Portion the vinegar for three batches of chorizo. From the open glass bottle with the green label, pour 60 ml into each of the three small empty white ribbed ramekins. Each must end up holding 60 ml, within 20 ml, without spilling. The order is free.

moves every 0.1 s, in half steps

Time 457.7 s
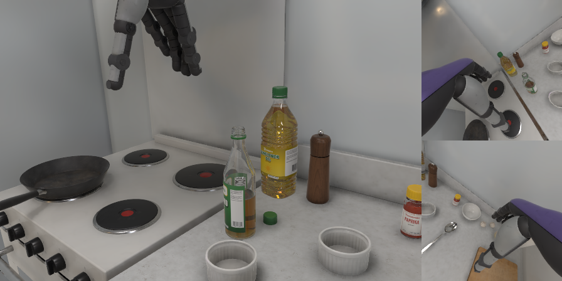C517 R610536330500600499566500575168t526482716i537682718m507683719r478684713l451681680e581531203 L474523436500600500434500425168t526519716i537318718m507317719r478316713l451319680e343482458

R498498498 L498498498
R498498498 L498498498
R498500498
Re502500518 Le511508504
L499498496
Re501494514 Le511502504
Re501494512 L497502497e509502504
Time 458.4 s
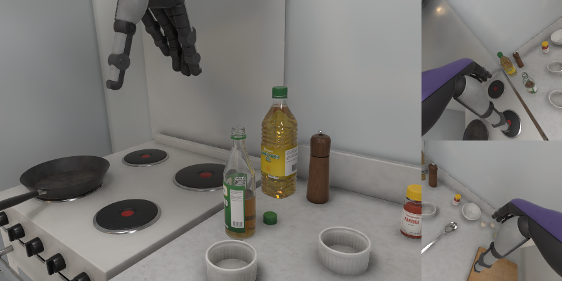C517 R610536330500600499566501575168t526481716i537682718m507683719r478684713l451681680e580529202 L474523436500600500434500425168t526519716i537318718m507317719r478316713l451319680e343481458

Re500490510 Le507498505
Re500490510 Le509500506
Re500486508 Le508496507
Re500484508 Le507494505
R497500497e500484508 Le507494505
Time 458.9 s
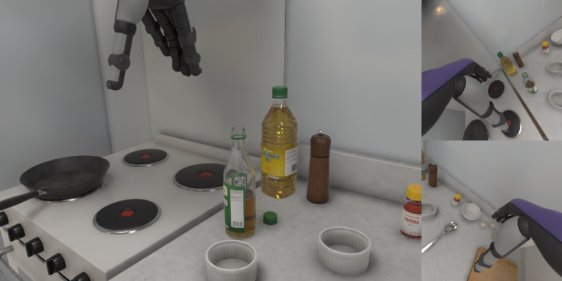C517 R610536330500600499566501575168t526482716i537682718m507683719r478684713l451681680e579524198 L474523436500600500434500425168t526519716i537318718m507317719r478316713l451319680e342477459

Re500484508 Le509494506
R500498498e498480509 Le508490507
Re497476507 Le507488505
Re500478508 Le507490505
Re500482510 Le507494505
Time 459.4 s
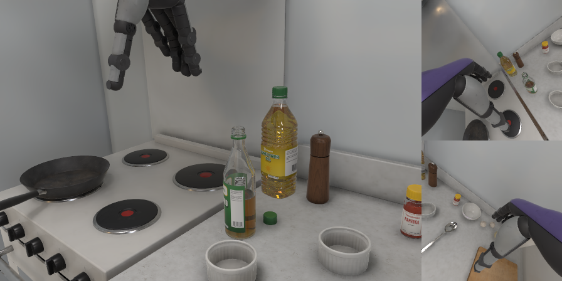C517 R610536330500600499566501575168t526482716i537682718m507683719r478684713l451681680e577516193 L474523436500600500434500425168t526519716i537318718m507317719r478316713l451319680e341471460

Re501484514 Le509496504
Re501486514 Le509496504
Re501486514 Le509494504
Re501484514 Le509494504
Re501484514 Le509494504
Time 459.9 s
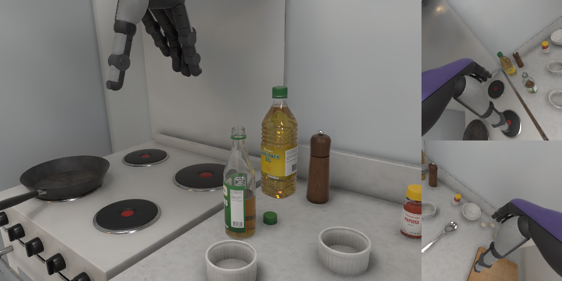C517 R610536330500600499566500575168t526482716i537682718m507683719r478684713l451681680e576509190 L474523436500600500434500425168t526519716i537318718m507317719r478316713l451319680e340466460

Re501484516 Le509494504
Re501482516 Le509492504
Re501480516 Le511492504
Re501480516 Le511490504
Re501480516 Le509490504
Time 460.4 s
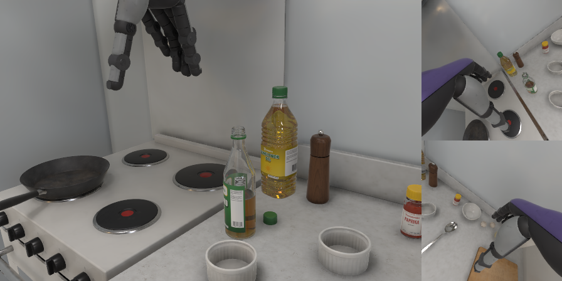C517 R610536330500600499566501575168t526482716i537682718m507683719r478684713l451681680e574502187 L474523436500600500434500425168t526519716i537318718m507317719r478316713l451319680e339460461

R499496496e501478516 Le509490504
Re501478516 Le509488504
Re502476518 Le511486502
Re504482520 Le511492502
Re505490523 Le511496502
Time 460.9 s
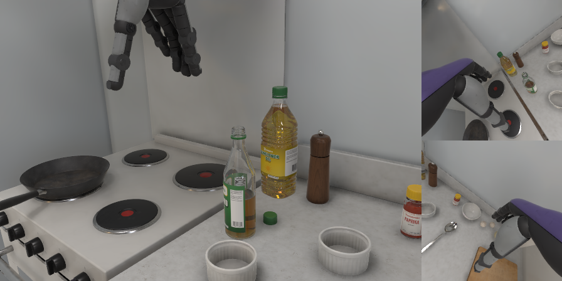C517 R610536330500600499566501575168t526482716i537682718m507683719r478684713l451681680e573492184 L474523436500600500434500425168t526519716i537318718m507317719r478316713l451319680e339454462

Re505494525 L498496498e511500502
R498494498e505496525 Le511500502
Re506500527 Le511502502
hold
Re508504529 Le512504499
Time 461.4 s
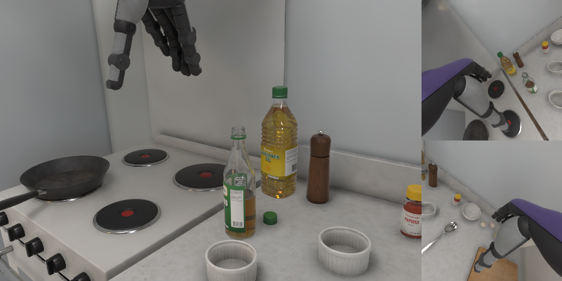C517 R610536330500600499566500575168t526482716i537682718m507683719r478684713l451681680e572489183 L474522436500600500434500425168t526519716i537318718m507317719r478316713l451319680e339451462

Re508506529 Le512506499
hold
L497496497
hold
hold
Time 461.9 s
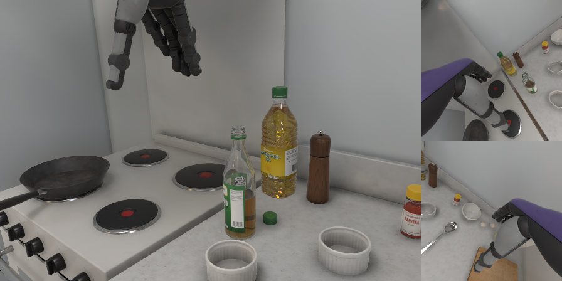C517 R610536330500600499566500575168t526482716i537682718m507683719r478684713l451681680e572488182 L474523436500600500434500425168t526519716i537318718m507317719r478316713l451319680e339451462

L498504498500500498500t500495501i500505501m500505500r500505500l500503502
L498514498496498493500t500489501i500512501m500512500r500512500l500509505
R498496498 L496524499491496486500t500488501i500514501m500512500r500512500
L493528504487494478500t500487500i500511500m500512500r500512500l500507504
L493534504482492471500t499488500i500511500m500512500r500512500l501509504
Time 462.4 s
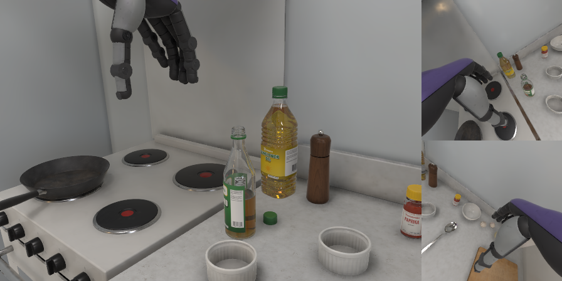C517 R610536330500600500566500575168t526482716i537682718m507683719r478684713l451681680e572488182 L474527436509599495436502423146t527505718i537333720m507330719r478330713l451328685e332458464

L492540502481492467500t499487500i500511500m500512500r500512500l501510504
Re509512531 L492546502481492467500t500494500i500509500m500510500r500505500l500505502e429576505
L494550501479492468500t500495500i500504500m500505500r500505500l500504502
L498552500479492468500i500499500m500501500r500504500
L498556502481490467500t500491500i500502500m500501500
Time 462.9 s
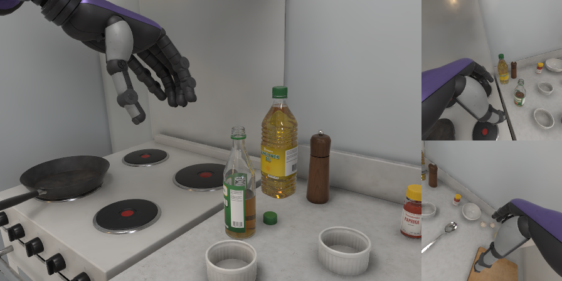C517 R610536330500600499566501575168t526482716i537682718m507683719r478684713l451681680e572488182 L476538436536591481442505418122t526493718i537345720m507344719r478341713l452340690e311477465

L498558500481490467500t500498500i500501500
L498558498481490467500t500494500i500504500m500503500e451584482
L500556498481490469500t500504500i500499500m500501500e463574481
L502554498482490471500i500499500e474566483
L503554495482490473500e482574481
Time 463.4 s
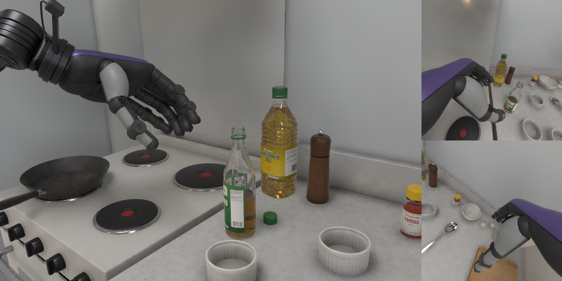C517 R610536330500600499566501575168t526481716i537682718m507683719r478684713l451681680e572487182 L478554436563571469451506413118t526490718i537345720m507345719r478344713l452341690e296496460

L505548495484492473500e489582476
L505546495486492474500e492586473
L505542495487490476500
L509540492485490479500
L511538494485492479500
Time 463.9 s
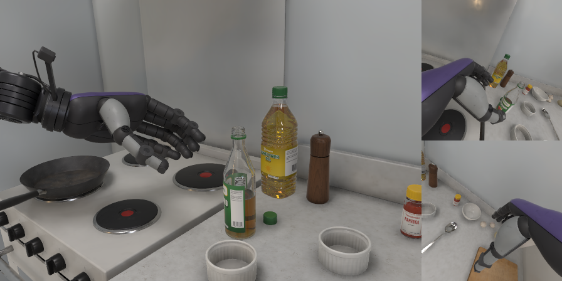C517 R610536330500600499566500575168t526482716i537682718m507683719r478684713l451681680e572487182 L481564435578552465456504410120t526491718i537345720m507345719r478344713l452341690e289517452

L512538491487492476500
L511538494487490476500
L510538492487490478500e515598446
L510536492488492482500e517590445
L509532492491492488500
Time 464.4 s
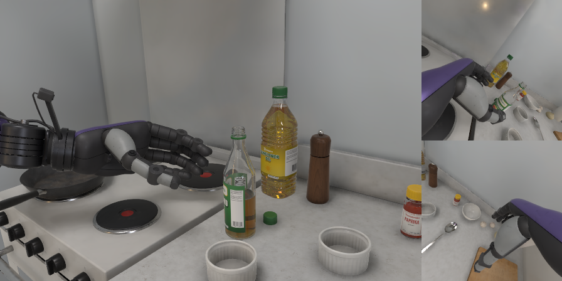C517 R610536330500600499566500575168t526482716i537682718m507683719r478684713l451681680e572487182 L485573433587532463461502408120t526491718i537345720m507345719r478344713l452341690e288540438

L503526495494492493500
L500514498
L500506498
L500500500500498498500
hold
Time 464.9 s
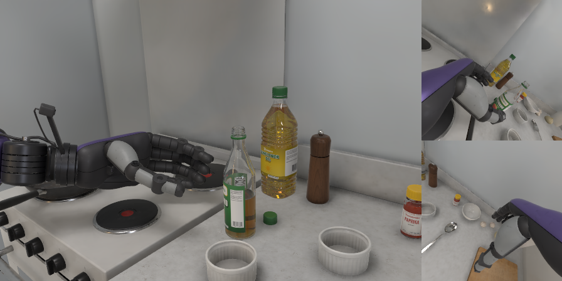C517 R610536330500600499566500575168t526482716i537682718m507683719r478684713l451681680e572487182 L487577433590526465464500407120t526491718i537345720m507345719r478344713l452341690e288548432

hold
hold
hold
hold
L497496497
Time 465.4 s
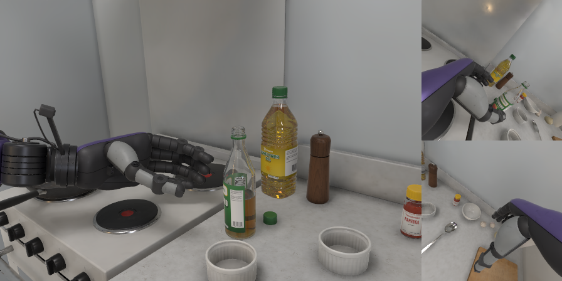C517 R610536330500600499566500575168t526482716i537682718m507683719r478684713l451681680e572487182 L487577433590526465464500407120t526491718i537345720m507345719r478344713l452341690e288549432

hold
hold
hold
L507500494t500495500i500504500m500505500r500505500l500508501e526512499
L518504490e537524490
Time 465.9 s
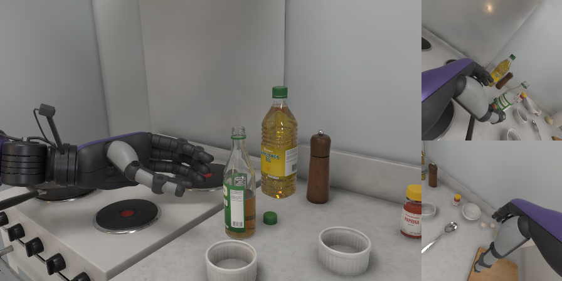C517 R610536330500600499566500575168t526482716i537682718m507683719r478684713l451681680e572487182 L487577433590526465464500407118t526491718i537346720m507346719r478345713l452343690e288549432

L535510482t500495500m500505500r500505500l500507501e551542479
L547514480t500495500i500504500m500505500r500505500l499505500e563554470
L554518476i500504500m500505500r500505500l500505500e572550474
L556516476t500496500i500504500m500505500r500505500l500504500e575540480
L552516477t500496500i500504500m500505500r500505500l500505500e575530486
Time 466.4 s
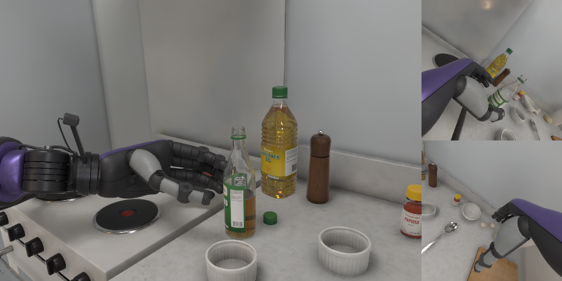C517 R610536330500600499566500575168t526482716i537682718m507683719r478684713l451681680e572487182 L501581428590525464463500407103t526483718i537352720m507355719r478354713l452354691e300560425

L548514477t500495500i500504500m500505500r500505500l500505500e569522489
L539512482500498502500i500504500m500505500r500505500l500505500e560516491
L530508486t500496500i500504500m500505500r500505500l500505500e550512494
L517506492t500496500i500505500m500505500r500505500l500505500e539506500
L509502494t500496500i500505500m500505500r500505500l500505500
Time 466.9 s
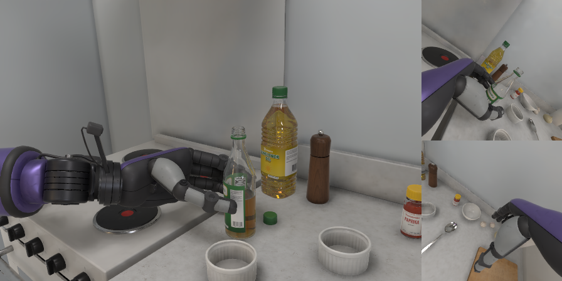C517 R610536330500600499566500575168t526482716i537682718m507683719r478684713l451681680e572487182 L511585424590525464463500407090t526477718i536359720m507362719r478361713l452362691e311565422

Lt500496500i500505500m500505500r500505500l500505500
L499498496t500496500i500505500m500505500r500505500l500505500
Lt500496500i500505500m500505500r500505500l500505500
Lt500496500i500506500m500505500r500505500l500505500
Lt500496500i500506500m500505500r500505500l500505500
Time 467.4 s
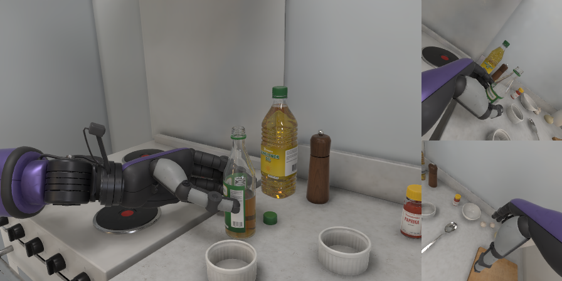C517 R610536330500600499566500575168t526482716i537682718m507683719r478684713l451681680e572487182 L511585423590526465464500407076t526471718i536367720m507370719r479369713l452370691e312565422

Lt500495500i500506500m500505500r500505500l500505500
Lt500495500i500506500m500505500r500505500l500505500
Lt500495500i500506500m499500500r500505500l500505500
Lt500495500i500506500m500499500r500505500l500505500
Lt500495500i500502500r500505500l500505500
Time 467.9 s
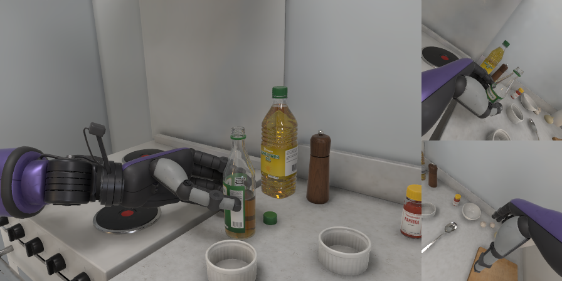C517 R610536330500600499566500575168t526482716i537682718m507683719r478684713l451681680e572487182 L511585424590526465464500407063t527464718i536376720m507373720r479377713l452378691e312565422

Lt500495500r499500500l500505500
Lt500495499i500505499m500502499r500501500l500498500
Lt501485497i500510498m500505499r500502499
Lt501477495i500514497m500507498r500504499
Lt501476495i500514497
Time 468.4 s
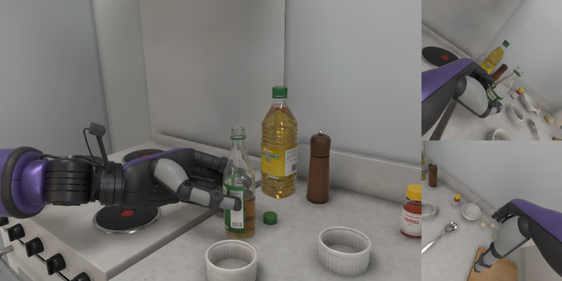C517 R610536330500600499566500575168t526482716i537682718m507683719r478684713l451681680e572487182 L511585423590526465464500407059t527461717i537377720m507376719r478378713l452378691e312565422

Lt501475495i500515497m500507499l500501500
hold
hold
L498494498m500506498
L498488500
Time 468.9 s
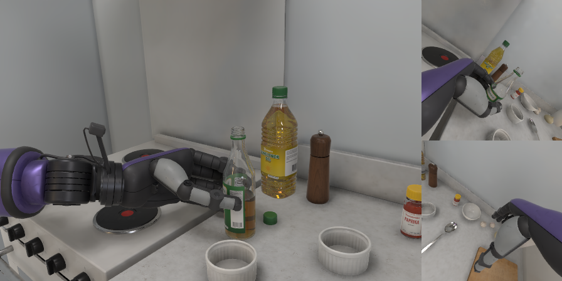C517 R610536330500600499566500575168t526482716i537682718m507683719r478684713l451681680e572487182 L511585423590526465464500407058t526461717i537378720m507376719r478379713l452379691e311565422

L500482498502500502500
L502474498505500505500
L505470497509502512500
L510468498514504519500
L514466499517508523500
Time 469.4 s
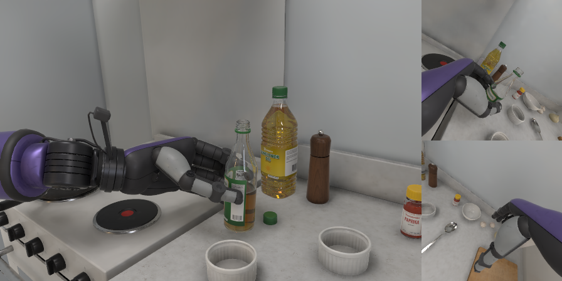C517 R610536330500600500566500575168t526482716i537682718m507683719r478684713l451681680e572487182 L513580424588536467464503407058t526461717i537378720m507376719r478378713l452379691e315557431

L518470498520510526500e562422569
L520474500522510528500
L522480497524512528500
L522482497524510526500
L522486497522510526500t503475495
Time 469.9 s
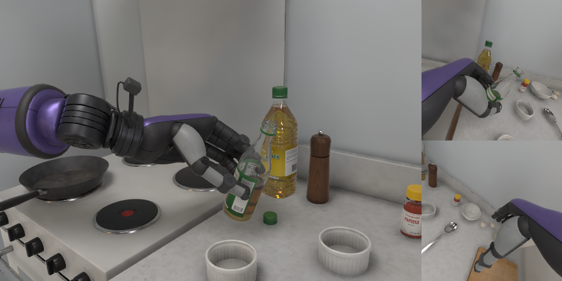C517 R610536330500600500566500575168t526482716i537682718m507683719r478684713l451681680e572487182 L518577424573562472456511411058t526461717i537378720m507376719r478378713l452379691e330539445

L523488495522510526500e580428532
L522490497524510526500e581430526
L522492495524508526500e581438517
L522496495524508526500e584444509
L523498495525508523500e582450501
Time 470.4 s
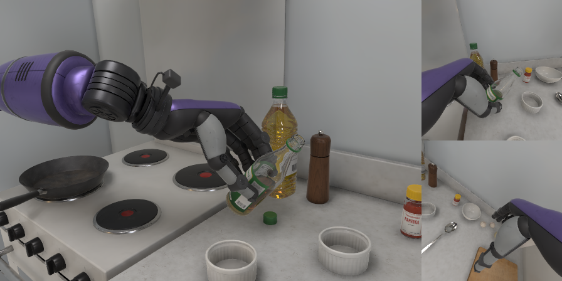C517 R610536330500600499566500575168t526482716i537682718m507683719r478684713l451681680e572487182 L523578424556581481447517417058t526461718i537378720m507376719r478379713l452379691e349523451

L523498495525508523500e583454495
L521500493525508523500e582458491
L521500492525508523500e579460487
L521502492523506522500e578466481
L521502493523506520500e573470478
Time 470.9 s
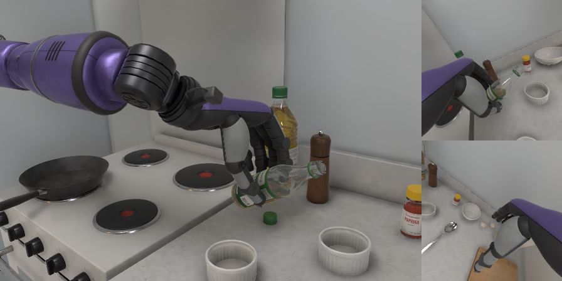C517 R610536330500600499566500575168t526482716i537682718m507683719r478684713l451681680e572487182 L528581425535594499437522426058t527461718i537378720m507376719r478379713l452379691e369511449

L517504494522506518500e566478476
L515504495519506514500e558484475
L511504494515504511500e546490478
L507504494512504508500e541496479
L505504493509504506500e527498484
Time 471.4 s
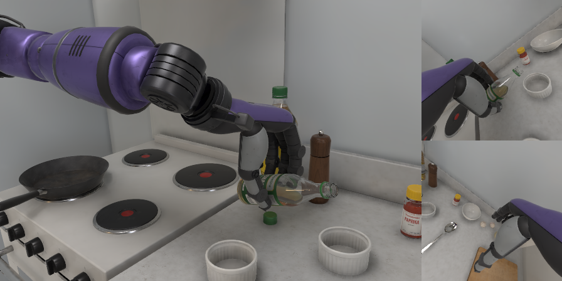C517 R610536330500600499566500575168t526482716i537682718m507683719r478684713l451681680e572487182 L532584425520597514430524433058t527461718i537378720m507376719r478379712l452379691e382506444

L501502496507502503500
L500498498
L498500498502500500500
hold
hold
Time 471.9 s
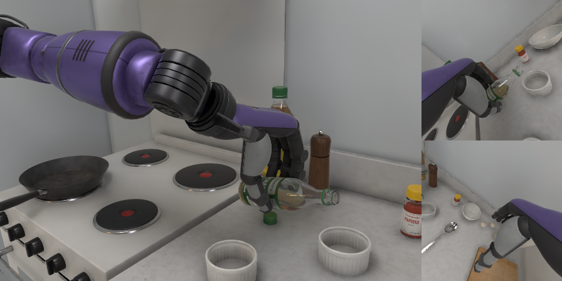C517 R610536330500600499566500575168t526482716i537682718m507683719r478684713l451681680e572487182 L533586425518597518429526435058t527461718i537378720m507376719r478380712l452379691e384506443

L497494497
hold
hold
L498494498500500502500
hold
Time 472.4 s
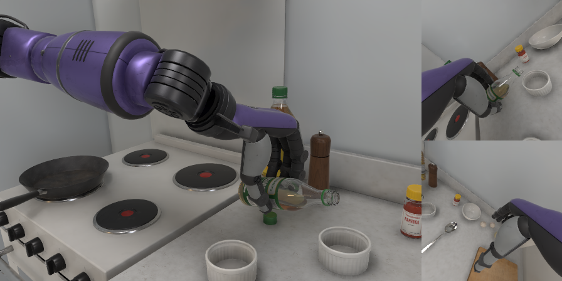C517 R610536330500600499566500575168t526482716i537682718m507683719r478684713l451681680e572487182 L533586425518597518429526435058t527461718i537378720m507376719r478380712l452379691e384506443

L497494497502500502500
L497498495505500503500
L499500494507500505500
L503502493509500506500
L502506491510500508500
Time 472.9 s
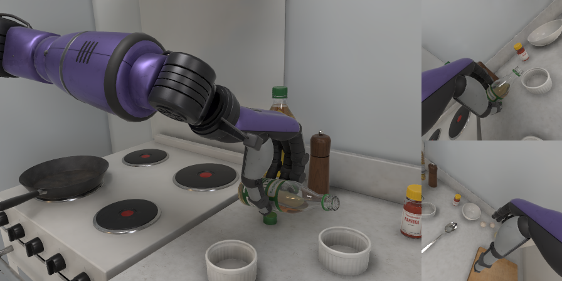C517 R610536330500600499566500575168t526482716i537682718m507683719r478684713l451681680e572487182 L533587425515596522428526436058t527461718i537378720m507376719r478380712l452379691e387505441

L500506492510500510500
L500502492512502508500
L501498494512502508500t501474494i499516496m500507498l500501500e529494482
L499498494508500507500
L499496494505500505500
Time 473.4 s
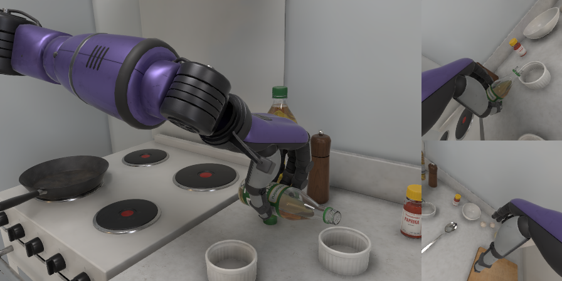C517 R610536330500600499566500575168t526481716i537682718m507683719r478684713l451681680e572487182 L533589424507595531426526438058t527462718i537378719m507377719r478380712l452379691e394504437

L499496496505500505500
L499494496505500505500
L499494496505500503500
hold
L497492497502502502500
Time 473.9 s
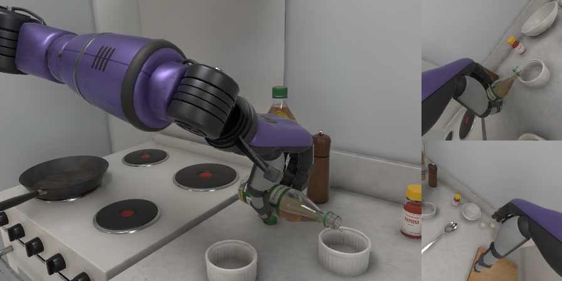C517 R610536330500600499566500575168t526482716i537682718m507683719r478684713l451681680e572487182 L533589424504594535425526439058t527462718i537378719m507377719r478380712l452380691e397503435

hold
hold
L499494496
L499492496502500502500
hold
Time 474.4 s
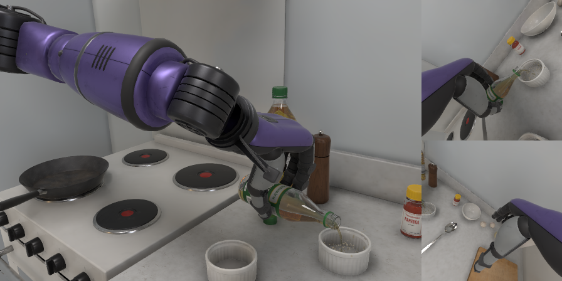C517 R610536330500600499566500575168t526482716i537682718m507683719r478684713l451681680e572487182 L533589424503593536424525440058t527462718i537378719m507377719r478380712l452380691e398503434

hold
hold
hold
hold
hold
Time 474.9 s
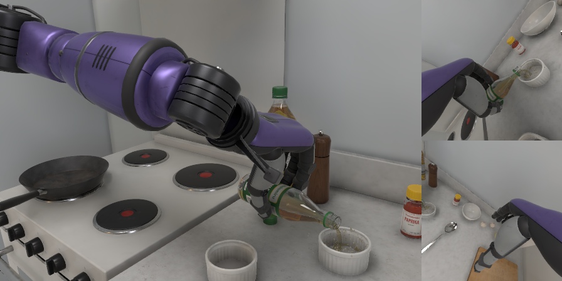C517 R610536330500600499566500575168t526482716i537682718m507683719r478684713l451681680e572487182 L533589424503593536424526440058t527462718i537378719m507377719r478380712l452380691e398502434

hold
hold
hold
hold
hold
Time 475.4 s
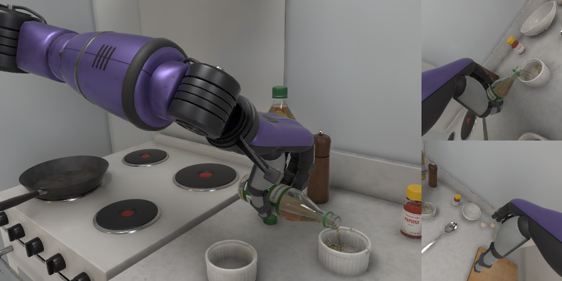C517 R610536330500600499566500575168t526482716i537682718m507683719r478684713l451681680e572487182 L533589424503593536424526440058t527462718i537378719m507377719r478380712l452380691e398502434

hold
hold
hold
hold
hold
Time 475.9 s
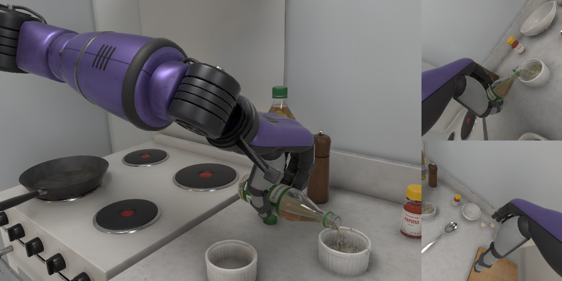C517 R610536330500600499566500575168t526482716i537682718m507683719r478684713l451681680e572487182 L533589424503593536424526440058t527462718i537378719m507377719r478380712l452380691e398502434

hold
hold
L497492497502498502500
L499490496
L499490494502500502500
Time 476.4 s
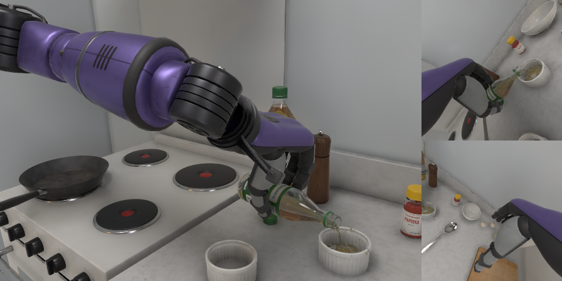C517 R610536330500600499566500575168t526482716i537682718m507683719r478684713l451681680e572487182 L533588424502593537424526440058t527462718i537378719m507377719r478380712l452380691e399502434

L499490496505500503500
hold
L499492496502500502500
Le510498492
hold
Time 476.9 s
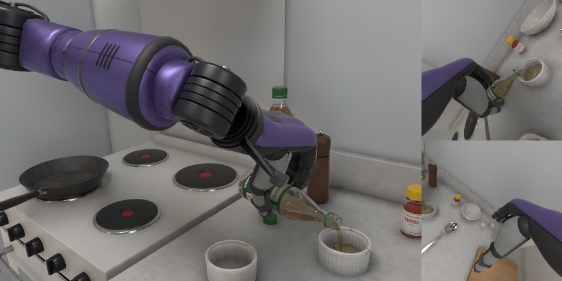C517 R610536330500600499566500575168t526482716i537682718m507683719r478684713l451681680e572487182 L534588424501592539424526440058t527462718i537378719m507377719r478380712l452380691e401501433

hold
hold
hold
L497494497
hold
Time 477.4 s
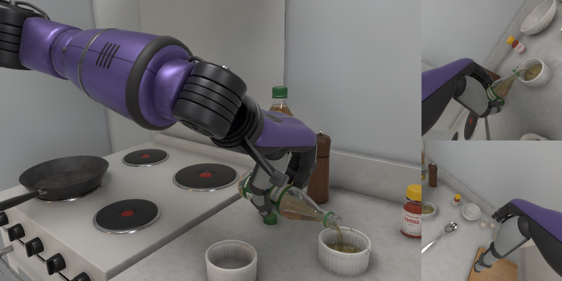C517 R610536330500600499566500575168t526482716i537682718m507683719r478684713l451681680e572487182 L534588424501592539424526441058t527462718i537378719m507377719r478380712l452380691e401501433

L495494497
hold
L497494497
hold
hold
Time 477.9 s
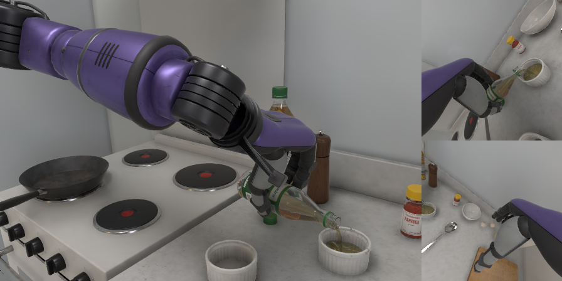C517 R610536330500600499566500575168t526482716i537682718m507683719r478684713l451681680e572487182 L533588424501592539424526441058t527462718i537378719m507377719r478380712l452380691e400501433

hold
hold
hold
hold
hold
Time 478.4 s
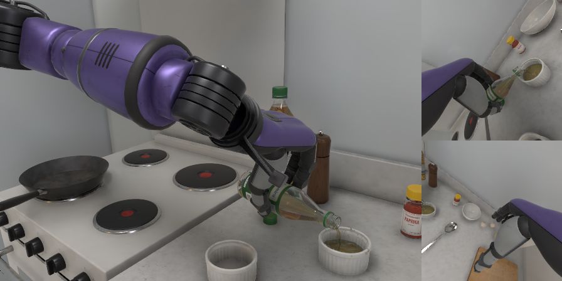C517 R610536330500600499566500575168t526482716i537682718m507683719r478684713l451681680e572487182 L533588424501592539424526441058t527462718i537378719m507377719r478380712l452380691e400501433

hold
hold
hold
L498492498498500498500
L496490499492500493500
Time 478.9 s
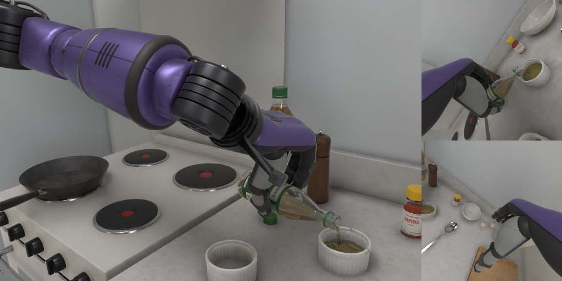C517 R610536330500600499566500575168t526482716i537682718m507683719r478684713l451681680e572487182 L533587424501592538424526440058t527462718i537378719m507377719r478380712l452380691e400501433

L494490501488500490500
L494490501488502490500
L494488501488500490500
L496488499490500492500
L496488499490500492500
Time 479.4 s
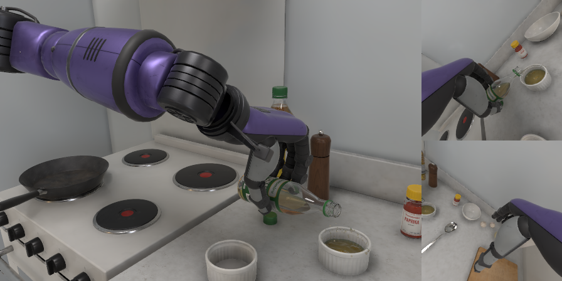C517 R610536330500600499566500575168t526482716i537682718m507683719r478684713l451681680e572487182 L533586424510596528426525438058t527462718i537378719m507377719r478380712l452380691e392503439

L496488499492500493500e489504506
L495488497495502495500
L496488491498506498500
L495490487500508500500
L495490485500510500500
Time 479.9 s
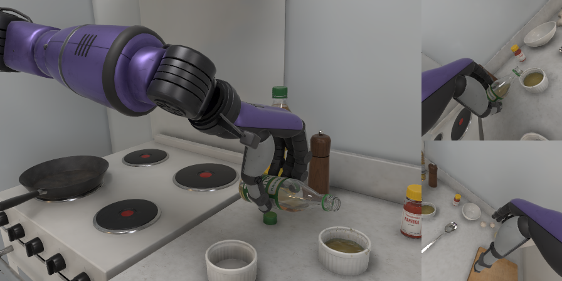C517 R610536330500600499566500575168t526482716i537682718m507683719r478684713l451681680e572487182 L533584422514596523424526440058t527462718i537378719m507377719r478380712l452380691e388503442

L492492479500516500500
L490492473500520500500
L489492470500524500500e479494515
L491492465500528500500e475490518
L490492463498530500500e479490515
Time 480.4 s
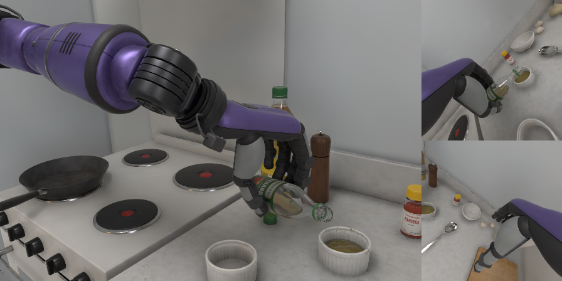C517 R610536330500600499566500575168t526482716i537682718m507683719r478684713l451681680e572487182 L531584415519596520413526457058t527462718i537378719m507377719r478380712l452380691e381501446

L489492459498532500500e477490515
L489494459498534500500e477488515
L487498458498536500500e479486515
L487498460498534498500e482488512
L490496461498532498500e490486508
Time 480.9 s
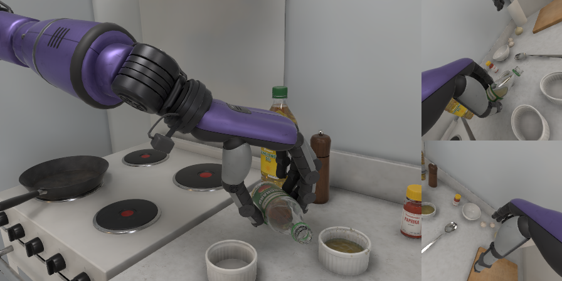C517 R610536330500600499566500575168t526482716i537682718m507683719r478684713l451681680e572487182 L529584404523596513404525488058t527462718i537378719m507377719r478380712l452380691e374496451

L491498465498528498500e493478508
L491500469498524500500e501480504
L492500473498520500500e504484501
L493500479498516500500e504484501
L495498485498514498500e510486498
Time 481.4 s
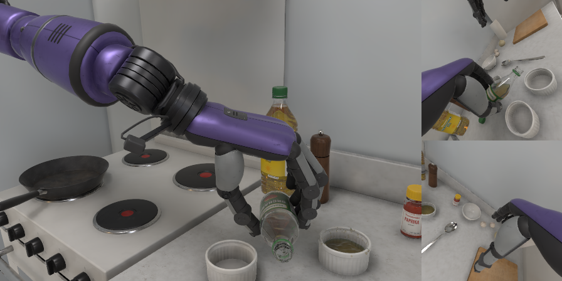C517 R610536330500600499566500575168t526482716i537682718m507683719r478684713l451681680e572487182 L528585396526596507404525510058t527462718i537378719m507377719r478380712l452380691e373491453

L496500489498510500500e508488498
L496500491e513492495
L496498493498502500500
L497498495
hold
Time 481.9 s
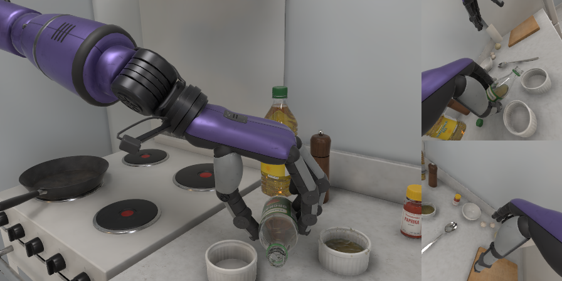C517 R610536330500600499566500575168t526482716i537682718m507683719r478684713l451681680e572487182 L528586394526596504404525515058t527462718i537378719m507377719r478380712l452380691e373489453

hold
hold
hold
hold
hold
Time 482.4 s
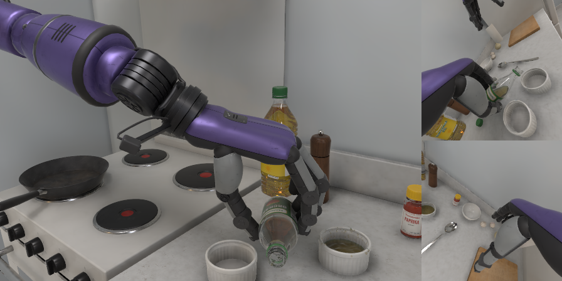C517 R610536330500600499566500575168t526482716i537682718m507683719r478684713l451681680e572487182 L528586394526596504404525515058t527462718i537378719m507377719r478380712l452380691e373490453

hold
hold
hold
hold
hold
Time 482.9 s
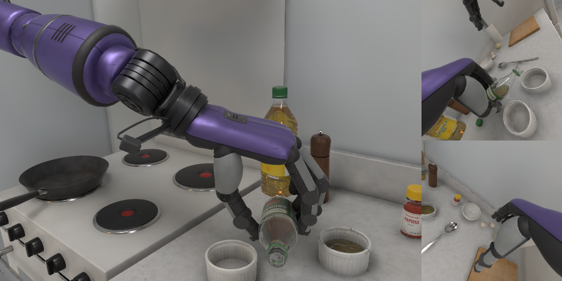C517 R610536330500600499566500575168t526482716i537682718m507683719r478684713l451681680e572487182 L528586394526596504404525515058t527462718i537378719m507377719r478380712l452380691e373490453

hold
hold
hold
hold
L497496497502500500500
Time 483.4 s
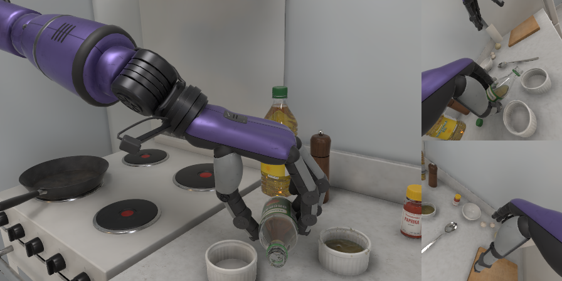C517 R610536330500600499566500575168t526482716i537682718m507683719r478684713l451681680e572487182 L528586394526596504404525515058t527462718i537378719m507377719r478380712l452380691e373490453

L497496497504500499500
L495498495506500499500
L495498495510500498500
L496500493512502498500
L496500493512502498500
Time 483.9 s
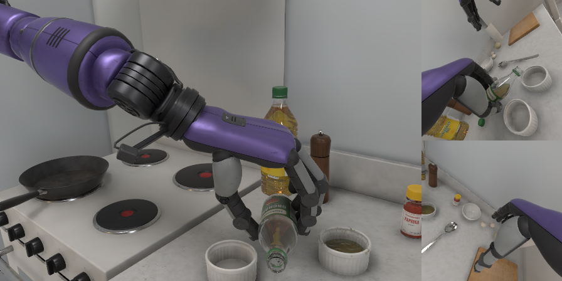C517 R610536330500600499566501575168t526482716i537682718m507683719r478684713l451681680e572487182 L528587394528595511405526517058t527462718i537378719m507377719r478380712l452380691e373492452

L496500493512500498500
L497500495512500498500
L496498493510500500500
L497496495508502500500
L497496495508502498500
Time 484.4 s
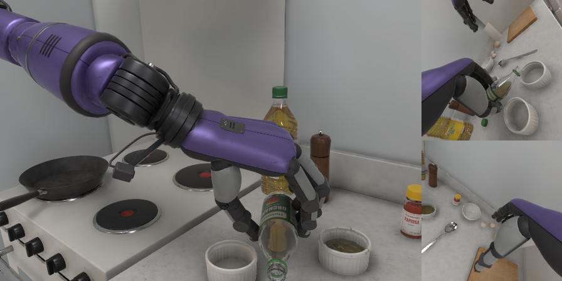C517 R610536330500600499566500575168t526482716i537682718m507683719r478684713l451681680e572487182 L528587394529594519405526519058t527462718i537378719m507377719r478380712l452380691e375494451

L497496497506500499500
L497496495504500501500
L497494497504500501500
L497494495504500499500
L497494495504500499500
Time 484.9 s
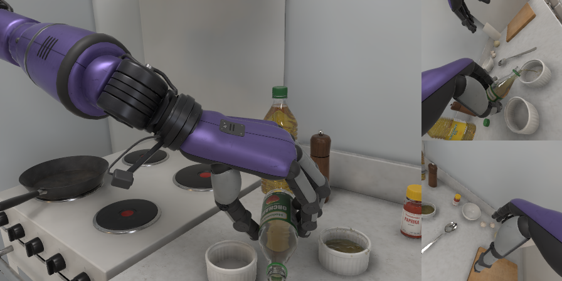C517 R610536330500600499566500575168t526482716i537682718m507683719r478684713l451681680e572487182 L528587394530592524405526520058t527462718i537378719m507377719r478380712l452380691e376495450

L495494497504500499500
hold
L497494495502502500500
L497494495504500499500
hold
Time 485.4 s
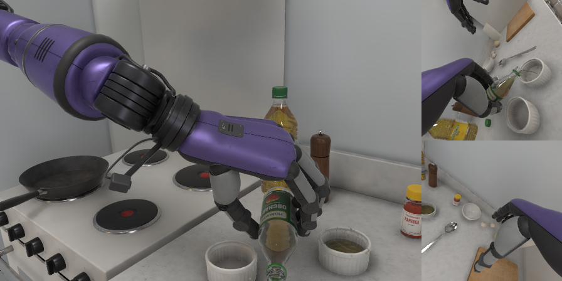C517 R610536330500600499566500575168t526482716i537682718m507683719r478684713l451681680e572487182 L528587394531591527406526521058t527462718i537378719m507377719r478380712l452380691e376495450

L497494495502500500500
hold
hold
hold
hold
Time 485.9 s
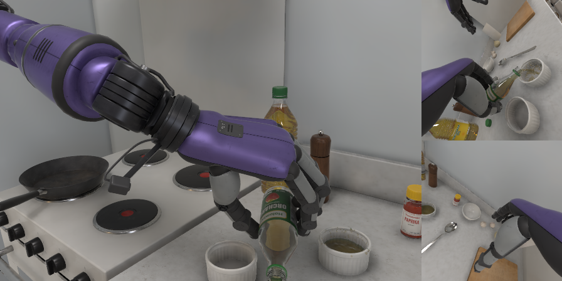C517 R610536330500600499566500575168t526482716i537682718m507683719r478684713l451681680e572487182 L528586394531591528406526521058t527462718i537378719m507377719r478380712l452380691e377495450

hold
hold
hold
hold
hold
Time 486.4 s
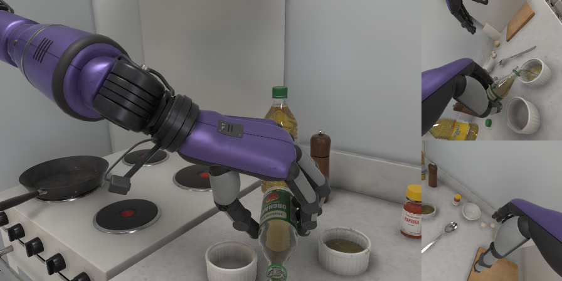C517 R610536330500600499566500575168t526482716i537682718m507683719r478684713l451681680e572487182 L528586394531591528406526521058t527462718i537378719m507377719r478380712l452380691e377495450

hold
hold
hold
hold
hold
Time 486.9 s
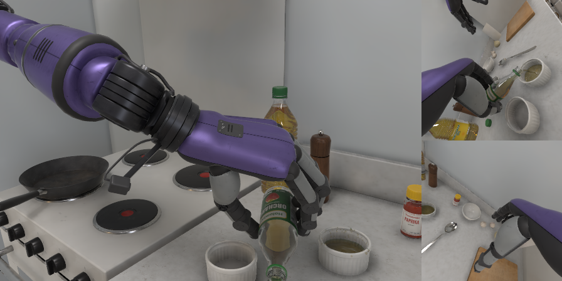C517 R610536330500600499566500575168t526482716i537682718m507683719r478684713l451681680e572487182 L528586394531591528406526521058t527462718i537378719m507377719r478380712l452380691e377495450

hold
hold
hold
hold
L497496497502500500500
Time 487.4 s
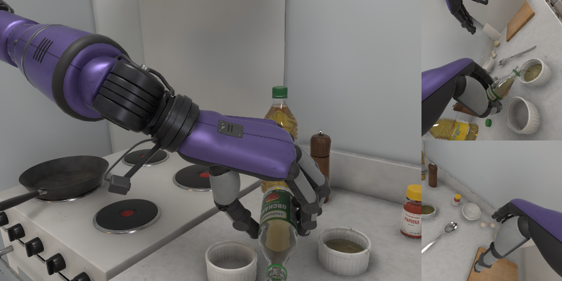C517 R610536330500600499566500575168t526482716i537682718m507683719r478684713l451681680e572487182 L528586394531591528406526521058t527462718i537378719m507377719r478380712l452380691e376495450

hold
hold
L497494497
hold
hold
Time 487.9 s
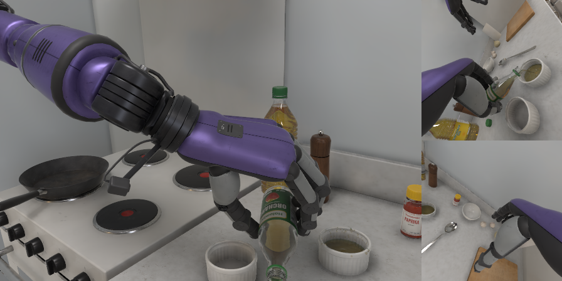C517 R610536330500600499566500575168t526482716i537682718m507683719r478684713l451681680e572487182 L528586394531591528406526521058t527462718i537378719m507377719r478380712l452380691e377495450

hold
hold
hold
hold
hold
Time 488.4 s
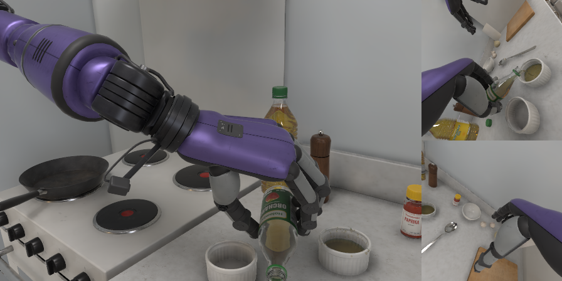C517 R610536330500600499566500575168t526482716i537682718m507683719r478684713l451681680e572487182 L528586394531591528406526521058t527462718i537378719m507377719r478380712l452380691e377495450

hold
hold
hold
hold
hold
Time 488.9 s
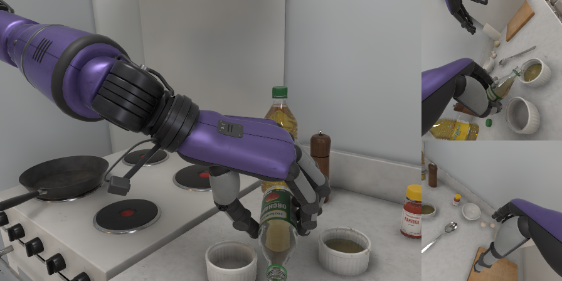C517 R610536330500600499566500575168t526482716i537682718m507683719r478684713l451681680e572487182 L528586394531591528406526521058t527462718i537378719m507377719r478380712l452380691e377495450

hold
hold
hold
hold
hold
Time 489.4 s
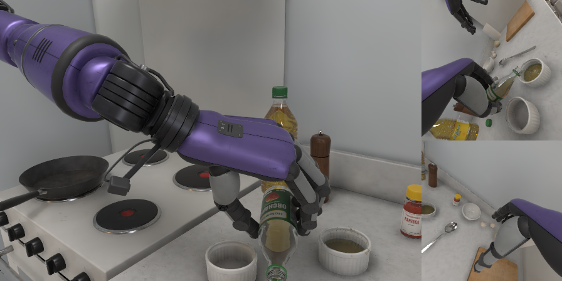C517 R610536330500600499566500575168t526482716i537682718m507683719r478684713l451681680e572487182 L528586394531591528406526521058t527462718i537378719m507377719r478380712l452380691e377495450

hold
hold
hold
hold
hold
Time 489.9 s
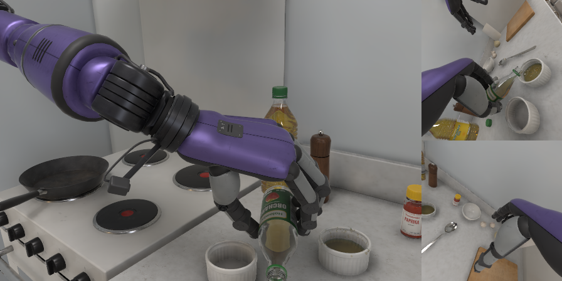C517 R610536330500600499566500575168t526482716i537682718m507683719r478684713l451681680e572487182 L528586394531591528406526521058t527462718i537378719m507377719r478380712l452380691e377495450

hold
hold
hold
L498494498
L498492498498500500500
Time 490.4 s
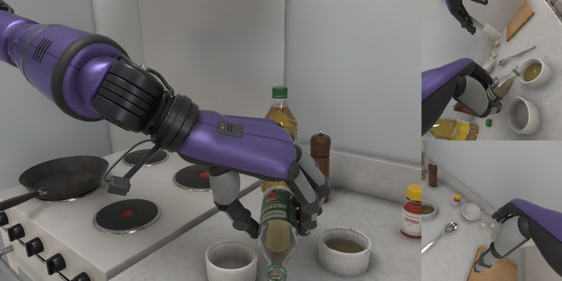C517 R610536330500600499566500575168t526482716i537682718m507683719r478684713l451681680e572487182 L528586394531591528406526521058t527462718i537378719m507377719r478380712l452380691e377495450

L498490500490500502500e504484501
L498490502486500503500
L499486504484500503500
L497486503484500503500
L498486502486500503500
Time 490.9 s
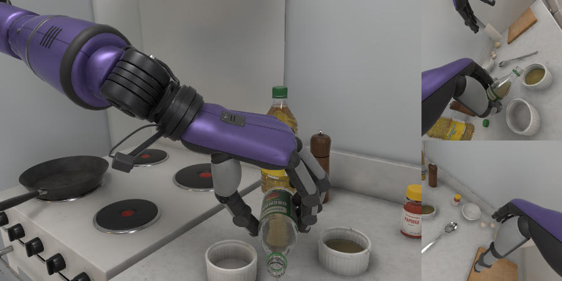C517 R610536330500600499566500575168t526482716i537682718m507683719r478684713l451681680e572487182 L528585394528594517405525519058t527462718i537378719m507377719r478380712l452380691e375491452

L498488500488498501500
L494486501490496500500
L487488505492496500500
L480488510496492499500
L468492515498486500500
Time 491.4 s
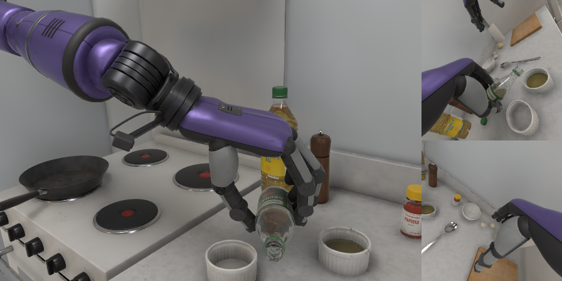C517 R610536330500600499566500575168t526482716i537682718m507683719r478684713l451681680e572487182 L526582395527596509404526513058t527462718i537378719m507377719r478380712l452380691e370490454

L457494521500480500500e480518504
L449496527502474502500e471520508
L438498534502470502500e471522506
L428502538501468504500e467522507
L425504542501466504500e467520507
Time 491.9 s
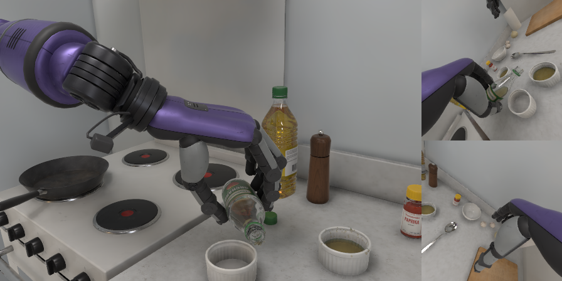C517 R610536330500600499566501575168t526482716i537682718m507683719r478684713l451681680e572487182 L511581405525596515405527487058t527462718i537378719m507377719r478380712l452380691e359498457

L424508545501464506500e474518503
L429508542503466505500e480516502
L436508536503470505500e488512501
L445510532503474505500e496508499
L456510526501480506500
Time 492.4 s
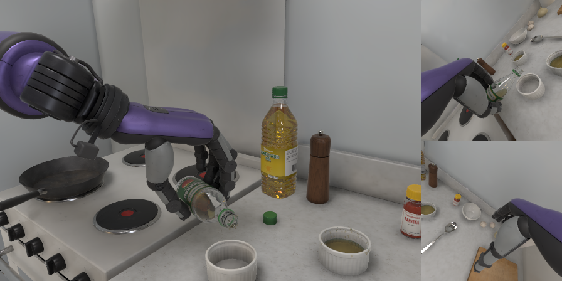C517 R610536330500600499566501575168t526482716i537682718m507683719r478684713l451681680e572487182 L494583416521596521412528460058t527462718i537378719m507377719r478380712l452380691e349504458

L467508517502484508500
L478508511504490507500
L489504504503494505500
L492504500
hold
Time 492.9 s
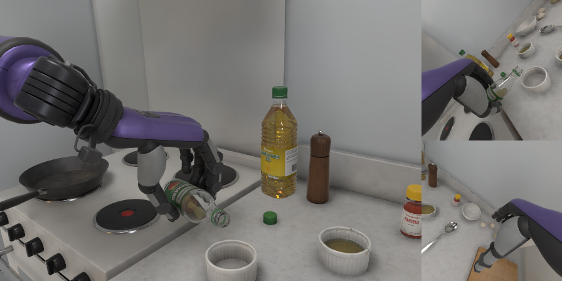C517 R610536330500600499566500575168t526482716i537682718m507683719r478684713l451681680e572487182 L487586420516596523417526451058t527462718i537378719m507377719r478380712l452380691e348506457

hold
hold
hold
hold
hold
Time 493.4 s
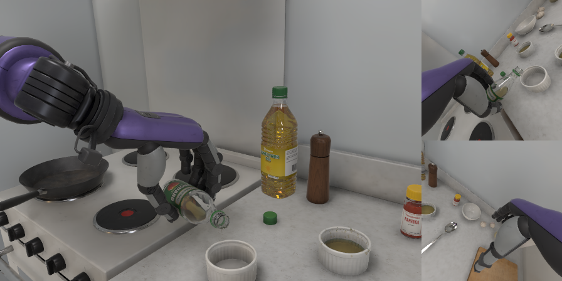C517 R610536330500600499566500575168t526482716i537682718m507683719r478684713l451681680e572487182 L487587420515596524417525451058t527462718i537378719m507377719r478380712l452380691e348506457

hold
hold
hold
hold
hold
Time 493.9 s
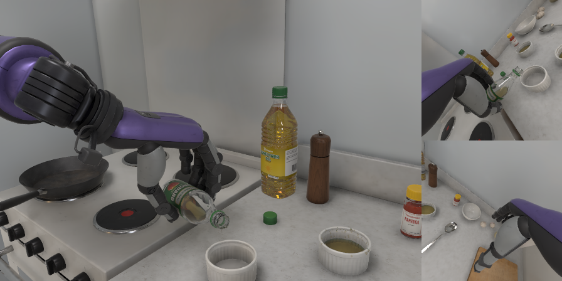C517 R610536330500600499566500575168t526482716i537682718m507683719r478684713l451681680e572487182 L487586420515596524417525451058t527462718i537378719m507377719r478380712l452380691e348506457

hold
hold
hold
hold
hold
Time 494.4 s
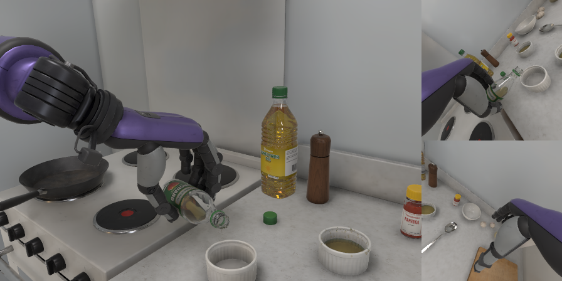C517 R610536330500600499566500575168t526482716i537682718m507683719r478684713l451681680e572487182 L487586420515596524417525451058t527462718i537378719m507377719r478380712l452380691e348506457

hold
L500496498502500502500
L499496496507500503500
L499496494509500504500
L498494492511500506500
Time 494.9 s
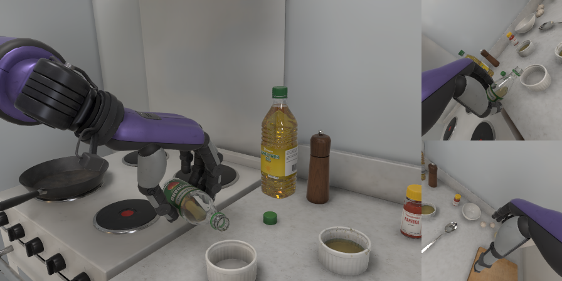C517 R610536330500600499566500575168t526482716i537682718m507683719r478684713l451681680e572487182 L487587420514595527416526452058t527462718i537378719m507377719r478380712l452380691e351506457

L499494494511500506500
L499496494512500508500e535492493
L501498494510500508500
L501496496509500506500
L499496496509500504500
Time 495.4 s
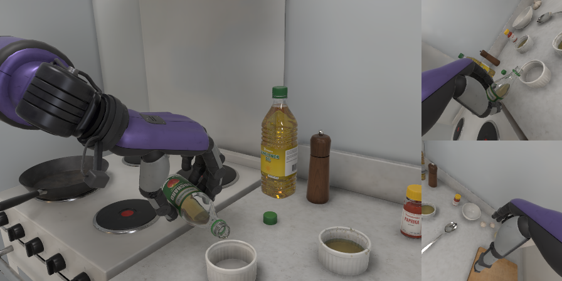C517 R610536330500600499566500575168t526482716i537682718m507683719r478684713l451681680e572487182 L487586420509593536415526454058t527462718i537378719m507377719r478380712l452380691e359504455

L499496494507500505500
L497496495505500505500
L499494494505502503500
L501494494505502503500
L499492496505500503500
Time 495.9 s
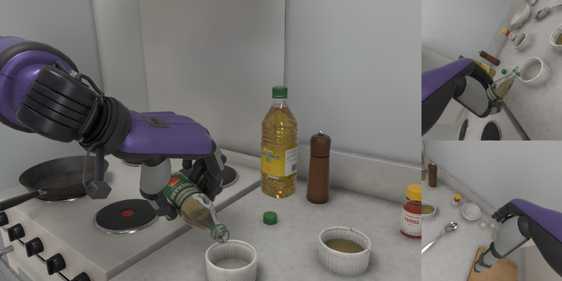C517 R610536330500600499566500575168t526482716i537682718m507683719r478684713l451681680e572487182 L487586420505591542414525456058t527462718i537378719m507377719r478380712l452380691e363504454

L499492496
L499492496502500502500
L499492496504500501500
L499492496504500501500e514492497
L499492494502500502500
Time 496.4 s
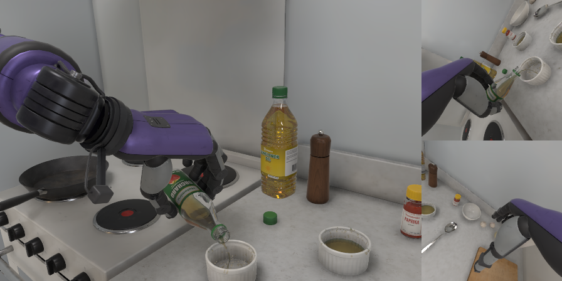C517 R610536330500600499566500575168t526482716i537682718m507683719r478684713l451681680e572487182 L487585420504589545414526457058t527462718i537378719m507377719r478380712l452380691e366503453

L499492494502500502500
L499494494503500503500
hold
hold
hold
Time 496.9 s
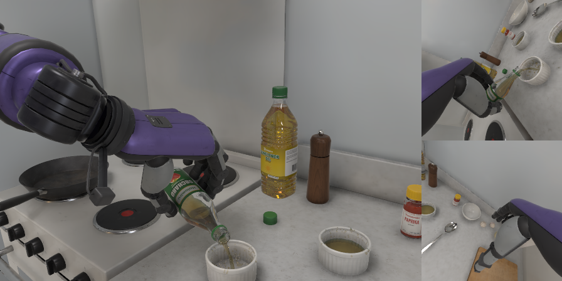C517 R610536330500600499566500575168t526482716i537682718m507683719r478684713l451681680e572487182 L487584419502589546413525457058t527462718i537378719m507377719r478380712l452380691e368502452

hold
hold
hold
hold
L500496498
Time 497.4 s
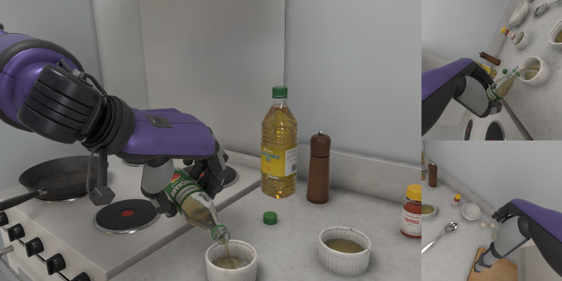C517 R610536330500600499566500575168t526482716i537682718m507683719r478684713l451681680e572487182 L487584419502589546413525457058t527462718i537378719m507377719r478380712l452380691e368502452

hold
hold
hold
hold
hold
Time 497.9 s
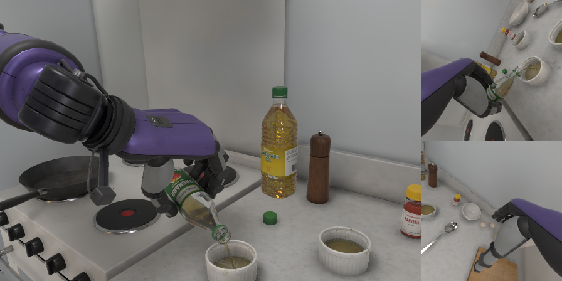C517 R610536330500600499566500575168t526482716i537682718m507683719r478684713l451681680e572487182 L487584419502589546413525457058t527462718i537378719m507377719r478380712l452380691e368502452

hold
hold
hold
hold
hold
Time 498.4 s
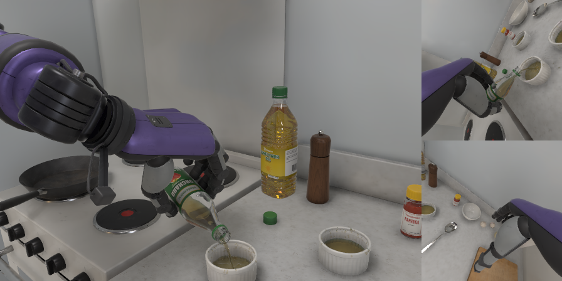C517 R610536330500600499566500575168t526482716i537682718m507683719r478684713l451681680e572487182 L487584419502589546413525457058t527462718i537378719m507377719r478380712l452380691e368502452

hold
hold
hold
hold
hold
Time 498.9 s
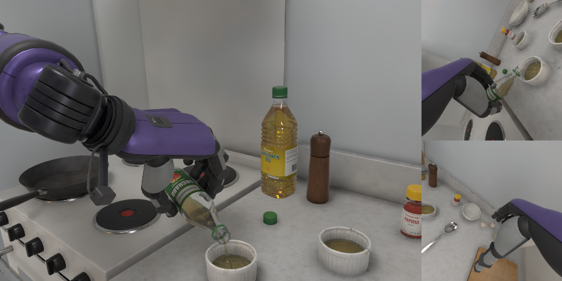C517 R610536330500600499566500575168t526482716i537682718m507683719r478684713l451681680e572487182 L487584419503589546413525457058t527462718i537378719m507377719r478380712l452380691e368502452

hold
hold
hold
hold
hold
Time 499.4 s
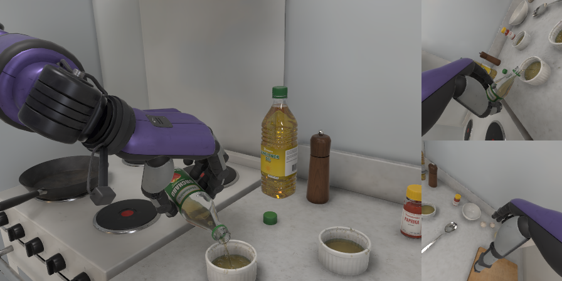C517 R610536330500600499566500575168t526482716i537682718m507683719r478684713l451681680e572487182 L487584419502589546413525457058t527462718i537378719m507377719r478380712l452380691e368502452

hold
hold
hold
hold
hold
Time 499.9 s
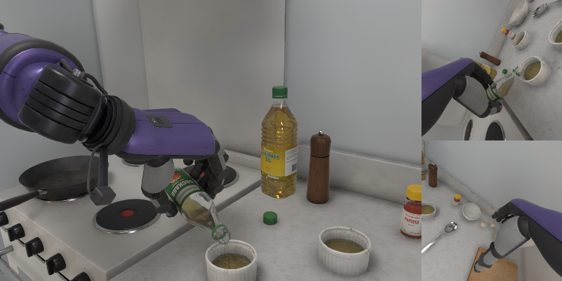C517 R610536330500600499566500575168t526482716i537682718m507683719r478684713l451681680e572487182 L487584419503589546413525457058t527462718i537378719m507377719r478380712l452380691e368502452

hold
hold
hold
hold
hold
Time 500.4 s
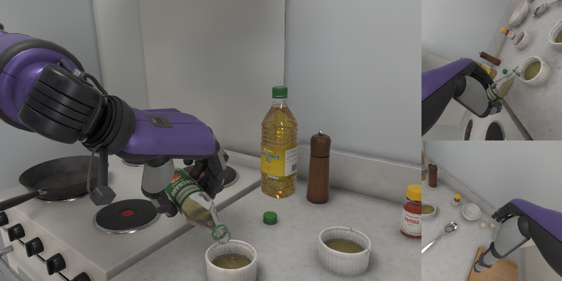C517 R610536330500600499566500575168t526482716i537682718m507683719r478684713l451681680e572487182 L487584419503589546413525457058t527462718i537378719m507377719r478380712l452380691e368502452

hold
hold
hold
hold
hold
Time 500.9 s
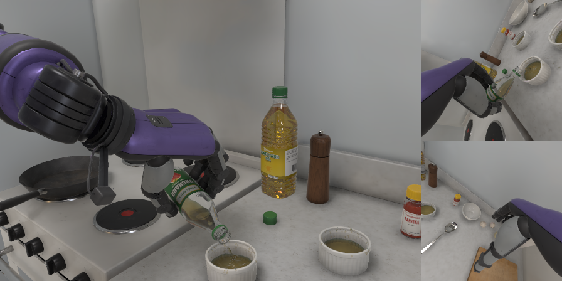C517 R610536330500600499566500575168t526482716i537682718m507683719r478684713l451681680e572487182 L487584419503589546413525457058t527462718i537378719m507377719r478380712l452380691e368502452

hold
hold
hold
hold
hold
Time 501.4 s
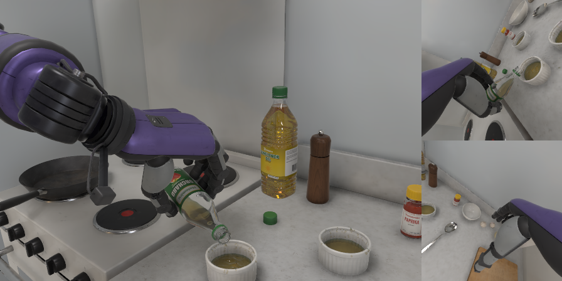C517 R610536330500600499566500575168t526481716i537682718m507683719r478684713l451681680e572487182 L487584419503589546413525457058t527462718i537378719m507377719r478380712l452380691e368502452

L498494498500500498500
L496492499495500497500
L496490501488500492500
L495488503479500488500
L493488504472500485500e431506521
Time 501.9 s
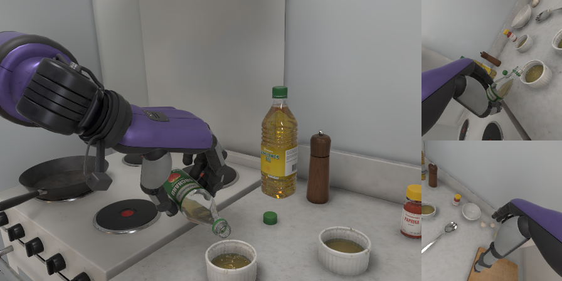C517 R610536330500600499566500575168t526482716i537682718m507683719r478684713l451681680e572487182 L487584420507592538414525455058t527462718i537378719m507377719r478380712l452380691e361503455

L493488506470500482500e421506521
L495486507469500480500e418510517
L495484507469498480500e421512515
L497486507469496480500e428516509
L502486508469494480500e437520503
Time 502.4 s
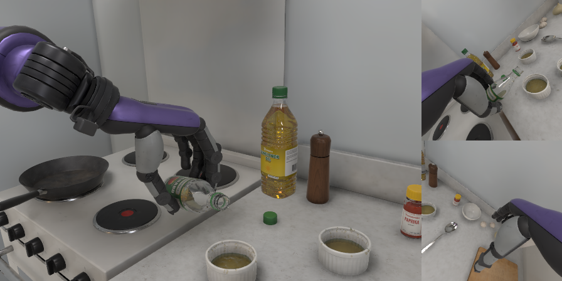C517 R610536330500600499566501575168t526481716i537682718m507683719r478684713l451681680e572487182 L488582420522597510419524447058t527462718i537378719m507377719r478380712l452380691e339505459

L508486509469492480500e449524499
L512486508471490480500e458528497
L516490507471488478500e467536491
L518490508473484477500e473538489
L518490506473484477500e479542486
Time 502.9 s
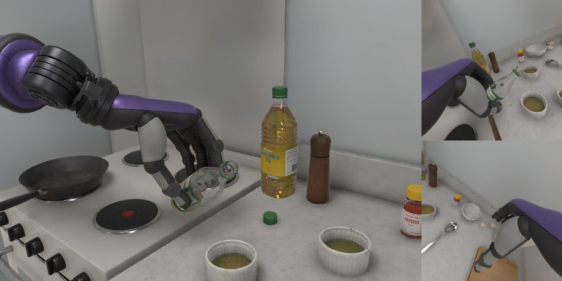C517 R610536330500600499566500575168t526482716i537682718m507683719r478684713l451681680e572487182 L493579421539591485428520433058t527462718i537378719m507377719r478380712l452380691e326511458

L518492506473484477500e478546484
L517494505472486475500e481550479
L519494504474486475500e482558475
L517498505476484474500e487566470
L517500503476484472500e489570466
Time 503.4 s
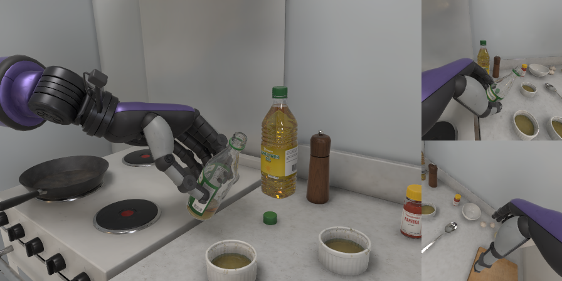C517 R610536330500600499566500575168t526481716i537682718m507683719r478684713l451681680e572487182 L500577422559574469441514420058t527461718i536378719m507377719r478380712l452380691e318524453

L519502502476484472500
L521502502476484472500
L520504500476484472500
L518508500476482472500
L518510498478484472500e505598425
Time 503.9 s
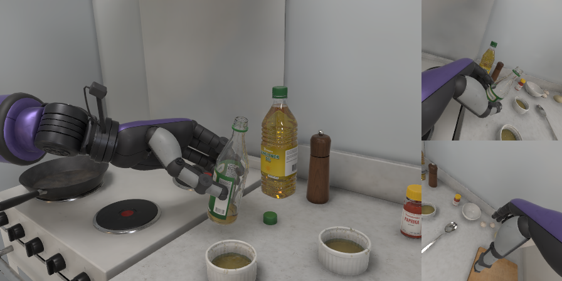C517 R610536330500600499566501575168t526482716i537682718m507683719r478684713l451681680e572487182 L507577423579549463454507411058t526461718i536378719m507377719r478380712l452380691e313545441

L516514499480486474500e510596420
L512516498483486477500e512586422
L507516496488488482500e514572432
L503514497494492489500e517552447
L501516496495494495500e518532468
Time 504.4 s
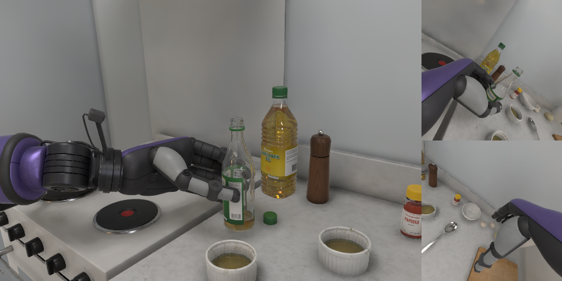C517 R610536330500600499566501575168t526481716i537682718m507683719r478684713l451681680e572487182 L511581424588530464462502408058t526462718i536378719m507377719r478380712l452380691e311564424

L499512496
L499512496
L499508496
L497506497
L498502498
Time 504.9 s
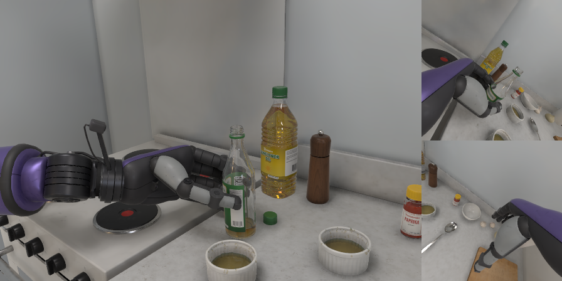C517 R610536330500600499566500575168t526482716i537682718m507683719r478684713l451681680e572487182 L511584423589528465463501407058t526461718i536378719m507377719r478380712l452380691e311567420

hold
hold
Lt503473494i500515497
hold
hold
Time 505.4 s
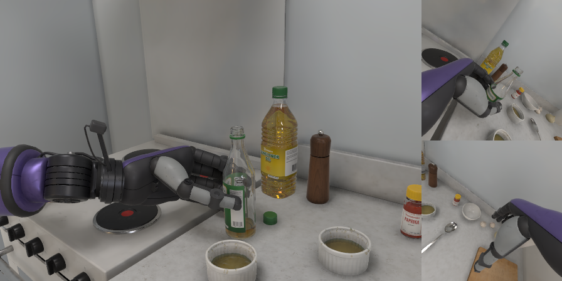C517 R610536330500600499566500575168t526482716i537682718m507683719r478684713l451681680e572487182 L511584424589528465464501407058t527461718i537378720m507377719r478380712l452380691e312567419

hold
hold
hold
hold
hold
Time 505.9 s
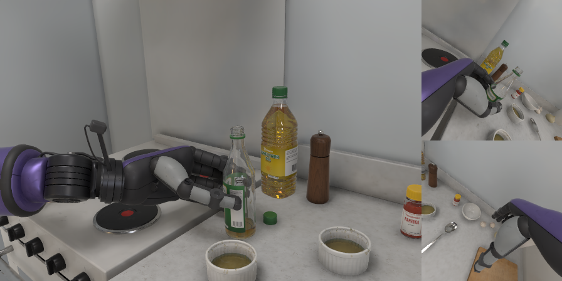C517 R610536330500600499566500575168t526482716i537682718m507683719r478684713l451681680e572487182 L511584424589528465464501407058t527461718i537378720m507377719r478380712l452380691e312567420

hold
hold
hold
hold
hold
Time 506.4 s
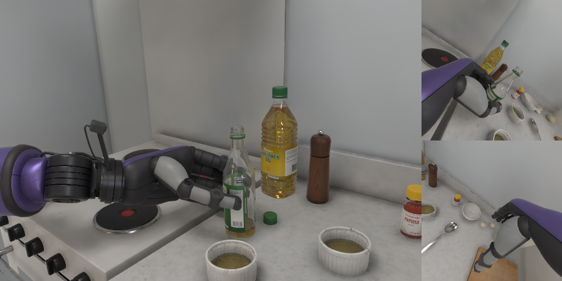C517 R610536330500600499566500575168t526482716i537682718m507683719r478684713l451681680e572487182 L511584424589528465464501407058t527461718i537378720m507377719r478380712l452380691e312567420

hold
hold
hold
hold
hold
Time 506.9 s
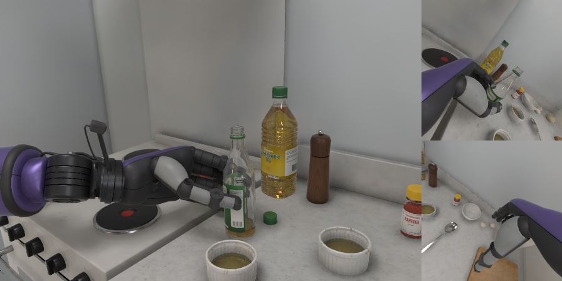C517 R610536330500600499566500575168t526482716i537682718m507683719r478684713l451681680e572487182 L511584424589528465464501407058t527461718i537378720m507377719r478380712l452380691e311567420

hold
hold
hold
Lt504474495
hold
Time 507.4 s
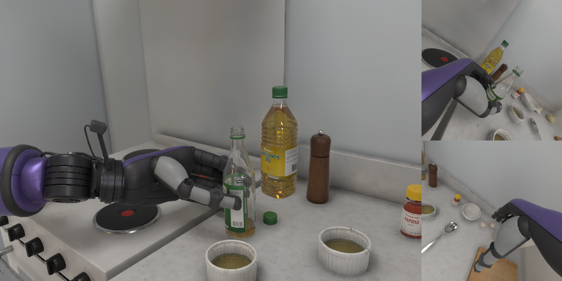C517 R610536330500600499566500575168t526482716i537682718m507683719r478684713l451681680e572487182 L511584424589528465464501407058t527461718i537378720m507377719r478380712l452380691e311567420

hold
hold
hold
hold
hold
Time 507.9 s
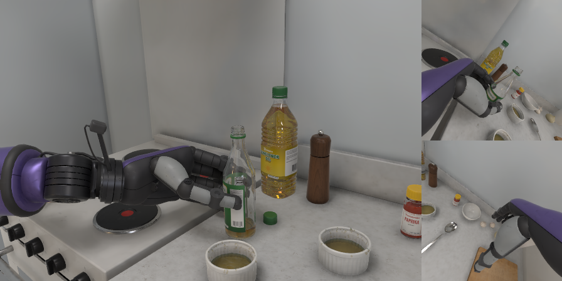C517 R610536330500600499566500575168t526482716i537682718m507683719r478684713l451681680e572487182 L511584424589528465464501407058t528461718i537378720m507377719r478380712l452380691e312567420

hold
hold
hold
hold
hold
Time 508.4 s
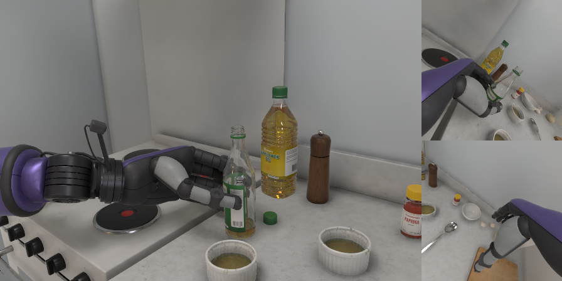C517 R610536330500600499566500575168t526482716i537682718m507683719r478684713l451681680e572487182 L511584424589528465464501407058t528461718i537378720m507377719r478380712l452380691e312567420

hold
hold
hold
hold
hold
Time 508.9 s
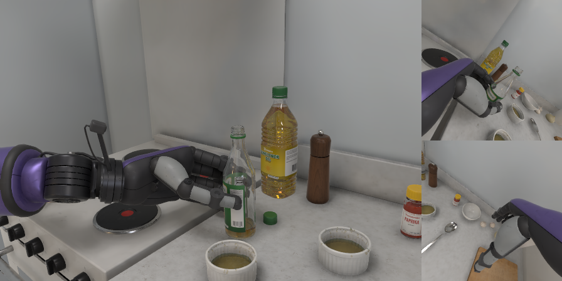C517 R610536330500600499566500575168t526482716i537682718m507683719r478684713l451681680e572487182 L511584424589528465464501407058t528461718i537378720m507377719r478380712l452380691e312567420

hold
hold
hold
hold
Lt502474494
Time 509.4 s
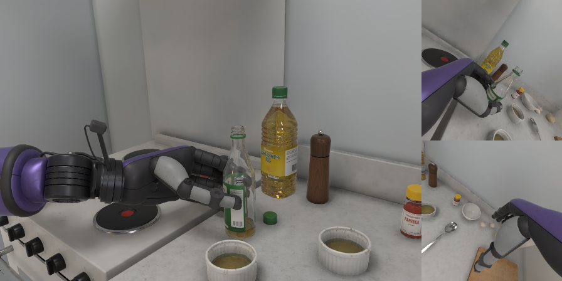C517 R610536330500600499566500575168t526482716i537682718m507683719r478684713l451681680e572487182 L511584424589528465464501407058t528461718i537378720m507377719r478380712l452380691e312567420

hold
hold
hold
hold
hold
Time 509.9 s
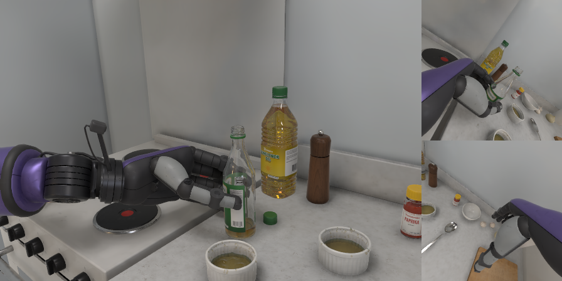C517 R610536330500600499566500575168t526482716i537682718m507683719r478684713l451681680e572487182 L511584424589528465464501407058t527461718i537378720m507377719r478380712l452380691e312567420

Lt502475495
L497500497t501488498i500507499m500503499r500501500
L497502497t500501500i500499500m500499500r500499500
Lt500502500i500498500m500498500r500498500l500498500
Lt500502500i500497500m500497500r500497500l500496500
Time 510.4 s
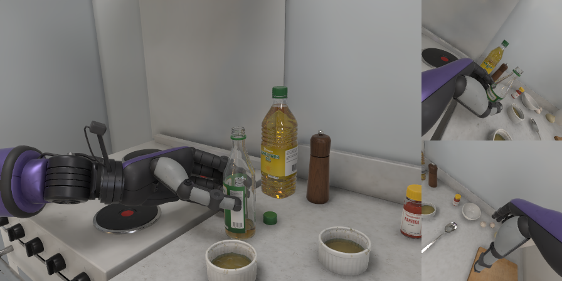C517 R610536330500600499566500575168t526482716i537682718m507683719r478684713l451681680e572487182 L511585423590528465464501407062t527464718i537376720m507375719r478379712l452379691e311568419

L498500498t500503500i500497500m500496500r500496500l500495500
Lt500508500i500491500m500492500r500489500l500486500
L494498501t500514500i500484500m500485500r500483500l500479500
L486496503t500520500i500478500m500480500r500476500l500474500
L475490507m500484500r500482500l501485500
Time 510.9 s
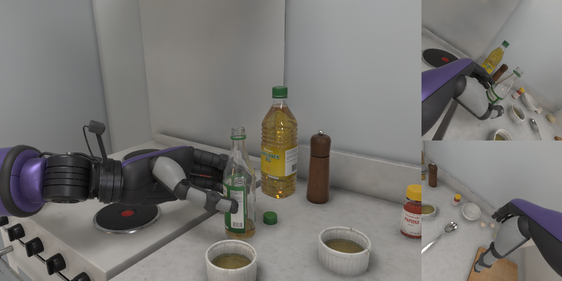C517 R610536330500600499566500575168t526482716i537682718m507683719r478684713l451681680e572487182 L510584424590528466464501407093t527478718i537358720m507359719r478359713l452354692e310567419

L463484510l501495500
L452476514l500497500e473470528
L445470518t499500500e464464532
L441460521e460458535
L439452521e459452539
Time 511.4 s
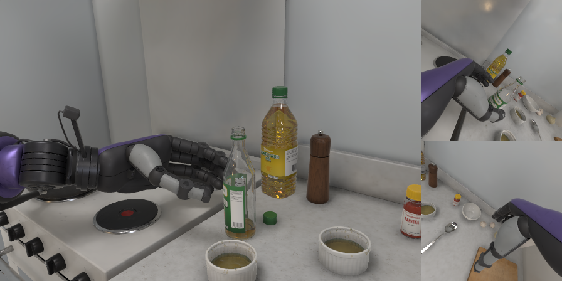C517 R610536330500600499566501575168t526482716i537682718m507683719r478684713l451681680e572487182 L497577429590529466465501406110t526486718i537350720m507350719r478349712l452345691e297560424

L443442520e462446543
L450438517e468442544
L460438513
L470444511
L481458506
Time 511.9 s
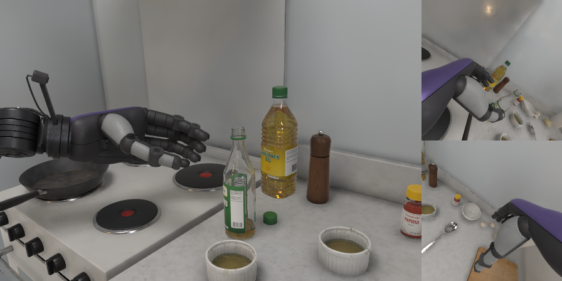C517 R610536330500600499566501575168t526481716i537682718m507683719r478684713l451681680e572487182 L485562434590529466465501406110t526486718i537350720m507350719r478349712l452345691e285547432

L488474502
hold
L498496498
hold
hold
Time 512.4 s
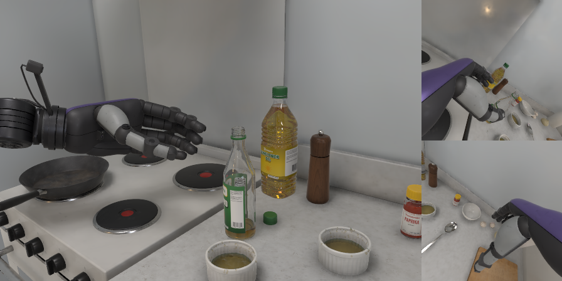C517 R610536330500600499566500575168t526482716i537682718m507683719r478684713l451681680e572487182 L483559434589528465464501407110t526486718i537350720m507350719r478349712l452345691e284544434

hold
hold
hold
hold
hold
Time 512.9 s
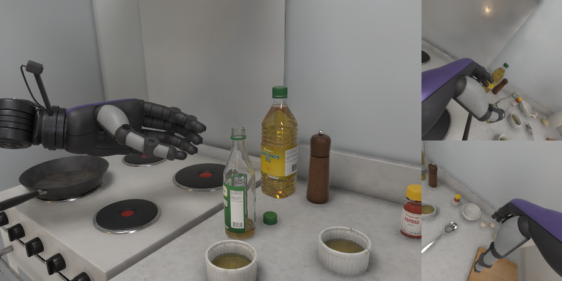C517 R610536330500600499566500575168t526482716i537682718m507683719r478684713l451681680e572487182 L483559434589528465464501407110t526486718i537350720m507350719r478349712l452345691e284545434

hold
hold
hold
hold
hold
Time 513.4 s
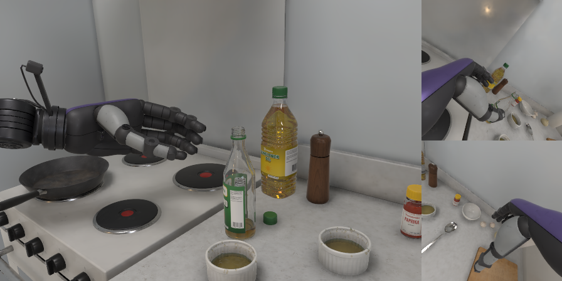C517 R610536330500600499566500575168t526482716i537682718m507683719r478684713l451681680e572487182 L483559434589528465464501407110t526486718i537350720m507350719r478349712l452345691e284545434

hold
hold
hold
hold
hold
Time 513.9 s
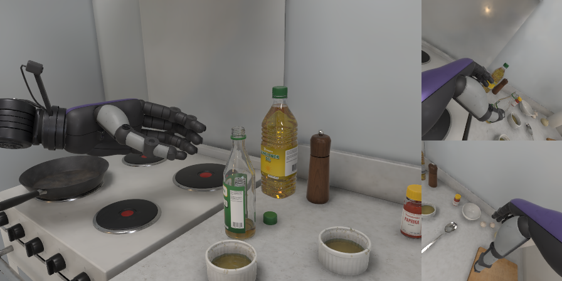C517 R610536330500600499566500575168t526482716i537682718m507683719r478684713l451681680e572487182 L483559434589528465464501407110t526486718i537350720m507350719r478349712l452345691e284545434

hold
hold
hold
hold
hold
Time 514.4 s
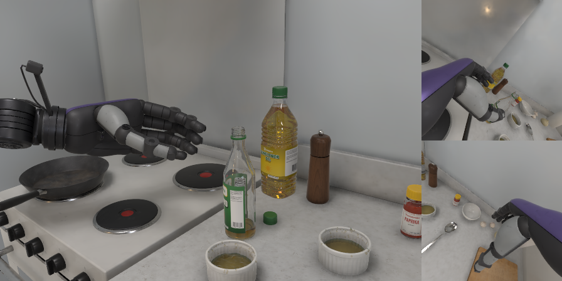C517 R610536330500600499566500575168t526482716i537682718m507683719r478684713l451681680e572487182 L483559434589528465464501407110t526486718i537350720m507350719r478349712l452345691e284545434

hold
hold
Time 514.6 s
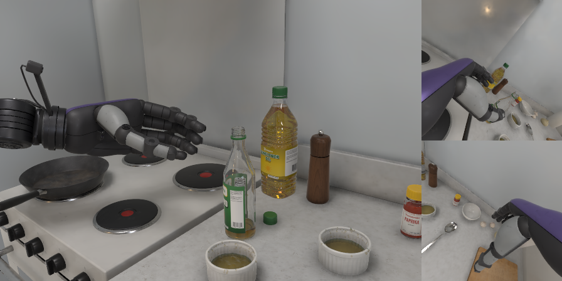C517 R610536330500600499566500575168t526482716i537682718m507683719r478684713l451681680e572487182 L483559434589528465464501407110t526486718i537350720m507350719r478349712l452345691e284545434

hold
hold
hold
hold
hold
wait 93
done
